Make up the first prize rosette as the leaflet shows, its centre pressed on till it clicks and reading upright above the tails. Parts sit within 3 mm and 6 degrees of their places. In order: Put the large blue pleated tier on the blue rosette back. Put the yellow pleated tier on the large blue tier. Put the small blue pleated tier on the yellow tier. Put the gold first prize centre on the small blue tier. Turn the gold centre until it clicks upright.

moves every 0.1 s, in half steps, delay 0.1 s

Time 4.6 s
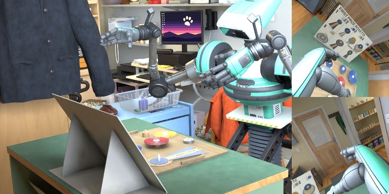C513 R464546735472537411406470518096t515488623i521606624m504606625r487607622l472604602e505611817 L546562635427526563549456575096t515512623i521394624m504394625r487393622l472396602e638610643

hold
Lt500501499i500498499
Lt500508497i500491496m500495498r500498499
Lt499515492i500484491m500490494r500492495l499495497
Lt501520487i500479485m500482487r500485490l499489492
Lt501516487i500484488m500482486r500483488l498483485
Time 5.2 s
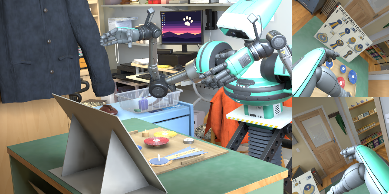C513 R464546735472537411406470518096t515488623i521606624m504606625r487607622l472604602e505611817 L546562635427526563549456575096t515523618i521384620m504386621r487388618l471393600e638610643

Lt499509491i500490490l499487488
Lt499505495m500494495r500492494
Lt500501498r500495495l499496495
Lt500499501i500502501m500500501r500499499l500499499
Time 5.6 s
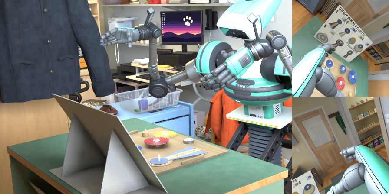C513 R464546735472537411406470518096t515488623i521606624m504606625r487607622l472604602e505611817 L546562635427526563549456575096t515536607i521370608m504370609r487372607l470378587e638610643

L489508508496502498500t500495505i500507506m500504505r500505504l502504504
L470520518490504497500i500506505m500505504r500504504l501504504
L449534532486506497500t500495504i500506505m500506505r500505504l501504504
L432544544479508496500t500497503i500504503m500506504r500504504l501502502
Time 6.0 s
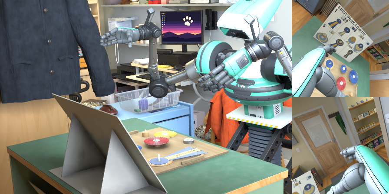C513 R464546735472537411406470518096t515488623i521606624m504606625r487607622l472604602e505611817 L542565638428530563550459576096t515532611i521376613m504374613r487375609l471380589e636611643

L425550549478508495500t500497502m500504503
L424552551476510494500t500498501r500502501l500501501
R502498501 L423552548476510494500t500500499i500501500
L423552548476508494500t500500499i500502501m500501501
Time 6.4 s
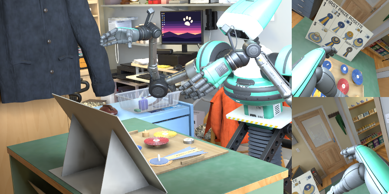C513 R464547735472537411406470518096t515488623i521606624m504606625r487607622l472604602e505611817 L527576648434543562554470578096t515528613i521380615m504379616r487379612l471382591e628612645

L423552548476508494500t500500501i500501500m500501500
L421552547477508497500t500499501i500501501
L421552544475510496500
L421552544476510494500
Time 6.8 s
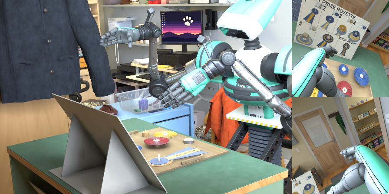C513 R464546735472537411406470518096t515488623i521606624m504606625r487607622l472604602e505611817 L510588658440556558559482579096t515528614i521381616m504380616r487379612l471382591e618613649

L421550544476508494500
L420552546476508494500t500499501i500498499m500499500l500500501
L418552545475508496500
L419552544475508496500i500499499
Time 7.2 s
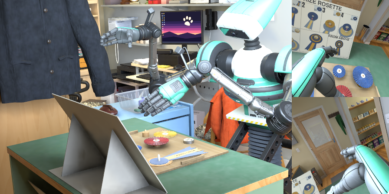C513 R464546735472537411406470518096t515488623i521606624m504606625r487607622l472604602e505611817 L494599667447568551564493576096t515527614i521380616m504380616r487379612l471382592e606612654

L420550542473508495500
L420550542474508493500e440478537
L429544537478508495500e448478536
L442534529483506498500e458482532
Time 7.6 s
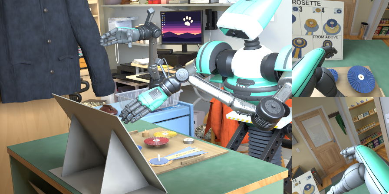C513 R464546735472537411406470518096t515488623i521606624m504606625r487607622l472604602e505611817 L477611676454579541570504572096t515527615i521380615m504379616r487379612l471383592e594608662

L466522518489504499500e473490522
L486508506
hold
hold
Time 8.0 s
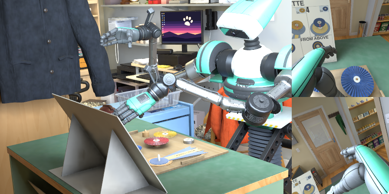C513 R464547735472537411406470518096t515488623i521606624m504606625r487607622l472604602e505611817 L471615679456582537572508569096t515527615i521380615m504379616r487379612l471383592e590606665

hold
hold
L491514509
L481528519
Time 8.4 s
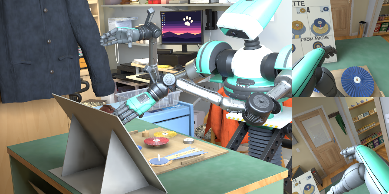C513 R464546735472537411406470518096t515488623i521606624m504606625r487607622l472604602e505611817 L470616680455582537572508569096t515527615i521380615m504379616r487379612l471383592e590607666

L472538528
L468540531e480496521
L468544531e482484513
L472544528e481476510
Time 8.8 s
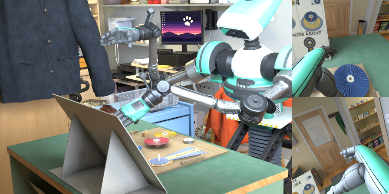C513 R464547735472537411406470518096t515488623i521606624m504606625r487607622l472604602e505611817 L464624686455582537572508569096t515527615i521380615m504379616r487379612l471383592e586606670

L475546527e482476513
L477546522e484480514
L485540515e488490510
L495530506e495496504
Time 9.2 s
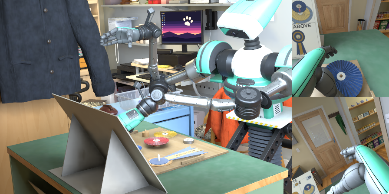C513 R464546735472537411406470518096t515488623i521606624m504606625r487607622l472604602e505611817 L459634691455582537572508569096t515527615i521380615m504379616r487379612l471383592e583602673

L500516500e499500502
hold
hold
hold
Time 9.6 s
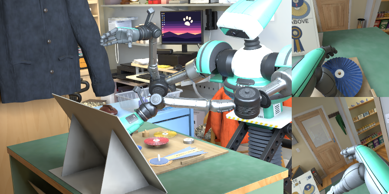C513 R464546735472537411406470518096t515488623i521606624m504606625r487607622l472604602e505611817 L459636691455581536571508569096t515527615i521380615m504379616r487379612l471383592e583602673

Lt500497501i500502502m500503502r500502502l500502502
Lt500492505i500508506m500508506r500507505l501507506
Li500501501m500501500r500506504l501505504
Lt500496502i500502501m500501500r500505504l500505504
Lt500497501i500501500r500504503
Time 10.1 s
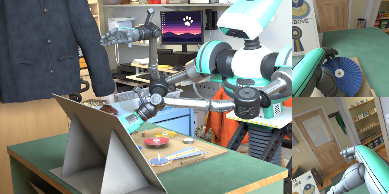C513 R464546735472537411406470518096t515488623i521606624m504606625r487607622l472604602e505611817 L459636691455582537571508569096t515521619i521384618m504383619r487385617l472388597e583602673

Lm500501501r500503502
Lt500498501i500502501m500501501l500501501
Lt500497501i500502501m500502501r500501500l500502501
Lt500496501i500503501m500503501r500502501l500503502
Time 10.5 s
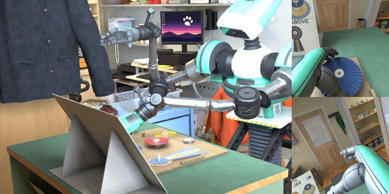C513 R464546735472537411406470518096t515488623i521606624m504606625r487607622l472604602e505611817 L459636691455582536571508569096t515519619i521386619m504384620r488388619l472391599e583602673

Lm500503501r500502501
Lr500502501
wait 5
L498498499
L498488499
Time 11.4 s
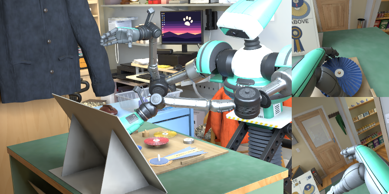C513 R464546735472537411406470518096t515488623i521606624m504606625r487607622l472604602e505611817 L459636691455582536571508570096t515517620i521388620m504387620r488390620l472393601e583602673

L501476498e496482491
L503460495e499468484
L508452484e504474479
L527464456501498498500m500501501
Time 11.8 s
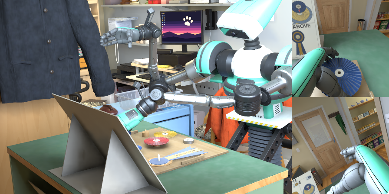C513 R464546735472537411406470518096t515488623i521606624m504606625r487607622l472604602e505611817 L460629689455581536571509570096t515516620i521388620m504386620r487390620l472393601e583598670

L548486426
L555498407500498500500
L556500405i500501501
L555502407500498500500e562504446
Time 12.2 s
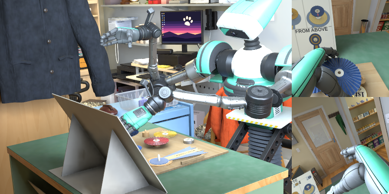C513 R464546735472537411406470518096t515488623i521606624m504606625r487607622l472604602e505611817 L469627674454582535570508571096t515516620i521389620m504386621r487390620l472393601e590599661

L558502406e562498451
L558502406500498500500t500498501m500502501l500501501e561500457
L556498405e559500465
L555502407501498498500e554500469
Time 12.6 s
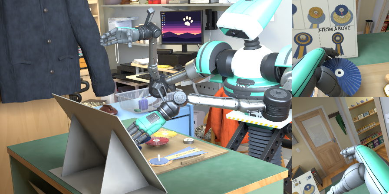C513 R464546735472537411406470518096t515488623i521606624m504606625r487607622l472604602e505611817 L482628652454582535569508572096t516516620i521389621m504386621r487390620l472394601e606600649

L556500405500498500500t499498501i500501501m500503501l500501501e553496471
L556502405500496500500
L556498405t499497501i500502501
L555500407t499496501m500504501l500501501
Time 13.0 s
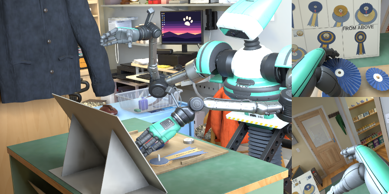C513 R464546735472537411406470518096t515488623i521606624m504606625r487607622l472604602e505611817 L493628632453582534567508573096t515516621i521391622m504386622r487389620l472395602e617599644

L554500409500498500500r501502501
L546502425
L533500445500498500500r501503501
L517500471r500504501
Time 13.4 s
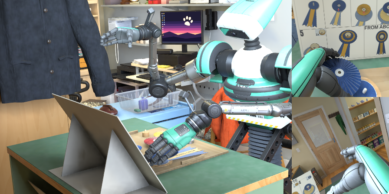C513 R464546735472537411406470518096t515488623i521606624m504606625r487607622l472604602e505611817 L503628615453581534567508574096t515515621i521391622m504386622r487389620l472397603e623599642

hold
hold
hold
L497500523503500504500e510498498
L494500546506500510500
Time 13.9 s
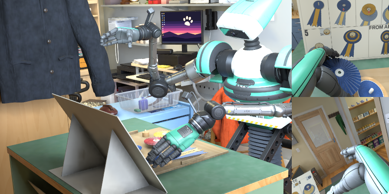C513 R464546735472537411406470518096t515488623i521606624m504606625r487607622l472604602e505611817 L503628614453582533566508574096t516515621i521391622m504386622r487390620l472397603e624599642

L492502563508500515500
L493504571510500516500t498498500r501503501
L492502572510500516500
L493502566508500515500
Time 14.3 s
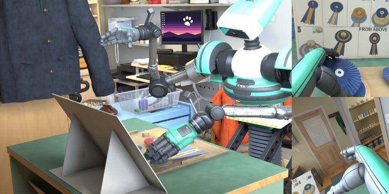C513 R464546735472537411406470518096t515488623i521606624m504606625r487607622l472604602e505611817 L501628628444574538565511575096t515515621i521391622m504386622r487390620l472397603e629604642

L494512546505500512500
L496522525503500506500
L499524511
L500520504
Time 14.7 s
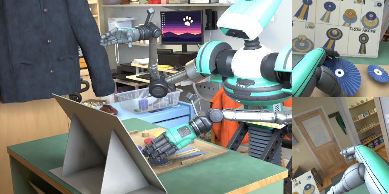C513 R464546735472537411406470518096t515488623i521606624m504606625r487607622l472604602e505611817 L500631637439569540564513576096t515515621i521391622m504386622r487390620l472397603e630608643

L500520500
L500520500
L500518500
L500516500
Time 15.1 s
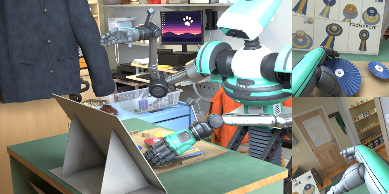C513 R464546735472537411406470518096t515488623i521606624m504606625r487607622l472604602e505611817 L500636637439569540564513575096t515515621i521391622m504386622r487390620l472397603e630609644

L500512500
L502508501t496497501m500503501
hold
hold
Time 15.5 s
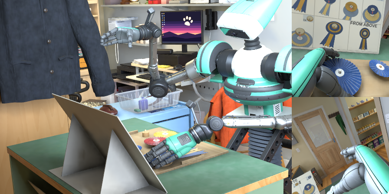C513 R464546735472537411406470518096t515488623i521606624m504606625r487607622l472604602e505611817 L500637637439568541564512575096t517515621i521391622m504386622r487390620l472397603e630610644

L500502500t496498500m501503500r501502501
L500498500t499499500m500501500r500501500e502494496
L500492500t500501500i500499500m500499500r500500499
L500480500t500502499i500498499m500499499r500499499
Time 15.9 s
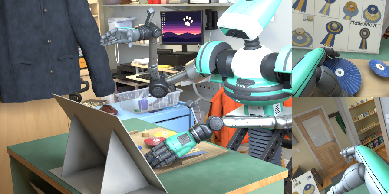C513 R464546735472537411406470518096t515488623i521606624m504606625r487607622l472604602e505611817 L500637637440569541564512576096t517515621i521391622m504386621r487390620l472397603e630609644

L502460501t500502498i500498498m500498498r500498499l500498499
L505448507498502499500t500502498i500497498m500497498r500497499l500497498
L507456542493506492500t500504498i500493496m500495497r500493496l501496497
L510472580488508485500t499508497i500492496m500496497r500492494l501491494
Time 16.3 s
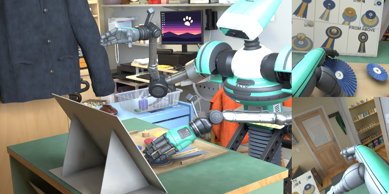C513 R464546735472537411406470518096t515488623i521606624m504606625r487607622l472604602e505611817 L501629638440570540565513575096t517519619i521388620m504383619r487387618l472396602e630606642

L510488602485510481500t498507497i500494496l499487490
L509494608485512481500t499504498e478486500
L508498610483512480500t497501499
L509500608484512478500t499500499r501499500
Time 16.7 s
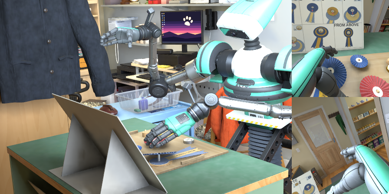C513 R464546735472537411406470518096t515488623i521606624m504606625r487607622l472604602e505611817 L503626659453581536572512569096t516526616i521381616m504380617r487380613l472384593e626604642

L509500608484512478500
L509498608484512478500
L509498608484512478500e437480517
L509498608483512480500t500501500e433476521
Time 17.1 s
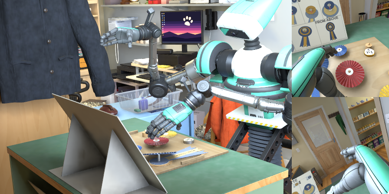C513 R464546735472537411406470518096t515488623i521606624m504606625r487607622l472604602e505611817 L506627679466589530578508563096t515526615i521381615m504380617r488379613l472383592e618602644

L509500608483512480500e426478529
L511502605486512479500e425482536
L508500585489510483500
L505498564490506488500
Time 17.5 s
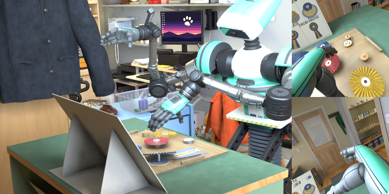C513 R464546735472537411406470518096t515488623i521606624m504606625r487607622l472604602e505611817 L509627703484597520584503554096t515527615i521381615m504380617r488379613l472383592e600597652

L504498536495504493500
hold
hold
hold
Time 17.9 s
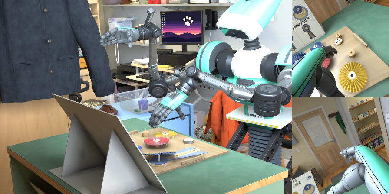C513 R464546735472537411406470518096t515488623i521606624m504606625r487607622l472604602e505611817 L510627710488598517585501552096t515527615i521381615m504380617r488379613l472383592e597596654

hold
L500500500
Lt500498501i499501502m500507502r500502501
Lt500494504i497506505m500533502r499519504l500506505
Lt502490506i496511507m501565481r500563494l503539514
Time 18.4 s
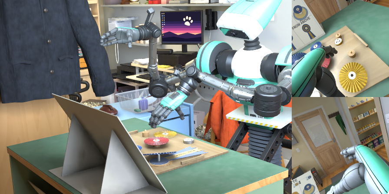C513 R464546735472537411406470518096t515488623i521606624m504606625r487607622l472604602e505611817 L510627709488598517585501552096t515526616i520381617m504385618r488381614l472383593e597596654

Lt503489506i496512506m502563461r502573467l506570497
Lt500491504m501536463r503551451l507565463
Lm501511480r502518466l504533457
Lm501502493r501503487l501506472
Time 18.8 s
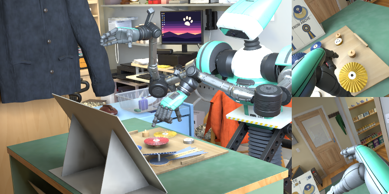C513 R464546735472537411406470518096t515488623i521606624m504606625r487607622l472604602e505611817 L510627709488598517585501552074t516513623i516393623m506455581r490459575l479460576e597596654

Lm500501495
L499502502r500499496
L495516506
L492532512r500500498
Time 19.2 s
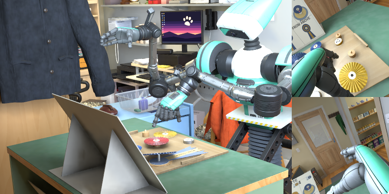C513 R464546735472537411406470518096t515488623i521606624m504606625r487607622l472604602e505611817 L509628710488598517585501552072t515512623i515394624m506456575r490460568l478461560e596597655

L491544513r500500499
L493546514
L495540509
L498528504
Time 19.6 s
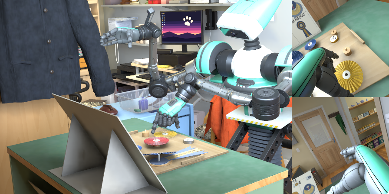C513 R464546735472537411406470518096t515488623i521606624m504606625r487607622l472604602e505611817 L508637712489598517585501552072t515512623i515394624m506457575r490460566l478461560e596601657

L500514500
hold
hold
Lt500490502i500506502
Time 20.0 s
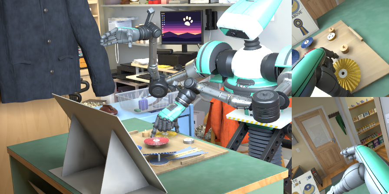C513 R464546735472537411406470518096t515488623i521606624m504606625r487607622l472604602e505611817 L507639712488598517585501552072t515512623i516394624m506457575r490460566l478461560e596602657

Li500511502
Lt500492502i500504501m500500499r500500499l501500499
Lm501500497r500500497l501499498
Lt500490501i500503501l501500498
Lm500500497r500500497l500500498
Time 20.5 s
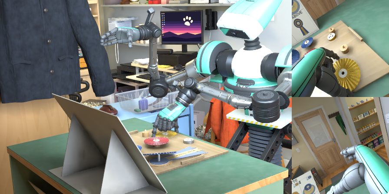C513 R464546735472537411406470518096t515488623i521606624m504606625r487607622l472604602e505611817 L508639712488598517585501552066t515508624i516398625m506456573r490460565l479461558e596602657

hold
hold
Lt499492501i499504501m500500499r500499499l500499499
L500500500e499492497
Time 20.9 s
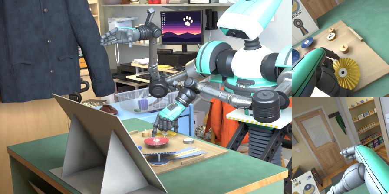C513 R464546735472537411406470518096t515488623i521606624m504606625r487607622l472604602e505611817 L508639712488598518585501552062t516504624i516399625m506456570r490460562l479461557e596602657

L500488500
L499474497
L500458500
L500448491
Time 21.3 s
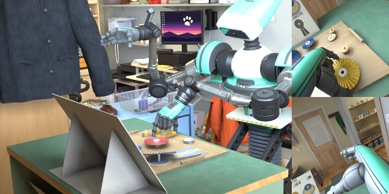C513 R464547735472537411406470518096t515488623i521606624m504606625r487607622l472604602e505611817 L507635712488598517585501552060t515502624i515399625m506456570r490459562l478460556e595599657

L499446475500498500500
L495460448500494500500
L493482418500490500500
L492498399500488500500e538492470
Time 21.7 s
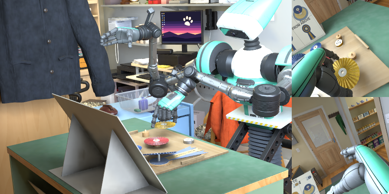C513 R464546736472537411406470518096t515488623i521606624m504606625r487607622l472604602e505611817 L507626705488598517584501555060t515502624i515399625m506456570r490459562l478460556e598596653

L493504393500488500500e540492471
L492502394500490500500e537494476
L492502394500488500500e532498481
L492502394499488502500e529498483
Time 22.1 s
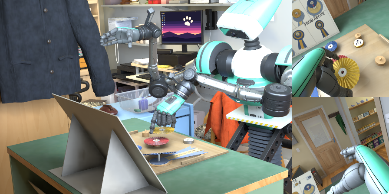C513 R464546735472537411406470518096t515488623i521606624m504606625r487607622l472604602e505611817 L505627682487598516579500561060t515502624i515399625m506456570r490459562l478460556e606595648

L492502394499488502500e523498485
L490502393500488500500e519496490
L492502394500488500500e513494493
L491500396499488502500
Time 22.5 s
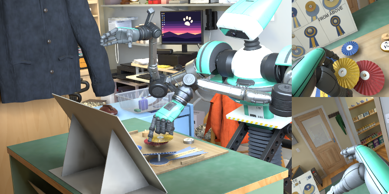C513 R464546735472537411406470518096t515488623i521606624m504606625r487607622l472604602e505611817 L503627660485598515573500568060t515502624i515399625m506456570r490459562l478460556e610594646

L491502396499488502500
L492502406500490500500
L496502426498492499500i500505502m500500499
L497500453497494501500
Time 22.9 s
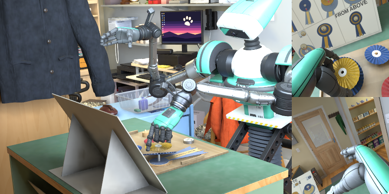C513 R464546735472537411406470518096t515488623i521606624m504606625r487607622l472604602e505611817 L501628639484598514568500573060t515502624i515398625m506456570r490459562l478460556e610593645

L498500481
L500498496
hold
hold
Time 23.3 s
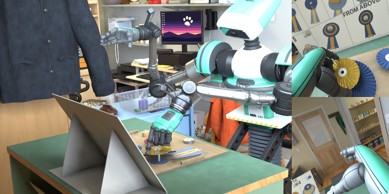C513 R464546735472537411406470518096t515488623i521606624m504606625r487607622l472604602e505611817 L500628635484598513567501574060t515502624i515399625m506456569r490459562l478460556e610593645

L503506504503500506500
L506512505506500510500
L507518504
L503518504
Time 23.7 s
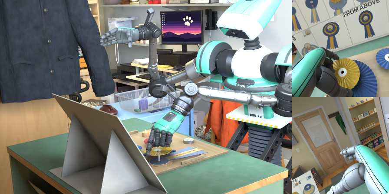C513 R464546735472537411406470518096t515488623i521606624m504606625r487607622l472604602e505611817 L501630635480597515567502575060t515502624i515399625m506456569r490459562l478460556e613596645

L501520503
L501522503
L500528500
L500528500
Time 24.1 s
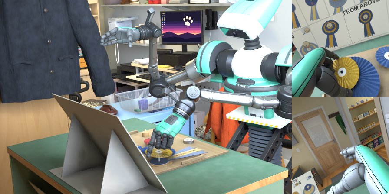C513 R464546736472537411406470518096t515488623i521606624m504606625r487607622l472604602e505611817 L501632636479597515567503575061t515502624i515397624m506456569r490459562l478460556e613597645

L500524500
L500524500501500498500
hold
hold
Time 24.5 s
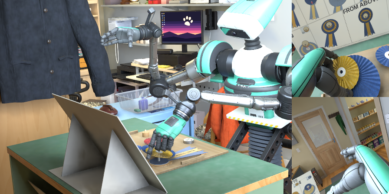C513 R464546736472537411406470518096t515488623i521606624m504606625r487607622l472604602e505611817 L501632635478596515567504575062t515504624i515397625m506456569r490459562l478460556e613597645

hold
hold
hold
hold
hold
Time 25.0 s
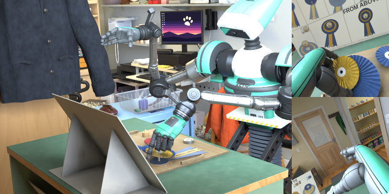C513 R464546736472537411406470518096t515488623i521606624m504606625r487607622l472604602e505611817 L501633635478596515567504574062t515504624i515397625m506456569r490459562l478460556e613597645

hold
hold
hold
hold
hold
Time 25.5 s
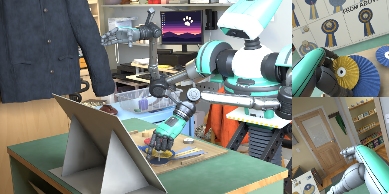C513 R464546736472537411406470518096t515488623i521606624m504606625r487607622l472604602e505611817 L501633635478596515567504574062t516504624i515397625m506456569r490459562l478460556e613597645

hold
hold
hold
hold
hold
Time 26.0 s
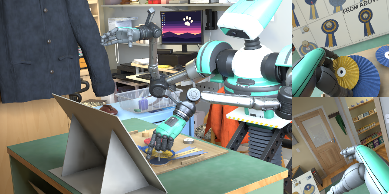C513 R464546736472537411406470518096t515488623i521606624m504606625r487607622l472604602e505611817 L501633635478596515567503574062t516504624i515397625m506456569r490459562l478460556e613597645

hold
hold
hold
hold
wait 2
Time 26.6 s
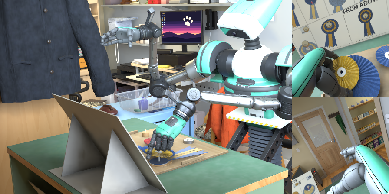C513 R464546736472537411406470518096t515488623i521606624m504606625r487607622l472604602e505611817 L501633635478596515567503574062t516504624i515397625m506456569r490459562l478460556e613597645

hold
hold
hold
Lt498494501i501507502
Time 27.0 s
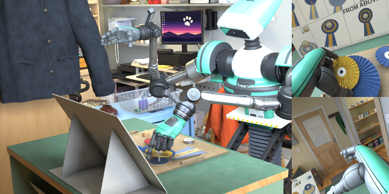C513 R464546736472537411406470518096t515488623i521606624m504606625r487607622l472604602e505611817 L501633635478596515567503574062t516504624i515397625m506456569r490459562l478460556e613597645

hold
L502522501
L502516501e501498498
L502508501e501494498
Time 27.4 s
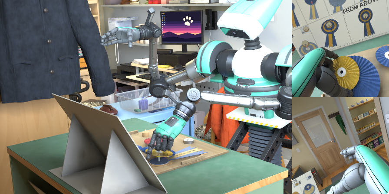C513 R464546736472537411406470518096t515488623i521606624m504606625r487607622l472604602e505611817 L501633636478596515567503574062t515503624i516398625m506456569r490459562l478460556e613597645

L500498500
L500488500
L499478502
L501470503t501494501
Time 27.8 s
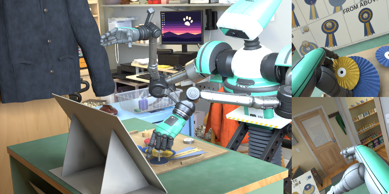C513 R464546735472537411406470518096t515488623i521606624m504606625r487607622l472604602e505611817 L501632635479597516567502575061t514504624i516398625m506456569r490459562l478460556e613596644

L502474501
hold
hold
hold
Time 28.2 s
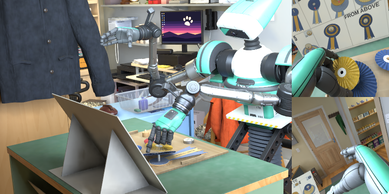C513 R464546735472537411406470518096t515488623i521606624m504606625r487607622l472604602e505610817 L501627636479597516567502575061t515504624i516399625m506456569r490459562l478460556e613594644

hold
L504494522
L506488548t502494501i499506502
L509488574500504500500
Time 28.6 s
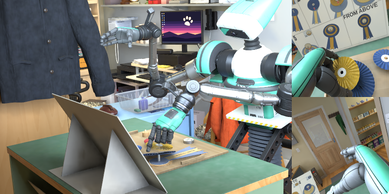C513 R464546735472537411406470518096t515488623i521606624m504606625r487607622l472604602e505611817 L502626640479597516567502575062t515504624i516398625m506456569r490459562l478460556e613594644

L510494593500508500500e500500500
L509502604500510500500e495502502
L508504606500512500500e491504504
L509508608501514498500
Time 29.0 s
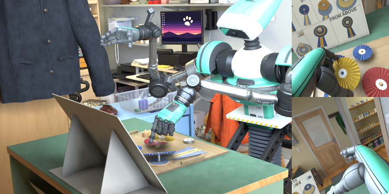C513 R464546735472537411406470518096t515488623i521606624m504606625r487607622l472604602e505611817 L504626661480596517571503570062t516506624i515400626m506456569r490459562l478460556e612595645

L510506607501514498500
L510506607501512498500t499491501i500503501
L508506606503512499500
L508506606502512501500
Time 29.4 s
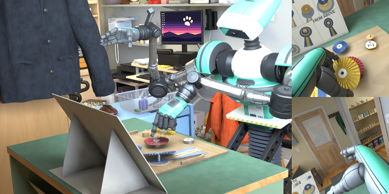C513 R464546735472537411406470518096t515488623i521606624m504606625r487607622l472604602e505611817 L506627683482597519577502563062t516505624i515399625m506456569r490459562l478460556e607597648

L508508606500514500500e464502522
L508510606500514500500
L508514597501512498500
L506532566
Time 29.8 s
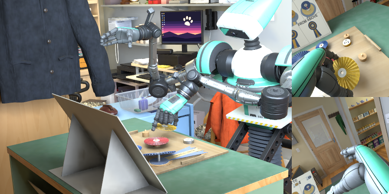C513 R464546735472537411406470518096t515488623i521606624m504606625r487607622l472604602e505611817 L508629705484597520583502556062t515504624i515399625m506456569r490459562l478460556e600599653

L502548530500504500500
L501546507
L502532501
L501514498
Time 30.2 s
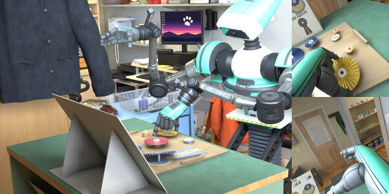C513 R464546735472537411406470518096t515488623i521606624m504606625r487607622l472604602e505611817 L508637709484597521584502554062t515504624i515399625m506456569r490459562l478460556e599602655

hold
L500502500
hold
Lt500495501i500504501
Lt500498500i500501500
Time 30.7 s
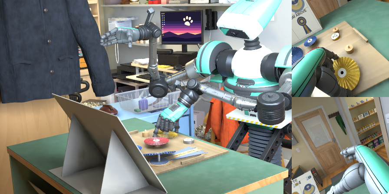C513 R464546735472537411406470518096t515488623i521606624m504606625r487607622l472604602e505611817 L508638709484597521584502554062t516505624i515399625m506456569r490459562l478460556e600603655

L500500500t500501500i500499500
Lt500501500
Lt500501500i500497499
Lt500501500i500496499
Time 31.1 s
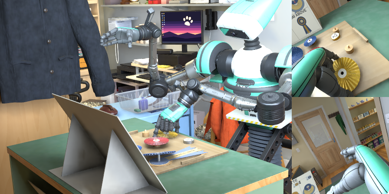C513 R464546735472537411406470518096t515488623i521606624m504606625r487607622l472604602e505611817 L508638709484597521584502554065t516507623i515398625m506456569r490459562l478460556e600603655

Lt500506499m500500501r500500501l500500501
Lm500500503r500500502l500500502
Lm500500504l500501502
Lt499500500r500500502l501501502
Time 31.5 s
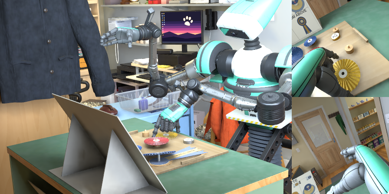C513 R464546735472537411406470518096t515488623i521606624m504606625r487607622l472604602e505611817 L508638709484597521584502554073t515513622i515395624m506457572r490459564l478460558e600603655

Lt500499501m500500502l500500501
Lr500501501l500500501
Lm500500501r500501501
hold
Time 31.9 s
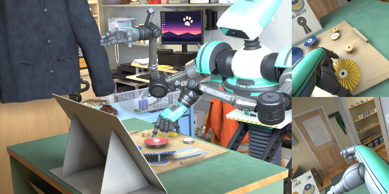C513 R464546735472537411406470518096t515488623i521606624m504606625r487607622l472604602e505611817 L508638709484597521584502554072t515512623i515395624m506457574r490460566l478461559e600603655

Lr500500501
hold
hold
hold
hold
hold
hold
L502498501
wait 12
L500488500e496488498
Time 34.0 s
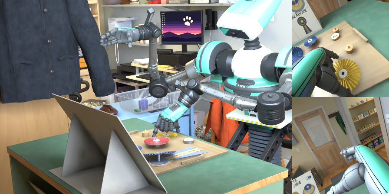C513 R464546735472537411406470518096t515488623i521606624m504606625r487607622l472604602e505611817 L508638709484597521584502554071t515512623i515395624m506457574r490460566l478461559e600603655

L500474500
L500454500
L501442494
L497444467500506500500
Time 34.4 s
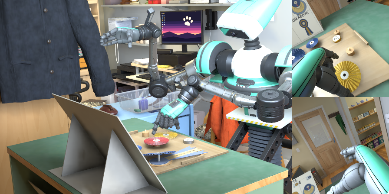C513 R464546735472537411406470518096t515488623i521606624m504606625r487607622l472604602e505611817 L508631709484597521584502554071t515512623i515395624m506457574r490460566l478461559e599599654

L492458433499514502500
L491476405499520502500
L490490393501522503500e554490465
L488498392501522503500e551492470
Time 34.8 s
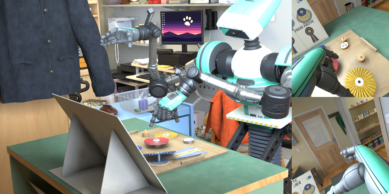C513 R464546735472537411406470518096t515488623i521606624m504606625r487607622l472604602e505611817 L507624697485597521588503547071t515512623i515395624m506457574r490460566l478461559e604597649

L488498392501520503500
L488498392501520503500
L488498392499522502500
L488500392498522504500
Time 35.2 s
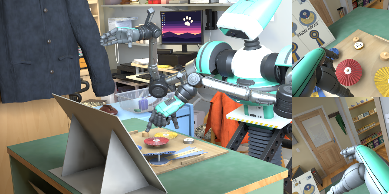C513 R464546735472537411406470518096t515488623i521606624m504606625r487607622l472604602e505611817 L504624672488596525595504531071t515512623i515395624m506457574r490460566l478461559e614596644

L488500392498522504500
L488498392498522504500
L488498397499522502500
L491498414499518502500
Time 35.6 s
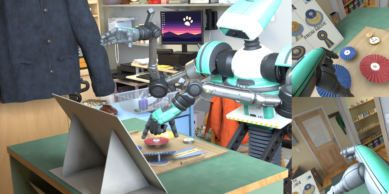C513 R464546735472537411406470518096t515488623i521606624m504606625r487607622l472604602e505611817 L501623649491596526599506515071t515512623i515395624m506457574r490460566l478461559e612595645

L493498435499512502500
L495498466499506502500
L499500488
hold
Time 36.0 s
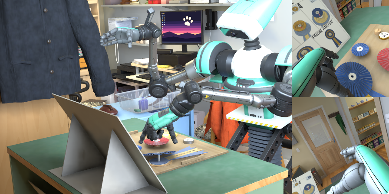C513 R464546735472537411406470518096t515488623i521606624m504606625r487607622l472604602e505611817 L500623638492596527600506507071t515512623i515395624m506457574r490460566l478461559e608594647

hold
hold
hold
hold
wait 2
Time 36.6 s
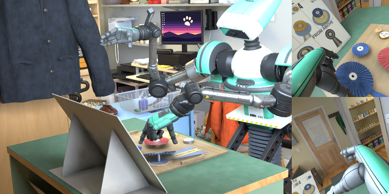C513 R464546735472537411406470518096t515488623i521606624m504606625r487607622l472604602e505611817 L500624638492596527600507507071t515512623i515395624m506457574r490460566l478461559e608594647

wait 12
Lt500502499i501497499m500500502
Lt500508496i502490495m499493517r500501506l501501503
Lt497516491i504482489m498466537r497486534l501500519
Lt498519487i505477484m498436535r496448547l496473543
Lt501516488i504488490m499426514r496415528l489432534
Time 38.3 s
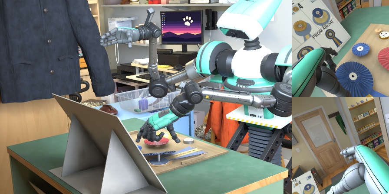C513 R464546735472537411406470518096t515488623i521606624m504606625r487607622l472604602e505611817 L500624638492596527600506507096t514524617i518381616m504436606r489454591l480462574e608594647

Lt501509492i502494494m500452497r499434505l490421504
Lm500478494r502463490l494448483
Lm500491496r502486493l501481486
Lt500499500i500501501m500498500r501496499l503499499
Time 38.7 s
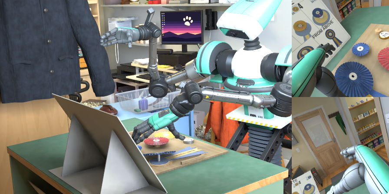C513 R464546735472537411406470518096t515488623i521606624m504606625r487607622l472604602e505611817 L500624638492596527600507507096t515536607i521371607m504373610r487374608l468381591e608594647

L500510509500496500500t500495504i500505504m500504504r500503504l503501501
L500524522501490503500i500505504r500505504
L500540531503488504500t500496504i500505504m500505504r500506504e526520493
L499548533505488503500t500496503i500504503m500504503r500504503
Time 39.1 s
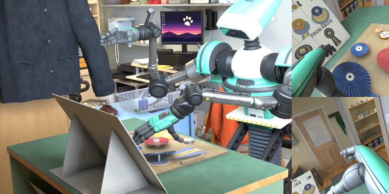C513 R464547735472537411406470518096t515488623i521606624m504606625r487607622l472604602e505611817 L500628642489596527599508513096t515532610i521376612m504376614r488376610l472382591e611597646

L499544524504490502500t500497503i500504503
L500538513t500497502
L500522504i500499499
Lt501500500i500499500m500501501
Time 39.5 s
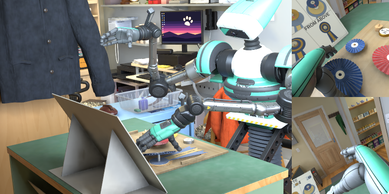C513 R464546735472537411406470518096t515488623i521606624m504606625r487607622l472604602e505611817 L500636645487595528598508517096t515528613i521379614m504379616r488379613l472382591e613601646

Lt500499500i500500501m501500500
Lt500501500i500501500m500501500
Lt500503499i500501501m500499500
Lt500501500m499500500
Lt500503498i500499500r500503502l500503503
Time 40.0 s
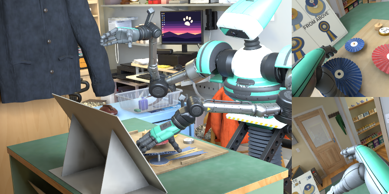C513 R464546735472537411406470518096t515488623i521606624m504606625r487607622l472604602e505611817 L500636645487595528598508517096t515530613i521379615m504379616r488379613l472382591e613601646

Lt500495502i500505503m500506504r500506504l500506505
Lt500490506i500506504m500510507
Lt500489507i500506504m500505504r500505503l500505504
Li500505503m500505503r500505503l500504503
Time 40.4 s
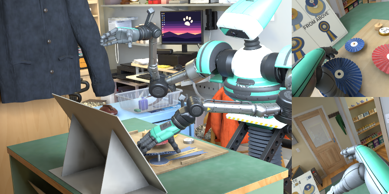C513 R464546735472537411406470518096t515488623i521606624m504606625r487607622l472604602e505611817 L500636645487595528598508517096t515521618i521385618m504387622r488385617l472388597e613601646

Lt500495502i500505503
Lt500500499i500502501r500506504l500505504
Lt500503497i500501500m500503500
hold
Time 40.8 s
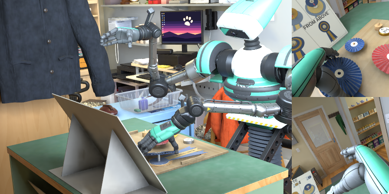C513 R464546735472537411406470518096t515488623i521606624m504606625r487607622l472604602e505611817 L500636645487595528598508517096t515519619i521389621m504388623r488391620l471393601e613601646

Lt500496501i500505502m500505502r500505501l501504502
Lt500496502i500505503m500505503
Lr500502500l500502501
L500496500t499498501
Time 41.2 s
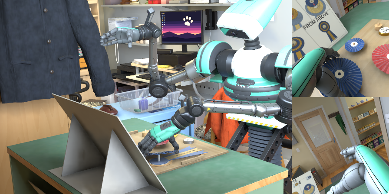C513 R464546735472537411406470518096t515488623i521606624m504606625r487607622l472604602e505611817 L500636645487595528598508517096t516520618i521393623m504391625r488394622l472398603e613601646

L500486500t498498501
L500476500
L501464498502498501500
L502464496504492502500
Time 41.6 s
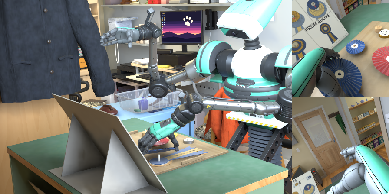C513 R464546735472537411406470518096t515488623i521606624m504606625r487607622l472604602e505611817 L499632645487595528598508518096t515520619i521394623m503391625r488394621l472398603e613599645

L502476492507482504500
L502492488511474506500
L502500483514470507500
L501500485513470509500
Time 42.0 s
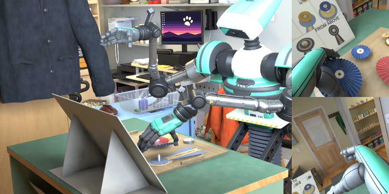C513 R464546735472537411406470518096t515488623i521606624m504606625r487607622l472604602e505611817 L499629643478592532593510534096t515520619i521394623m503391625r488394621l472398603e616599644

L501500485514470507500
L502500488514470507500e519502494
L503502486512468506500
L503500486512470506500
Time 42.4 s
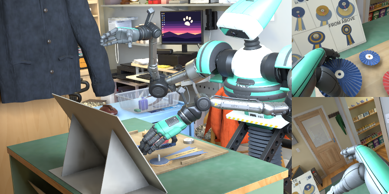C513 R464546735472537411406470518096t515488623i521606624m504606625r487607622l472604602e505611817 L499629639466587534583511555096t515520619i521394623m503391625r488394621l472398603e620600643

L501502485514470507500
L500500487512472506500
L500500491511476506500
L501500494507484504500
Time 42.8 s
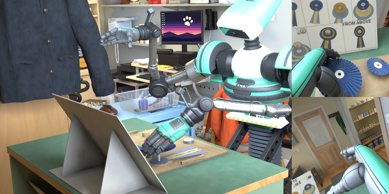C513 R464546735472537411406470518096t515488623i521606624m504606625r487607622l472604602e505611817 L499629637455582534569508572096t515520619i521394623m503391625r488394621l472398603e623603643

hold
L500498500500498500500
hold
hold
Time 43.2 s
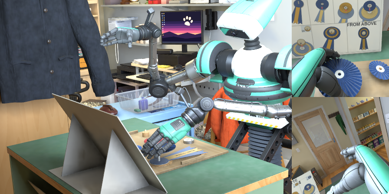C513 R464546735472537411406470518096t515488623i521606624m504606625r487607622l472604602e505611817 L499629636453582533567508574096t515520619i521394623m503391625r488394621l472398603e623603643

L503502499503500508500
L504506497508500515500
L504516497509500514500
L503520499506500510500
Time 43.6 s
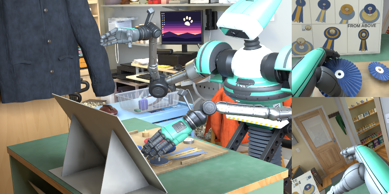C513 R464546735472537411406470518096t515488623i521606624m504606625r487607622l472604602e505611817 L499630636447577537566510574096t515520619i521394623m503391625r488394621l472398603e625606643

L502524501t500498500m501503500r500502501
L499522502
L499520502
L500518500
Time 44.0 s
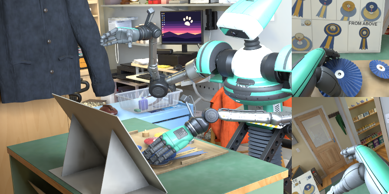C513 R464546735472537411406470518096t515488623i521606624m504606625r487607622l472604602e505611817 L499634636446575537566510575096t515520618i521394623m504391624r488395622l472398603e626608644

hold
Lt499497501i500501500m500504501r500501500
hold
hold
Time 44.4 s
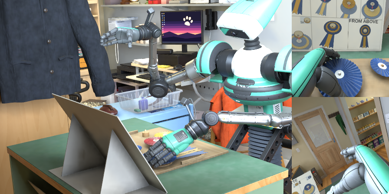C513 R464546735472537411406470518096t515488623i521606624m504606625r487607622l472604602e505611817 L499636636446575537566510575096t515520618i521395623m504391624r488395622l472398603e626609644

hold
L500500500t500498501m500503500
Lt500499500m500501500r500501500
Lt500501500m500499500r500499500
Li500498499m500499499r500498500l500498499
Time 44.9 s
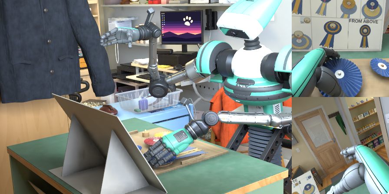C513 R464546735472537411406470518096t515488623i521606624m504606625r487607622l472604602e505611817 L499636636446575537566510575096t516521618i521395623m504391624r488394622l472398603e626609644

Lt501502499i500497499m500498499r500498499l500497498
Lt501503498i500496498m500497498r500497499l500497498
Lt499505497i500492495m500493496r500493496l500492495
Lt498507495i500488492m500489492r500490493l500490493
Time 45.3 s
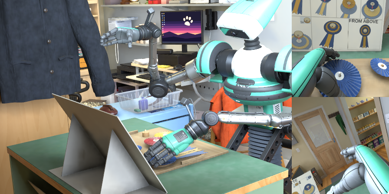C513 R464546735472537411406470518096t515488623i521606624m504606625r487607622l472604602e505611817 L499636636446575537566510575096t516524616i521391622m504388622r488391621l472395601e626609644

Lt499505497i500489493l500491493
Lt500501499i500493496r500491494l500494494
Ll500495495
hold
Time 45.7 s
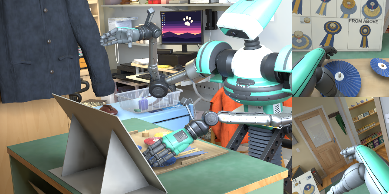C513 R464546735472537411406470518096t515488623i521606624m504606625r487607622l472604602e505611817 L499636636446575537566510575096t515529613i521379614m503378615r487379613l472384594e626609644

hold
L502474501e502486492
L504450505e504476488
L508446533494504495500
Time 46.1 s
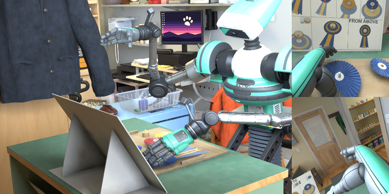C513 R464547735472537411406470518096t515488623i521606624m504606625r487607622l472604602e505611817 L499633636445575537566510575096t515529613i521378614m504377615r487377611l472383592e627606643

L511458566490508488500
L513476592488510485500
L512492603487510482500
L512500608487510482500
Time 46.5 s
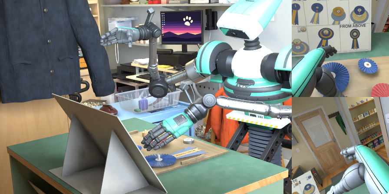C513 R464546735472537411406470518096t515488623i521606624m504606625r487607622l472604602e505611817 L502626651454582534570510571096t515529613i521378614m504377615r487377611l472383592e625604643

L512498608487512482500e468488506
L512500608487512482500e461486507
L512498608487512482500e453486512
L514502608487512482500e446488517
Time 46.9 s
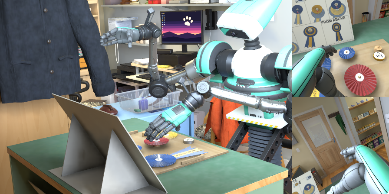C513 R464546735472537411406470518096t515488623i521606624m504606625r487607622l472604602e505611817 L505626673467590529576507564096t515529613i521378614m504377615r488377611l472383592e617602644

L512498608484512483500e440484521
L512500608485510481500e434486527
L512500603487510482500e433484533
L509500586489508486500
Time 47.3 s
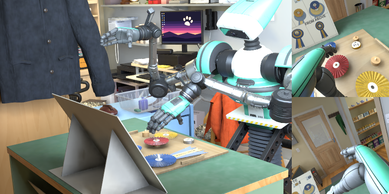C513 R464546735472537411406470518096t515488623i521606624m504606625r487607622l472604602e505610817 L508626695481596521582504558096t515529613i521378614m504377615r488377611l472383592e604599650

L508500563492506489500
L505498534497504494500
hold
hold
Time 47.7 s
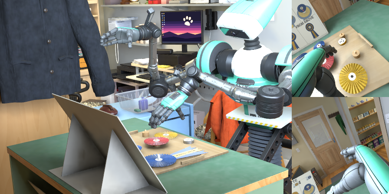C513 R464546735472537411406470518096t515488623i521606624m504606625r487607622l472604602e505611817 L510627706488598517584501554096t515529613i521378614m504377615r488377611l472383592e598597654

hold
hold
Lt500499501i499502502m500507502r500501500
L500500500t500494504i497507505m500532503r499519504l500506505
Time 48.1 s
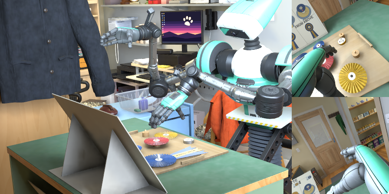C513 R464546735472537411406470518096t515488623i521606624m504606625r487607622l472604602e505611817 L510627706488598517584501554096t515528614i521379614m504379616r488377611l472383592e598597654

Lt501489507i496512508m501566483r500563495l502535514
Lt502487508i496513508m502565464r502575470l506568498
Lt500489506m503539460r503552453l507567465
Lt500494503r502519463l503536456
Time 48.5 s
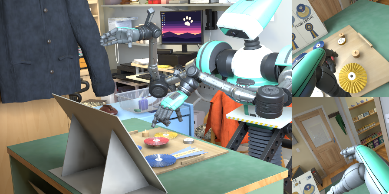C513 R464546735472537411406470518096t515488623i521606624m504606625r487607622l472604602e505611817 L510627706488598517584501554077t516515622i516393623m506454584r489457584l477454590e598597654

Lt499497501l502508474
Lm500501497l501500493
L499502502r500500498l501500498
L497516505m500500499l501500498
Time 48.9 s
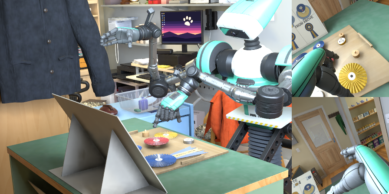C513 R464546735472537411406470518096t515488623i521606624m504606625r487607622l472604602e505611817 L510627706488598517584501554071t515512623i516396624m506457575r490460567l479462563e598598654

L494532511
L494546512l500500498
L493548510
L496542507
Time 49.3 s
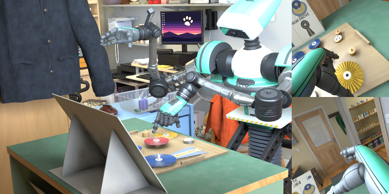C513 R464546735472537411406470518096t515488623i521606624m504606625r487607622l472604602e505611817 L509634708488598517584501554071t515512623i516396624m506457574r490460566l479462561e598600655

L498530504l500499499
hold
hold
L501504498
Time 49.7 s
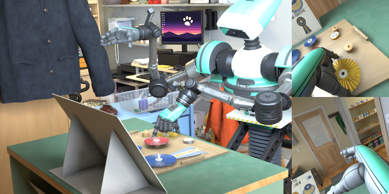C513 R464546735472537411406470518096t515488623i521606624m504606625r487607622l472604602e505611817 L508639709488598517584501554072t515513623i516396624m506457574r490460566l478461560e598603656

Li499498499
Lt499497501i499502501
Lt499491501i499505501
L502504501t500489501
Lt500491501i500506501
Li500506501
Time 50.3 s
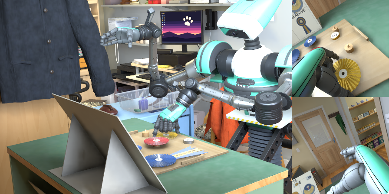C513 R464546735472537411406470518096t515488623i521606624m504606625r487607622l472604602e505611817 L508639709488598517584501554065t516507623i515398625m506457574r490460566l478461560e598603656

Lt499494502i500508502m500500498r500500498l501500498
Lm500500497r500500497
Li500507501m500500497r500500497l500500497
Lm500500497r500499498
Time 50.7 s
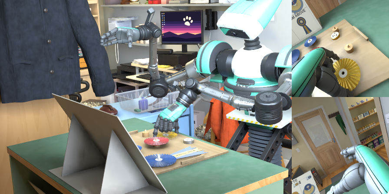C513 R464546735472537411406470518096t515488623i521606624m504606625r487607622l472604602e505611817 L508639709488598517584501554063t515507624i515401625m506457572r490460564l479461558e598603656

hold
hold
L500496500e497490496
L501484498
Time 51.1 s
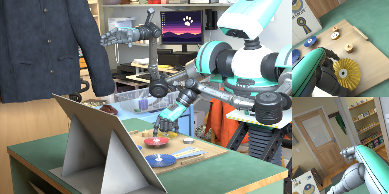C513 R464546735472537411406470518096t515488623i521606624m504606625r487607622l472604602e505611817 L508638709488598517584501554062t515506624i515402625m506457569r490459562l478461556e598603656

L501466498
L501452498
L498446490
L498448474500498500500
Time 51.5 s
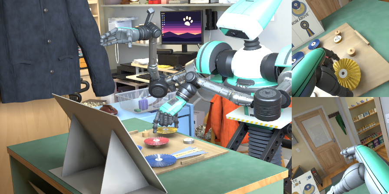C513 R464546735472537411406470518096t515488623i521606624m504606625r487607622l472604602e505611817 L508630708488598517584501554061t515506625i515402625m506457569r490459562l478461556e597599655

L495466441500494500500
L491490412500490500500
L491502396500490500500e537492472
L491504396500490500500t501494500r500500499l501500499e536492474
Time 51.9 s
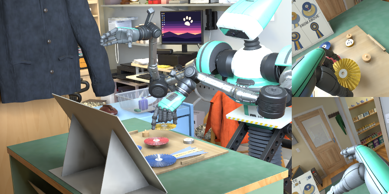C513 R464546735472537411406470518096t515488623i521606624m504606625r487607622l472604602e505611817 L507626695487598516581501558061t515506625i515402625m506457569r490459562l478461556e600597652

L490502398500488500500e532494481
L490502398500488500500e528496485
L490502398499490502500e525496486
L491504396499490502500e520498488
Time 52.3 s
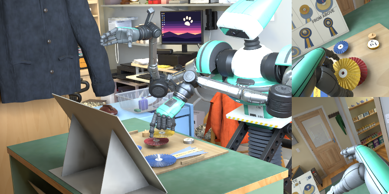C513 R464546735472537411406470518096t515488623i521606624m504606625r487607622l472604602e505611817 L504627670486598515576501565061t516505624i515402625m506457569r490459562l479461556e608596647

L491500396499488502500e514496491
L491500396500488500500e510494494
L489502400500488500500e504494497
L490502402499490502500e501494498
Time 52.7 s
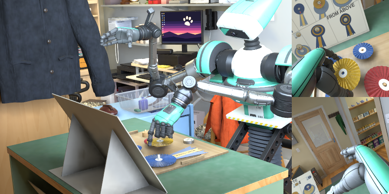C513 R464546735472537411406470518096t515488623i521606624m504606625r487607622l472604602e505611817 L502627648485598515570500571061t516505624i515402625m506457569r490459562l479461556e610595646

L492500419497492501500
L495500441498494499500
L498500470499496502500
L500500491499498502500
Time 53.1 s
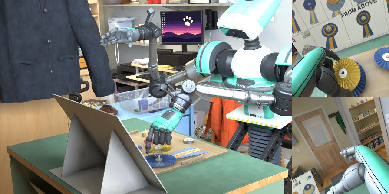C513 R464546735472537411406470518096t515488623i521606624m504606625r487607622l472604602e505611817 L500627635484598514567501574061t516505624i515402625m506457569r490459562l479461556e610594646

hold
hold
L502510501
L502522501
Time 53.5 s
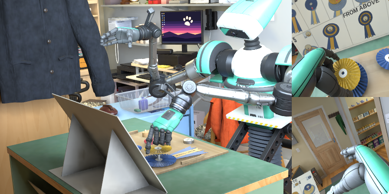C513 R464546735472537411406470518096t515488623i521606624m504606625r487607622l472604602e505611817 L500628635484598513567501574061t516505624i515402625m506457569r490459562l479461556e610594646

L502524501
L500518500
L500516500
L500516500
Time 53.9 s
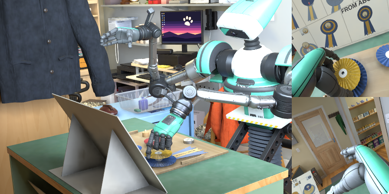C513 R464546735472537411406470518096t515488623i521606624m504606625r487607622l472604602e505611817 L500633635484598513567501574061t516505624i515402625m506457569r490459562l479461556e610596646

L500516500
L500514500
L502508501
hold
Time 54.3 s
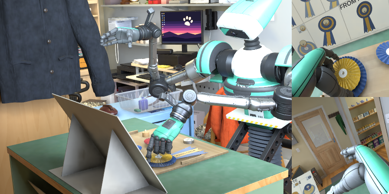C513 R464546735472537411406470518096t515488623i521606624m504606625r487607622l472604602e505611817 L500636635484598513567501574061t516505624i515402625m506457569r490459562l479461556e611598646

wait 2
Lt500497501i500503501
Lt499500500i500501500
Lt500501500i500499500
Lt500502500i500498500
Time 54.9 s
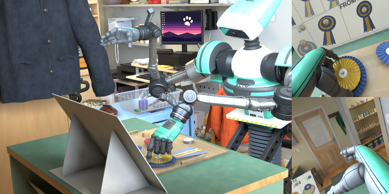C513 R464546735472537411406470518096t515488623i521606624m504606625r487607622l472604602e505611817 L501636635484598513567501574063t515506624i515401625m506457569r490459562l479461556e611598646

Lt500502500i500498500
Lt500503500i500497500m500500501r500500501l500500501
Lt500506499i500494499m500500503r500500502l500500502
Lt500504499m500500503
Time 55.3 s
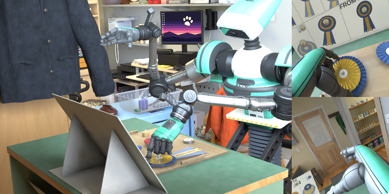C513 R464546735472537411406470518096t515488623i521606624m504606625r487607622l472604602e505611817 L501636635484598513567501574068t515510624i515397625m506457570r490459562l479461556e611598646

Li500498500m500500503r500500502l500500502
Lt500499500r500500502l500500502
hold
Lm500500501r500500501
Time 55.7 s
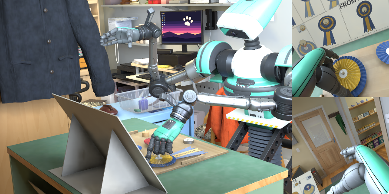C513 R464546735472537411406470518096t515488623i521606624m504606625r487607622l472604602e505611817 L501636635484598513567501574073t515513623i515395624m506457573r490459565l478461558e611598646

L500494500
L500486500
L499470502
L499452502
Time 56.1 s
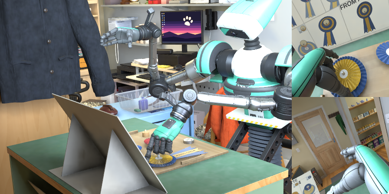C513 R464546735472537411406470518096t515488623i521606624m504606625r487607622l472604602e505611817 L501635635484598513567501574072t515512623i515394623m506457574r490459565l478461559e611597646

L488452514505496507500
L474468534514492516500e489496503
L461488550519490524500e487508507
L456496554520488526500
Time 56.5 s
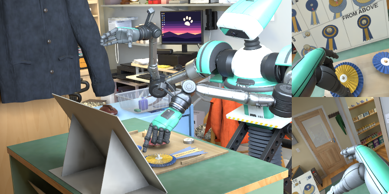C513 R464546735472537411406470518096t515488623i521606624m504606625r487607622l472604602e505611817 L496626640476595518564501577072t515512623i515394623m506457574r490459565l478461559e608595647

L456502554520488526500
L456504554520488526500
L462504548518490523500
L469502538515492519500
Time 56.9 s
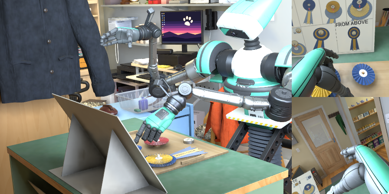C513 R464546735472537411406470518096t515488623i521606624m504606625r487607622l472604602e505611817 L486626652457586529557501582072t515512623i515394623m506457574r490459565l478461559e605601650

L481500524510494512500
L492500512
L499500502501500503500
hold
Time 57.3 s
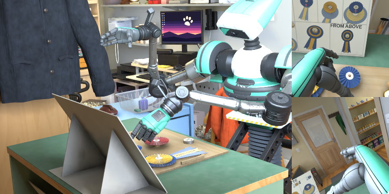C513 R464546735472537411406470518096t515488623i521606624m504606625r487607622l472604602e505611817 L483626656450581532554500584072t515512623i515394623m506457574r490459565l478461559e604603651

hold
L500498500
hold
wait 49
L490510506t500493502i500509502
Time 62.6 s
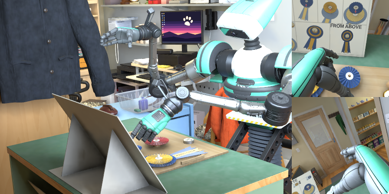C513 R464546735472537411406470518096t515488623i521606624m504606625r487607622l472604602e505611817 L483626656450580532554500584072t515512623i515394623m506457574r490459565l478461559e604603651

L480522512i500510503m500500499
L476532517t500494502i500509502m500500498r500500498l501500499
L477536515t500497500i500501500m500499500r500501501l501500500
L486534511t500499500i500502500m500499500r500501500e488506510
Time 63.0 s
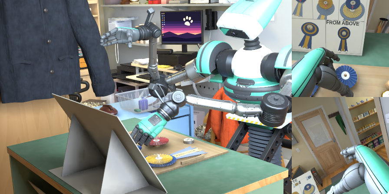C513 R464547735472537411406470518096t515488623i521606624m504606625r487607622l472604602e505611817 L478632659450580532555500584059t515504625i515405626m506457573r490460565l479461559e601605655

L495524504i500502500m500500499r500500499l500500499
L500512500t500501500i500499500m500500501r500500501l500500501
Lt500499500r500500501
Lm500500501
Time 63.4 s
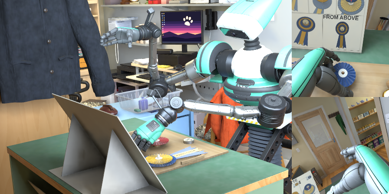C513 R464546735472537411406470518096t515488623i521606624m504606625r487607622l472604602e505611817 L477636659450580532554500584059t515503625i515403626m506456574r490460566l479461560e600606655

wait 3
Lt499497500i500505500
Lt499491500i500510500
Lt500490500i500511500
Lt500491499i500503499
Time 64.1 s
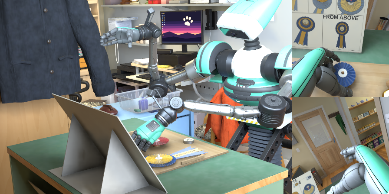C513 R464546735472537411406470518096t515488623i521606624m504606625r487607622l472604602e505611817 L477636659450580532554500584048t515497625i515411626m506456574r490460566l479461560e600606655

Lt500503500i500499500
Lt500501500i500504500m500500499r500500499l500500499
Lt500499500m500500497r500500497l500500497
Lt500496500i500505500
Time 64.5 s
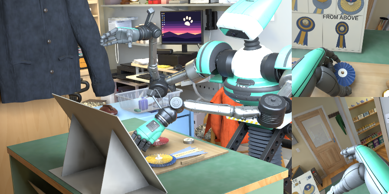C513 R464546735472537411406470518096t515488623i521606624m504606625r487607622l472604602e505611817 L477636659450580532554500584047t515496625i515414625m506456573r490460565l479461559e600606655

Lm500500497r500500497l500500497
Lt500496500i500504500m500500497r500499498l500499498
L500494500
L500484500t500496500r500499499
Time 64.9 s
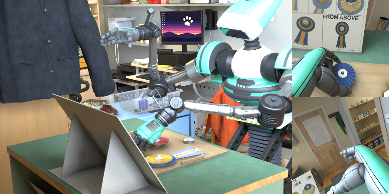C513 R464546735472537411406470518096t515488623i521606624m504606625r487607622l472604602e505611817 L477636659450580532554500584046t515496625i515414625m506456569r490460562l478460556e600606655

L502472501i501504500m500500499
L502464501
L515466485
L537474463
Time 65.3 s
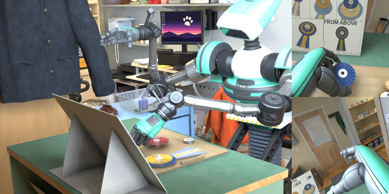C513 R464546735472537411406470518096t515488623i521606624m504606625r487607622l472604602e505611817 L478629659450580532554500584046t515496624i515415625m506456568r490459561l478460555e601604654

L557488442
L565500435e564498463
L566504433
L566504433
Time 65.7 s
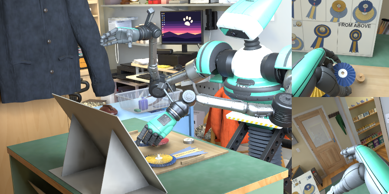C513 R464546735472537411406470518096t515488623i521606624m504606625r487607622l472604602e505611817 L491628645449580532554501584046t515496624i515415625m506456568r490459561l478460555e613604647

L558506440
L545504453
L528502472
L513500489
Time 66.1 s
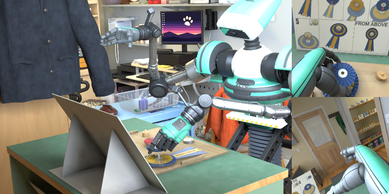C513 R464546735472537411406470518096t515488623i521606624m504606625r487607622l472604602e505611817 L501629635450580532554501584046t515496624i515415625m506456568r490459561l478460555e623604643

hold
hold
hold
L498510499499500497500
L499520497498500495500
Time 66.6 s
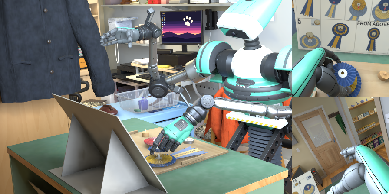C513 R464546735472537411406470518096t515488623i521606624m504606625r487607622l472604602e505611817 L501630635450581532554500584046t515496624i515415625m506456568r490459561l478460555e623604643

L498522499
L498518499500500500500
L500516500
L502514501
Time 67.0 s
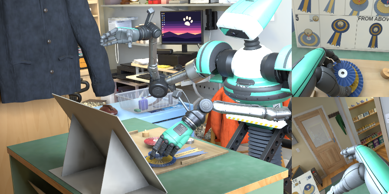C513 R464546735472537411406470518096t515488623i521606624m504606625r487607622l472604602e505611817 L500634635451581532554500584046t515496624i515415625m506456568r490459561l478460555e623605644

L502508501t501495500
L500504500
hold
hold
Lt500497500i500503500
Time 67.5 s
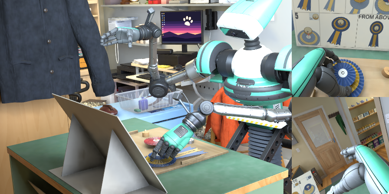C513 R464546735472537411406470518096t515488623i521606624m504606625r487607622l472604602e505611817 L501635635451581532554500584046t516496624i516415625m506456568r490459561l478460555e623606644

Lt500499500i500501500
Lt500501500i500499500
Lt500501500i500498500
Lt500502500i500497500
Lt500502500i500497500
Lt500506500i500491500m500500501r500500501l500500501
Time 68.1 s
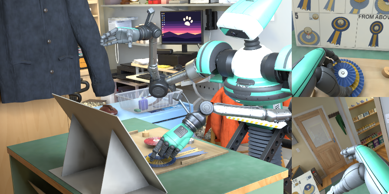C513 R464546735472537411406470518096t515488623i521606624m504606625r487607622l472604602e505611817 L501635635451581532554500584048t516498624i516413625m506456568r490459561l478460555e623606644

Lt499506500i499490500m500500503r500500502l500500502
Li499491500m500500504r500501503
Lt499500500i499498500m500500504r500501503l500500502
Lt499497500i499502500m500500503r500500503l501501503
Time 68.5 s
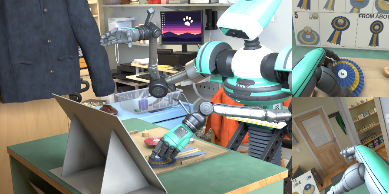C513 R464546735472537411406470518096t515488623i521606624m504606625r487607622l472604602e505611817 L501635635451581532554500584059t516504624i515402625m506456572r490460564l478460557e623606644

L500500500t499495501i500505501r500500501l501501502
L500500500t500492501i501508501m500500498r500500498l501500499
L500494500t500491501i501509501m500500497l500500497
L502484501t500491501i500509501m500500497r500500497e500488496
L502468501t500492500i500507500m500500497r500500497l500500498e499482493
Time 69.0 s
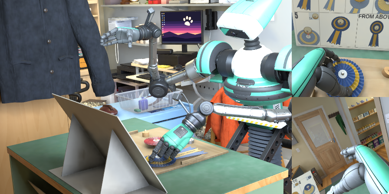C513 R464546735472537411406470518096t515488623i521606624m504606625r487607622l472604602e505611817 L501635635451581532554500584048t515496625i516410626m506456571r490460563l479460557e623606644

L500458504t500495500i500504500m500500497r500500497l501499498e497480494
L486462536499494497500t500497500i500503500m500500497r500500497l501499498
L469472568497488494500t500499500i500501500m500500497l500499498
L458486593496484491500t499500500i499500500r499499499
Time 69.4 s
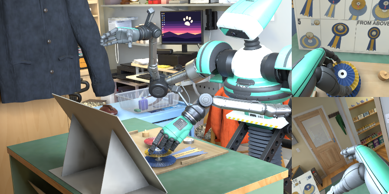C513 R464546735472537411406470518096t515488623i521606624m504606625r487607622l472604602e505611817 L499627639451582530552500585048t515496625i515410626m506456567r491460560l479460554e618603644

L456496599496482491500t500501500i500499500m500500501
L453500599496482491500t500502500m500500502r500499502l500501501e420492537
L453500600496482491500t500505499i500496499m500500506r500501504l500501504e416486544
L455500600497484492500m500500506r500501504l500501503e413486554
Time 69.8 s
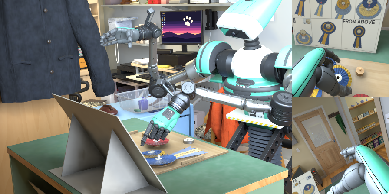C513 R464546735472537411406470518096t515488623i521606624m504606625r487607622l472604602e505611817 L490626659453586521541499591050t515497625i515409626m506456568r490459560l478460554e602601652

L455500600497484492500m500500505r500500502
L454500598496482491500r500500502l500500502
L455500596496484491500r500500502e421470578
L465500581497486492500r500500502e436460566
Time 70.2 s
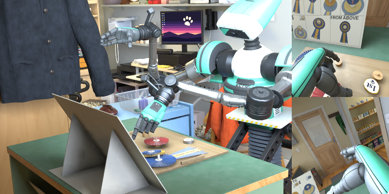C513 R464546735472537411406470518096t515488623i521606624m504606625r487607622l472604602e505611817 L481627677456589515530499595055t515501624i515406625m506456574r490460564l478460557e589600663

L475500557498490495500l501500501e455462551
L487500529499494497500r500500501e476478528
Ll501501501
L502500501
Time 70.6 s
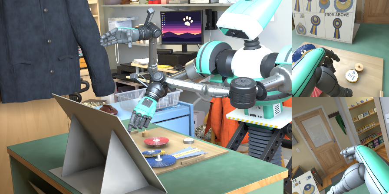C513 R464546735472537411406470518096t515488623i521606624m504606625r487607622l472604602e505611817 L476627690459591510523500597055t515501624i515406625m506456574r490460566l479460559e579592674

hold
L501500498500502500500t500501500i500498500
L507498486498510499500t500507500i500493500e514490478
L514496469498518499500t500511499i500489499e527482456
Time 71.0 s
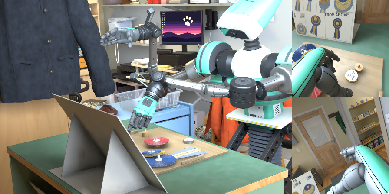C513 R464546735472537411406470518096t515488623i521606624m504606625r487607622l472604602e505611817 L476627690459591510524500597057t515502624i515404625m506456574r490460566l479461560e580592673

L521492450498526499500e540486440
L526492441499534497500e552496435
L528490438499536497500e557500437
L528490438499536497500e556504444
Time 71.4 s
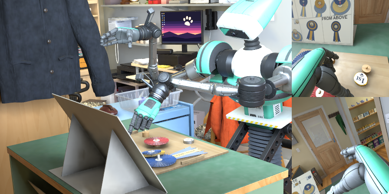C513 R464546735472537411406470518096t515488623i521606624m504606625r487607622l472604602e505611817 L480625679463591517543501590071t515512623i515396624m506456574r490460566l479461560e590590660

L527494440498536499500e554512452
L525494439498536499500e552512460
L526498437498536499500
L528502438497536496500
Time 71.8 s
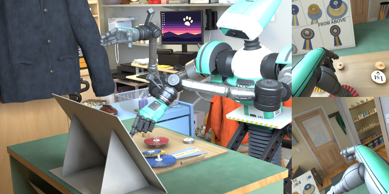C513 R464546735472537411406470518096t515488623i521606624m504606625r487607622l472604602e505611817 L485624668469592523563501578071t515512623i515396624m506456574r490460566l479461560e598592652

L528504438497536496500
L525506439498536499500
L525508439498536499500
L524508440498536499500
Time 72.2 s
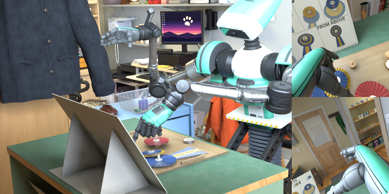C513 R464546735472537411406470518096t515488623i521606624m504606625r487607622l472604602e505611817 L492626654479593530583501556071t515512623i515396624m506456574r490460566l479461560e608593647

L520504452498530499500
L517504464498520499500
L509502482498512499500
hold
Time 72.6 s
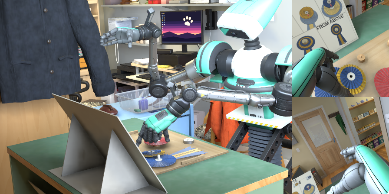C513 R464546735472537411406470518096t515488623i521606624m504606625r487607622l472604602e505611817 L496627645485594532592501540071t515512623i515396624m506456574r490460566l479461560e609594646

L500498500
hold
L499500502
L495512513495502497500
L492526525491504495500
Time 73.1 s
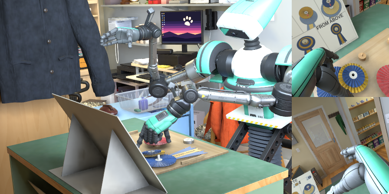C513 R464546735472537411406470518096t515488623i521606624m504606625r487607622l472604602e505611817 L496627645486594532592501538071t515512623i515396624m506456574r490460566l479461560e609594646

L490536528489504494500e487502507
L492542525491504495500e490504506
L496536516495502497500
L499530506
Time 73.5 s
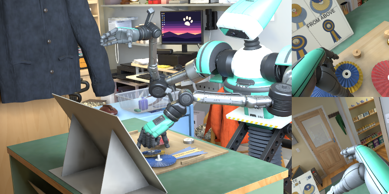C513 R464546735472537411406470518096t515488623i521606624m504606625r487607622l472604602e505611817 L494635650490596526594500535071t515512623i515396624m506456574r490460566l479461560e607595648

L500516500
hold
hold
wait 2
Lt500495501i500505501
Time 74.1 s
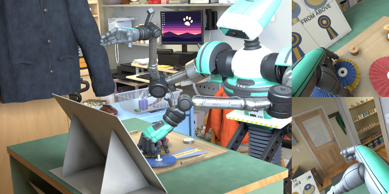C513 R464546735472537411406470518096t515488623i521606624m504606625r487607622l472604602e505611817 L494638650490596525593500536071t515512623i515396624m506456574r490460566l479461560e606596648

Lt500490501
Lt500492501i500504500
Lt500495501i500499500l500500499
Lt500495502i500501500m500500498r500499498l500500498
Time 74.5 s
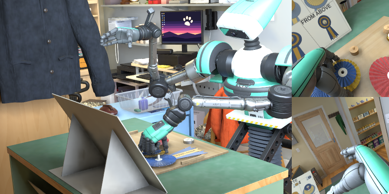C513 R464546735472537411406470518096t515488623i521606624m504606625r487607622l472604602e505611817 L494638650490596525593500536064t515508623i515402626m506456574r490460566l479461560e607596648

Lm500500497r500500497l500500497
Lt500495501i500505501m500500497r500500497
Lm500500497r500500497l500499498
hold
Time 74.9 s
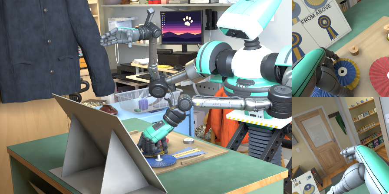C513 R464546735472537411406470518096t515488623i521606624m504606625r487607622l472604602e505611817 L494638650490596525593500536063t515506624i515400625m506456571r490460563l479461557e607596648

hold
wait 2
L502494501
L502484501
L501478498502500501500
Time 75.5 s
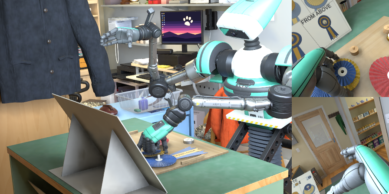C513 R464546735472537411406470518096t515488623i521606624m504606625r487607622l472604602e505611817 L494638650490596525593500536063t515506624i515400625m506456569r490460562l479460556e607596648

L501478498507500504500
L501482498511500506500
L501482498513500505500
L503480495515500506500
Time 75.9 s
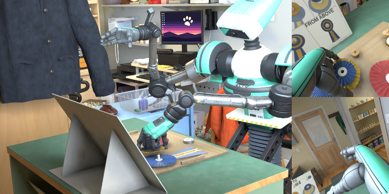C513 R464546735472537411406470518096t515488623i521606624m504606625r487607622l472604602e505611817 L494633650488594531593500536063t515506624i515400625m506456569r490460562l479460556e608596647

L504482493515496506500
L506486488511490506500
L510494480505486503500
L513498475502482501500
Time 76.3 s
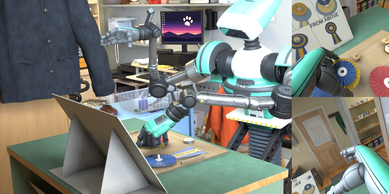C513 R464546735472537411406470518096t515488623i521606624m504606625r487607622l472604602e505611817 L495630648483591538592500540063t515506624i515400625m506456569r490460562l479460556e610597646

L512498472502480501500
L512498472500480500500
L513500475500480500500
L514500473500478500500
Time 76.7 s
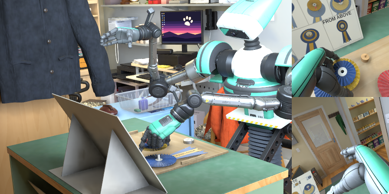C513 R464546735472537411406470518096t515488623i521606624m504606625r487607622l472604602e505611817 L497630642477591536585500553063t515506624i515400625m506456569r490460562l479460556e614596644

L514500473500480500500e515490492
L511500474500482500500
L510498476500482500500
L508500484498486499500
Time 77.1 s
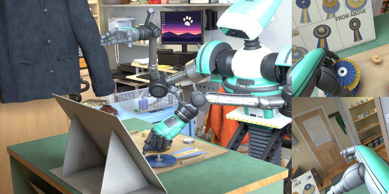C513 R464546735472537411406470518096t515488623i521606624m504606625r487607622l472604602e505611817 L499630637472590532577501564063t515506624i515401625m506456569r490460562l479460556e617595643

L505498491
L501498498500498500500
hold
hold
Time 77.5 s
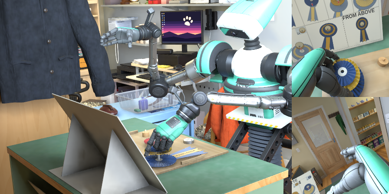C513 R464546735472537411406470518096t515488623i521606624m504606625r487607622l472604602e505611817 L500630635471591531573501568063t515506624i515401625m506456569r490460562l479460556e617595643

L502512501502500501500
L504522500504500502500
L504524500
L502518501
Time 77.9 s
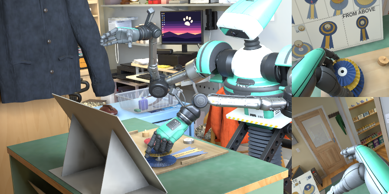C513 R464546735472537411406470518096t515488623i521606624m504606625r487607622l472604602e505611817 L501633635470590532573500568063t515506624i515401625m506456569r490460562l479460556e618597643

L500516500
L500516500
L500510500
hold
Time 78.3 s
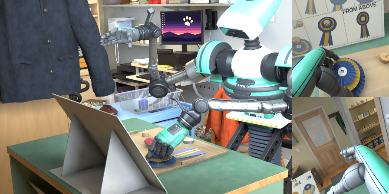C513 R464546735472537411406470518096t515488623i521606624m504606625r487607622l472604602e505611817 L501636635470590532573500568063t515506624i515401625m506456569r490460562l479460556e618598643

hold
Lt500498501i500502501
Lt500501500i500501500
Li500499500
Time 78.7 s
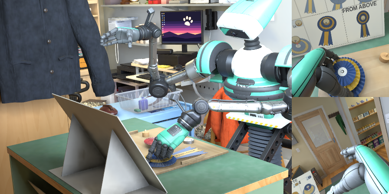C513 R464546735472537411406470518096t515488623i521606624m504606625r487607622l472604602e505611817 L501636635470590532573500568064t515507624i515400625m506456569r490460562l479460556e618598643

Lt500501500i500498500
Lt500502500i500498500
Lt500503499i500498499
Lt500505498i500495498m500500502r500500502l500500501
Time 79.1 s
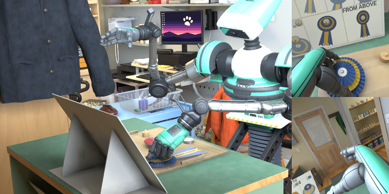C513 R464546735472537411406470518096t515488623i521606624m504606625r487607622l472604602e505611817 L501636635470590532573500568067t515509624i515398625m506456569r490460562l479460556e618598643

Lt500504499i500496499m500500503l500500502
Lt500502500m500500504r500500502
Lr500500502l500500502
Lr500500502
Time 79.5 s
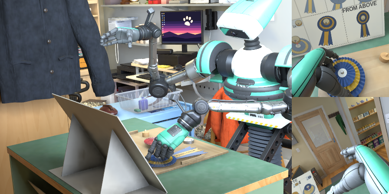C513 R464546735472537411406470518096t515488623i521606624m504606625r487607622l472604602e505611817 L501636635470590532573500568073t515513623i515394624m506456573r490460564l478460558e618598643

Lm500500501
Lr500500501l501501501
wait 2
L502474501t499492502i500505502
L500450504502498501500t499487502i500511502
L492444529503490504500t500486501i500511501
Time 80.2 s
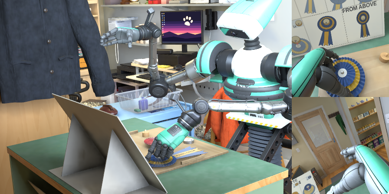C513 R464547735472537411406470518096t515488623i521606624m504606625r487607622l472604602e505611817 L501633635470590532573500568067t515509624i515397625m506456574r490460566l479461560e618596643

L480460560503480504500i500512500
L467478585503472506500i500504500e470492509
L464494596503466506500i500505500
L461502601504464509500t500498498
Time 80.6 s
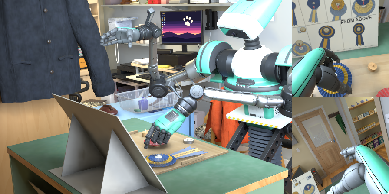C513 R464546735472537411406470518096t515488623i521606624m504606625r487607622l472604602e505611817 L496626648462588529561501579048t515496625i515410626m506456574r490460566l479461560e613595644

L460504603504464509500t500501500i500505500m500500499
L460504603504464509500t500499500i500505500m500500497r500500498l500499498e427512545
L462504604505462507500i500501500m500500501r499500500l500499500e421506553
L460502603504462509500t500495500i500502500m500500499r500500499l500500499e419506566
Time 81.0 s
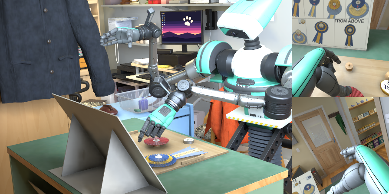C513 R464546735472537411406470518096t515488623i521606624m504606625r487607622l472604602e505611817 L487626669450584519538502592044t515496625i515416625m506456572r490460565l479461558e598598654

L462504600504466509500t500498500i500498500m500500502r500500501l500501501e421506574
L468502583503472506500i500498500m500500501e435500570
L478502560503478504500l500500501e452492554
L488500532501488503500e474490529
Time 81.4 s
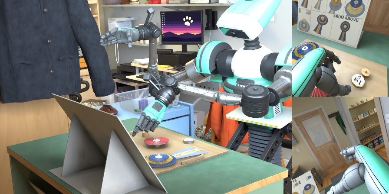C513 R464547735472537411406470518096t515488623i521606624m504606625r487607622l472604602e505611817 L480627688442581509516500599043t515493625i515414625m506456574r490460566l479461559e585598668

hold
hold
hold
L483512502500504496500t500498500i500502500e490486511
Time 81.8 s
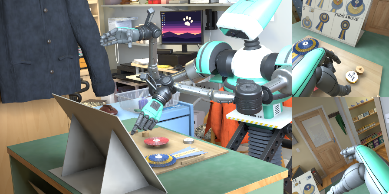C513 R464546735472537411406470518096t515488623i521606624m504606625r487607622l472604602e505611817 L479627690441580507512500599043t515493625i515414625m506456574r490460566l478461560e584597669

L467526503498508490500t500496500i500505500e478478525
L458536503498510487500e473484535
L461542502497508487500t500497500
L474540502499506493500t500497500i500504500m500500499
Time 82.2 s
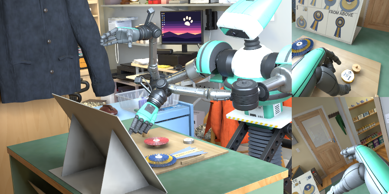C513 R464546735472537411406470518096t515488623i521606624m504606625r487607622l472604602e505611817 L473632691446584509517500599038t515490625i515418625m506456574r490460566l478461560e580594673

L490532502t499500500i500500499m500500499
L498518499500500500500t500498500i500502500
L500506500t500499500i500498500m500500501
Lt499499500
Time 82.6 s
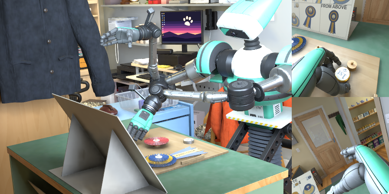C513 R464546735472537411406470518096t515488623i521606624m504606625r487607622l472604602e505611817 L470638691449585510519500598035t516488625i515420625m506456574r490460566l478461560e578596678

hold
Lt499498500i500503500
Lt499492500i500509500
Lt499496500i500505500
Lt499495500m500500498r500500499l500500499
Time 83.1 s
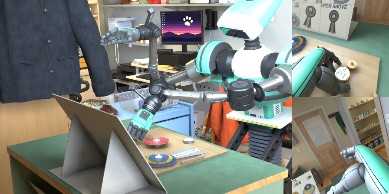C513 R464546735472537411406470518096t515488623i521606624m504606625r487607622l472604602e505611817 L470638691449585510519500598032t516487625i515424625m506456575r490460566l478461560e578596678

Lt499495500i500502500m500500497r500500497l500500498
R498500499 Lm500500497l501500497
Lt500495499i500502500m500500497
Lt500494499i500502500r500499498l500499498
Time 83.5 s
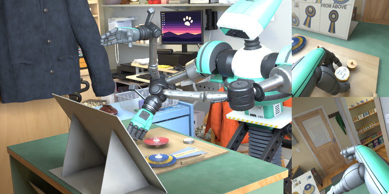C513 R464546735472537411406470518096t515488623i521606624m504606625r487607622l472604602e505611817 L470638691449585510519500598030t516486625i515425625m506456571r490460563l479461557e578596678

Li500503499
L500504500t499496500i500503500m500500499
L500494500
L500480500
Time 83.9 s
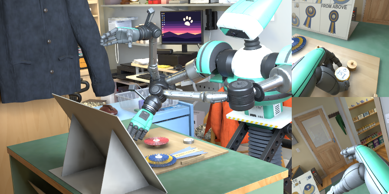C513 R464546735472537411406470518096t515488623i521606624m504606625r487607622l472604602e505611817 L470638691449585510519500598025t516481624i515426625m506456569r490459562l478460556e578596678

L500460500t500496500i500504500
L502448496500502500500i500504499e499464488
L509448487500508500500t501495499e508454471
L515454472500516500500i501504499e522466453
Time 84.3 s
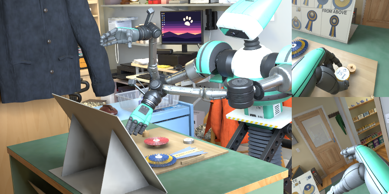C513 R464546735472537411406470518096t515488623i521606624m504606625r487607622l472604602e505611817 L470630691449585510520500598024t515481625i515427625m506456569r490459562l478460556e578590675

L523472456500528500500e541488434
L529490443500536500500e557502424
L534500439500538500500e565506426
L534502439500538500500e565510435
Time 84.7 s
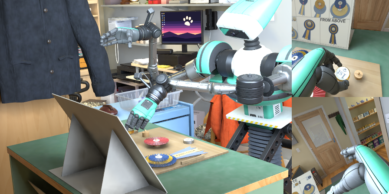C513 R464547735472537411406470518096t515488623i521606624m504606625r487607622l472604602e505611817 L474625683452586519537500593024t516480624i515427625m506456569r490459562l478460556e586588664

L532502438500540500500e563518445
L530502437500540500500
L530502437503538499500
L531500440502538501500
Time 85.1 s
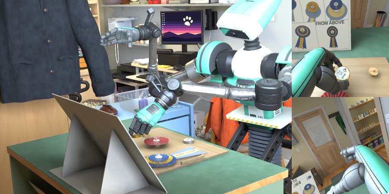C513 R464546735472537411406470518096t515488623i521606624m504606625r487607622l472604602e505611817 L481626670459586531561500579024t516480624i515427625m506456569r490459562l478460556e599591652

L531502440500538500500
L532500438500540500500
L530500437500540500500
L530500439499538502500
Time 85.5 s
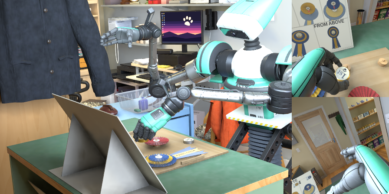C513 R464546735472537411406470518096t515488623i521606624m504606625r487607622l472604602e505611817 L489626656471586543583500556024t516480624i515427625m506456569r490459562l478460556e608593646

L530502439500538500500
L530502439500540500500
L529502440498540499500
L528502442497538501500
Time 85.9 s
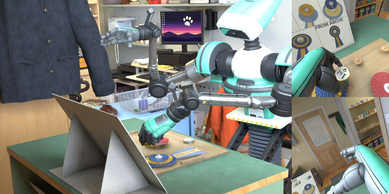C513 R464546735472537411406470518096t515488623i521606624m504606625r487607622l472604602e505611817 L495626643484585550595500531024t516480624i515427625m506456569r490459562l478460556e607595647

L524500454499532502500
L518500464500524500500
L510500480
L503498495498504499500
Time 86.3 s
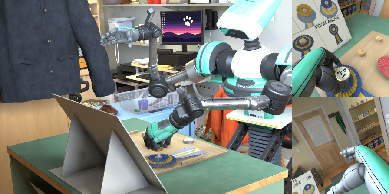C513 R464546735472537411406470518096t515488623i521606624m504606625r487607622l472604602e505611817 L500627635494585552599500512024t516480624i515427625m506456569r490459562l478460556e600592651

L502500501
hold
hold
L501510503500496500500
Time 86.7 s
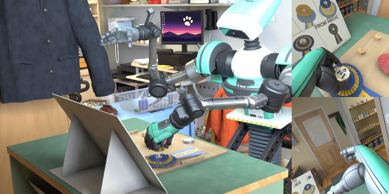C513 R464546735472537411406470518096t515488623i521606624m504606625r487607622l472604602e505611817 L500627634495586551599500510024t516480624i515427625m506456569r490459562l478460556e599591651

L502518505502494501500
L503520504
L502516501
L500518500
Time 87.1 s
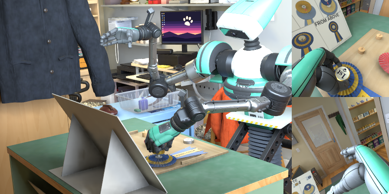C513 R464546735472537411406470518096t515488623i521606624m504606625r487607622l472604602e505611817 L501630635493585552599500513024t516480624i515427625m506456569r490459562l478460556e602595650

L500516500
L500508500
hold
hold
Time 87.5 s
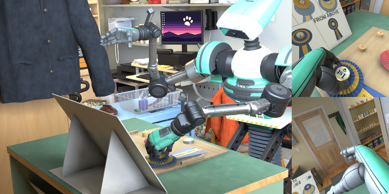C513 R464546735472537411406470518096t515488623i521606624m504606625r487607622l472604602e505611817 L501633635493585552599500513024t516480624i515427625m506456569r490459562l478460556e602595651

Lt501498500i500502500
Lt500501500i500501500
Li500499500
Lt500502500i500498500
Lt500502500i500497500
Lt500503500i500497500
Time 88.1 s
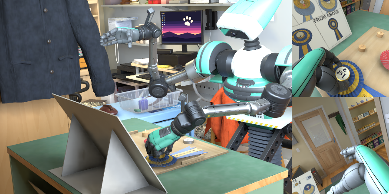C513 R464546735472537411406470518096t515488623i521606624m504606625r487607622l472604602e505611817 L501633635493585552599500513027t516482624i515424625m506456569r490459562l478460556e602595651

Lt500503500i500497500m500500502r500500502l500500501
Lm500500504l500501502
Lt500501500r500500502l501501503
Li500499500m500500503r500500502
Lt499501500
Lr500500502l500500501
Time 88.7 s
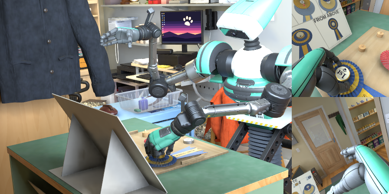C513 R464546735472537411406470518096t515488623i521606624m504606625r487607622l472604602e505611817 L501633635493585552599500513031t516485624i515421625m506456574r490459565l479461559e602595651

L500498500500498500500r500501501
L501496498500494500500
L503496499500488500500e526500484
L504498500500476500500
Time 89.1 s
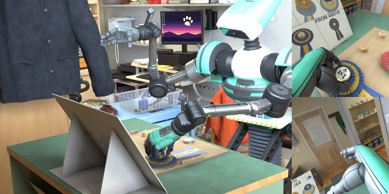C513 R464547735472537411406470518096t515488623i521606624m504606625r487607622l472604602e505611817 L500632635491585551599500517032t515486624i515421625m506456574r490460566l479461559e604596649

L504500500500468500500
L505500503500464500500
L504500505500462500500
L504500505502462501500
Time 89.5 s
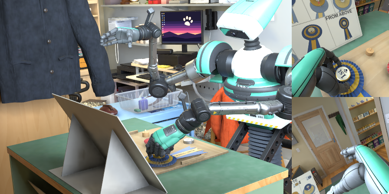C513 R464546735472537411406470518096t515488623i521606624m504606625r487607622l472604602e505611817 L501632634479586547591500541032t515486624i515421625m506456574r490460566l479461559e615597644

L503498504502462501500
L503498504500460500500
L503498504500460500500
L504500505500462500500
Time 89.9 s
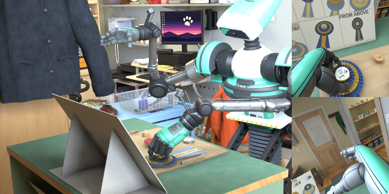C513 R464546735472537411406470518096t515488623i521606624m504606625r487607622l472604602e505611817 L501632635466585539576500565032t515486624i515421625m506456574r490460566l479461559e621595641

L503500504500462500500e506488497
L503500504500460500500
L503498504500460500500
L503502504501460498500
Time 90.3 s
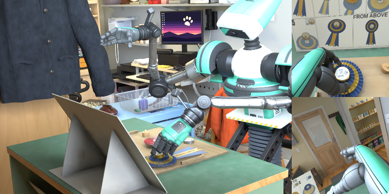C513 R464546735472537411406470518096t515488623i521606624m504606625r487607622l472604602e505611817 L501632635456586528554501584032t515486624i515421625m506456574r490460566l479461559e622594641

L500500504503462499500
L500500504502462501500
L500500504500460500500
L500500504498460499500
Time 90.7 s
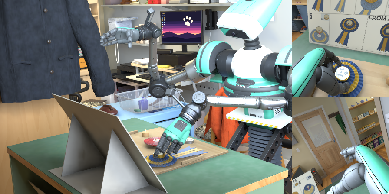C513 R464546735472537411406470518096t515488623i521606624m504606625r487607622l472604602e505611817 L501632635450585515528500596032t515486624i515421625m506456574r490460566l479461559e618595642

L500500504499462497500e467496512
L500500504501462498500
L500498504500462500500
L500500504500462500500
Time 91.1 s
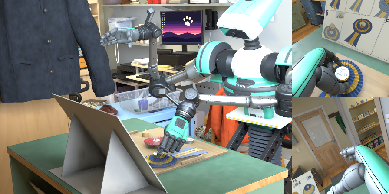C513 R464546735472537411406470518096t515488623i521606624m504606625r487607622l472604602e505611817 L501632635448585500501500600032t515486624i515421625m506456574r490460566l479461559e611595645

L500500504500464500500
L498500504500472500500
L499500502500482500500
hold
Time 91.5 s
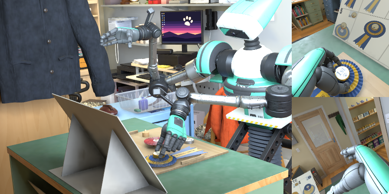C513 R464546735472537411406470518096t515488623i521606624m504606625r487607622l472604602e505611817 L501632636449585490480500598032t515486624i515421625m506456574r490460566l479461559e604596649

hold
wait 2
Lt500495500i500505500
hold
Lt500495500i500505500
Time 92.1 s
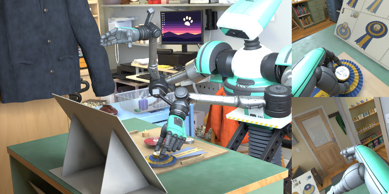C513 R464546735472537411406470518096t515488623i521606624m504606625r487607622l472604602e505611817 L501632636449585489480500598028t515483624i515424625m506456574r490460566l479461559e604596649

Lt500496500i500505500
Lt500496500i500505500
Lt500499500i500502500
Lt500495499i500505499m500500498r500499498l500500498
Lm500500497r500500497
Lt500493499i500507499m500500497r500500497l501500497
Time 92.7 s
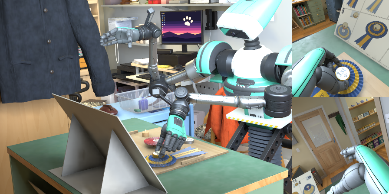C513 R464546735472537411406470518096t515488623i521606624m504606625r487607622l472604602e505611817 L501632636449585489480500598023t515480624i515427626m506456573r490460565l479461558e604596649

Lt500494499m500500497r500500497
Li501507499m500500497r500500497l501499498
Lm500500497r500499498l500499498
L500500500500504500500
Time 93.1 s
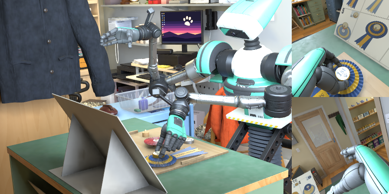C513 R464546735472537411406470518096t515488623i521606624m504606625r487607622l472604602e505611817 L501632636449585489480500598023t515480624i515427626m506456569r491460561l479460555e604596649

L500500500500512500500e512492490
L501500498500524500500m500499498r499499499l500499499
L502498496500532500500
L502498496500536500500
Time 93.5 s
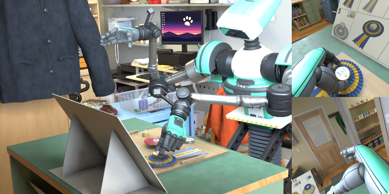C513 R464547735472537411406470518096t515488623i521606624m504606625r487607622l472604602e505611817 L501632636448585494488500599023t515480624i515427626m506456567r490459560l479460554e607595647

L502500496500538500500
L502500496500538500500
L502500496500538500500
L499500497500538500500e529492488
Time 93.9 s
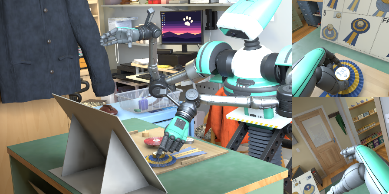C513 R464546735472537411406470518096t515488623i521606624m504606625r487607622l472604602e505611817 L501632635449586509519500598024t515480624i515427626m506455566r490458559l478459554e616595643

L499498497500538500500
L500498496500536500500
L500500496502536501500
L499500497502538501500
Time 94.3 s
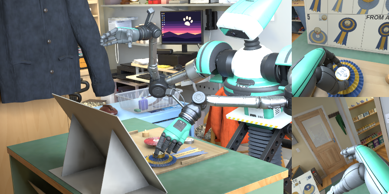C513 R464546735472537411406470518096t515488623i521606624m504606625r487607622l472604602e505611817 L501632635454586523544500590024t515480624i515427626m506455566r490458559l478459554e621594641

L499500497499538502500
L500500496499536502500
L499498497500536500500
L497498496500538500500
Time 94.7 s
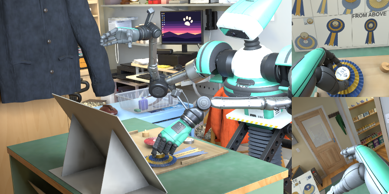C513 R464546735472537411406470518096t515488623i521606624m504606625r487607622l472604602e505611817 L501633635461585535567500575023t515480624i515427626m506455566r490458559l478459554e622594641

L497498496500538500500
L497500496500538500500
L497498496499538502500
L497498496499538502500e469502511
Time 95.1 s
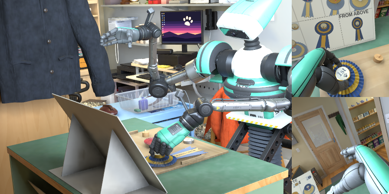C513 R464546735472537411406470518096t515488623i521606624m504606625r487607622l472604602e505611817 L501632635473585544585499553023t515480624i515427626m506455566r490458559l478459554e618596643

L496500498500536500500
L496498498498536499500
L496500498497538501500
L496498498499534502500
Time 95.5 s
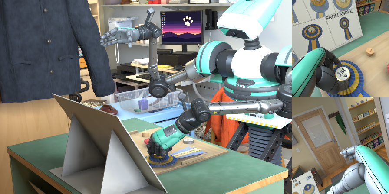C513 R464546735472537411406470518096t515488623i521606624m504606625r487607622l472604602e505611817 L501632634485586550596500529023t515480624i515427626m506455566r490458559l478459554e608595647

L498500499500526500500
L500498500500518500500
L500498500
hold
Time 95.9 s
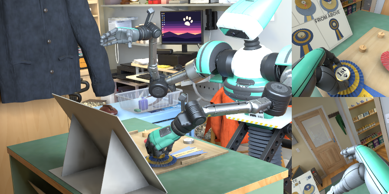C513 R464547735472537411406470518096t515488623i521606624m504606625r487607622l472604602e505611817 L501632634494585552599500512023t515480624i515428626m506455566r490458559l478459554e601594651

hold
Lt500496499i500505499
Lt500499500i500502500
Lt500501500i500499500
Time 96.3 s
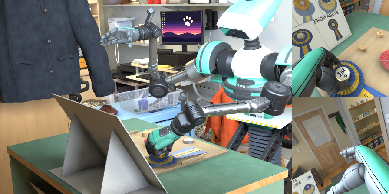C513 R464546735472537411406470518096t515488623i521606624m504606625r487607622l472604602e505611817 L500632634494585552599500512024t515480624i515428625m506455566r490458559l478459554e601594651

Lt500501500i500498500
Lt500502500i500498500
Lt500502500i500498500
Lt500505500i500494500m500500501r500500501l500500501
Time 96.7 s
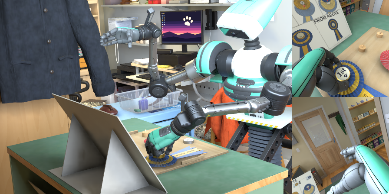C513 R464546735472537411406470518096t515488623i521606624m504606625r487607622l472604602e505611817 L501632634494585552599500512027t515482624i515425626m506455566r490458559l478459554e601594651

Lt500506500i500493500m500501504r500501503l500502503
Lm500500505r500501505l500501503
Lm500500505l501501503
Lm500500504l501501503
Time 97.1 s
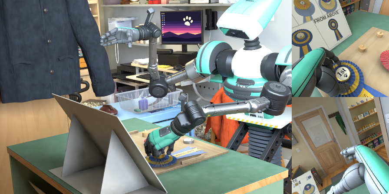C513 R464546735472537411406470518096t515488623i521606624m504606625r487607622l472604602e505611817 L501632634494585552599500512036t515488624i515418626m506456570r490460563l478460557e601594651

Lr500500502l500500502
L500496500l500500501
L500482500500498500500m500500501
L498470499500496500500
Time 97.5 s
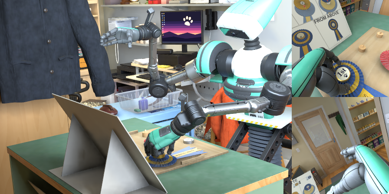C513 R464547735472537411406470518096t515488623i521606624m504606625r487607622l472604602e505611817 L500631634493585552599500512037t515489624i515418626m506456574r490460566l478461559e601593650

L496474495500490500500
L492488494500484500500
L490498493500480500500
L490500493500480500500
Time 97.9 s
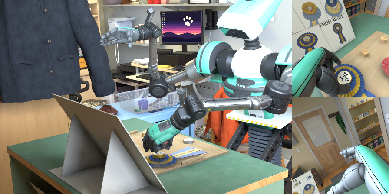C513 R464546735472537411406470518096t515488623i521606624m504606625r487607622l472604602e505611817 L499628633488585551597500523037t515489624i515418626m506456574r490459566l478461559e604593649

L490500493500480500500
L492500494500480500500
L491500495500480500500
L489500494499480502500e514492491
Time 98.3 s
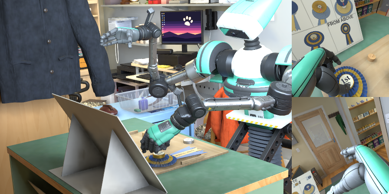C513 R464546735472537411406470518096t515488623i521606624m504606625r487607622l472604602e505611817 L497628632482585549594500535037t515489624i515418626m506456574r490459566l478461559e606593648

L490500493500480500500e511490492
L490498493500480500500
L491504495500482500500
L494508495499486502500
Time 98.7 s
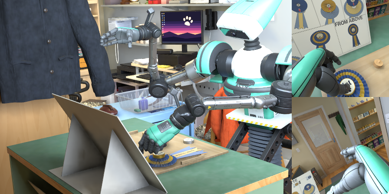C513 R464547735472537411406470518096t515488623i521606624m504606625r487607622l472604602e505611817 L494628630475585546588500548037t515489624i515418626m506456574r490459566l478461559e608592646

L496514498500492500500
L498516499500496500500
L500518500
L500520500
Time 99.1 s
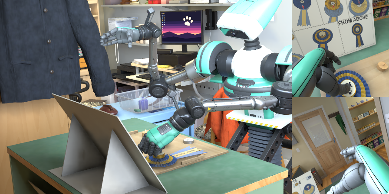C513 R464546735472537411406470518096t515488623i521606624m504606625r487607622l472604602e505611817 L493630629472585544585501553037t516489624i515418626m506456574r490459566l478461559e609593646

L499526502t498499500
L498528504
L498528504
Lt495499501
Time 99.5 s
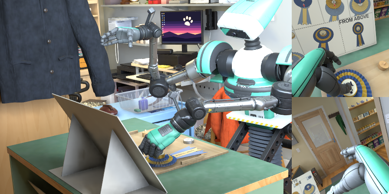C513 R464546735472537411406470518096t515488623i521606624m504606625r487607622l472604602e505611817 L494631629472585545585500553037t519489624i515418626m506456574r490459566l478461559e608593646

Lt493499501
hold
L495524504t492502500i500497500
L497508505t491509500i500491500
L500486504t490517499i500487500
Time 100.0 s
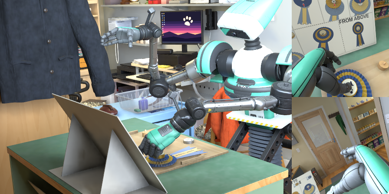C513 R464546736472537411406470518096t515488623i521606624m504606625r487607622l472604602e505611817 L494631629473585545585499553037t519488625i515417626m506456574r490459566l478461559e608593646

L517460502t491525497i500484499
L539436498t497524495i500485498
L565432496t504510498
L581440495t506501501e583476471
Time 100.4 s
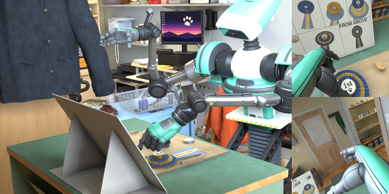C513 R463546735472537411406470518096t515488623i521606624m504606625r487607622l472604602e505611817 L498622629472585544585500553074t509515621i515396624m506456574r490459566l478461559e617590642

L586448495e587476475
L581452495
L567462497t501498501
L551470497
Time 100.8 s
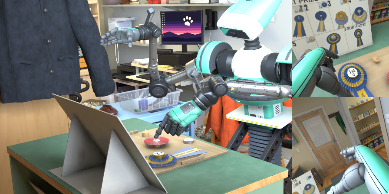C513 R464546735472537411406470518096t515488623i521606624m504606625r487607622l472604602e505611817 L516611628471585543585501553073t515513623i515394624m506456574r490459566l478461559e633586637

L528482499
hold
hold
hold
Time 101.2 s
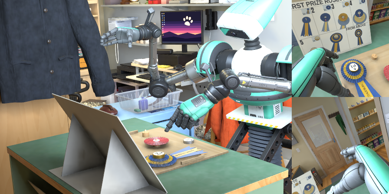C513 R464546735472537411406470518096t515488623i521606624m504606625r487607622l472604602e505611817 L521608628472585544585501553072t515512623i515394624m506456574r490459566l478461559e636585637

hold
hold
hold
hold
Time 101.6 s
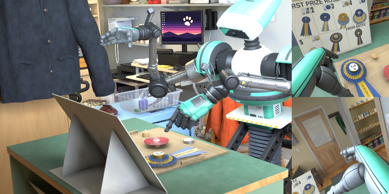C513 R464546735472537411406470518096t515488623i521606624m504606625r487607622l472604602e505611817 L521608628472585544585501553072t515512623i515394624m506456574r490459566l478461559e636585637

hold
hold
hold
hold
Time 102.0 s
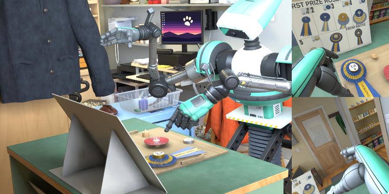C513 R464546735472537411406470518096t515488623i521606624m504606625r487607622l472604602e505611817 L521608628472585544585501553072t515512623i515394624m506456574r490459566l478461559e636585637

done
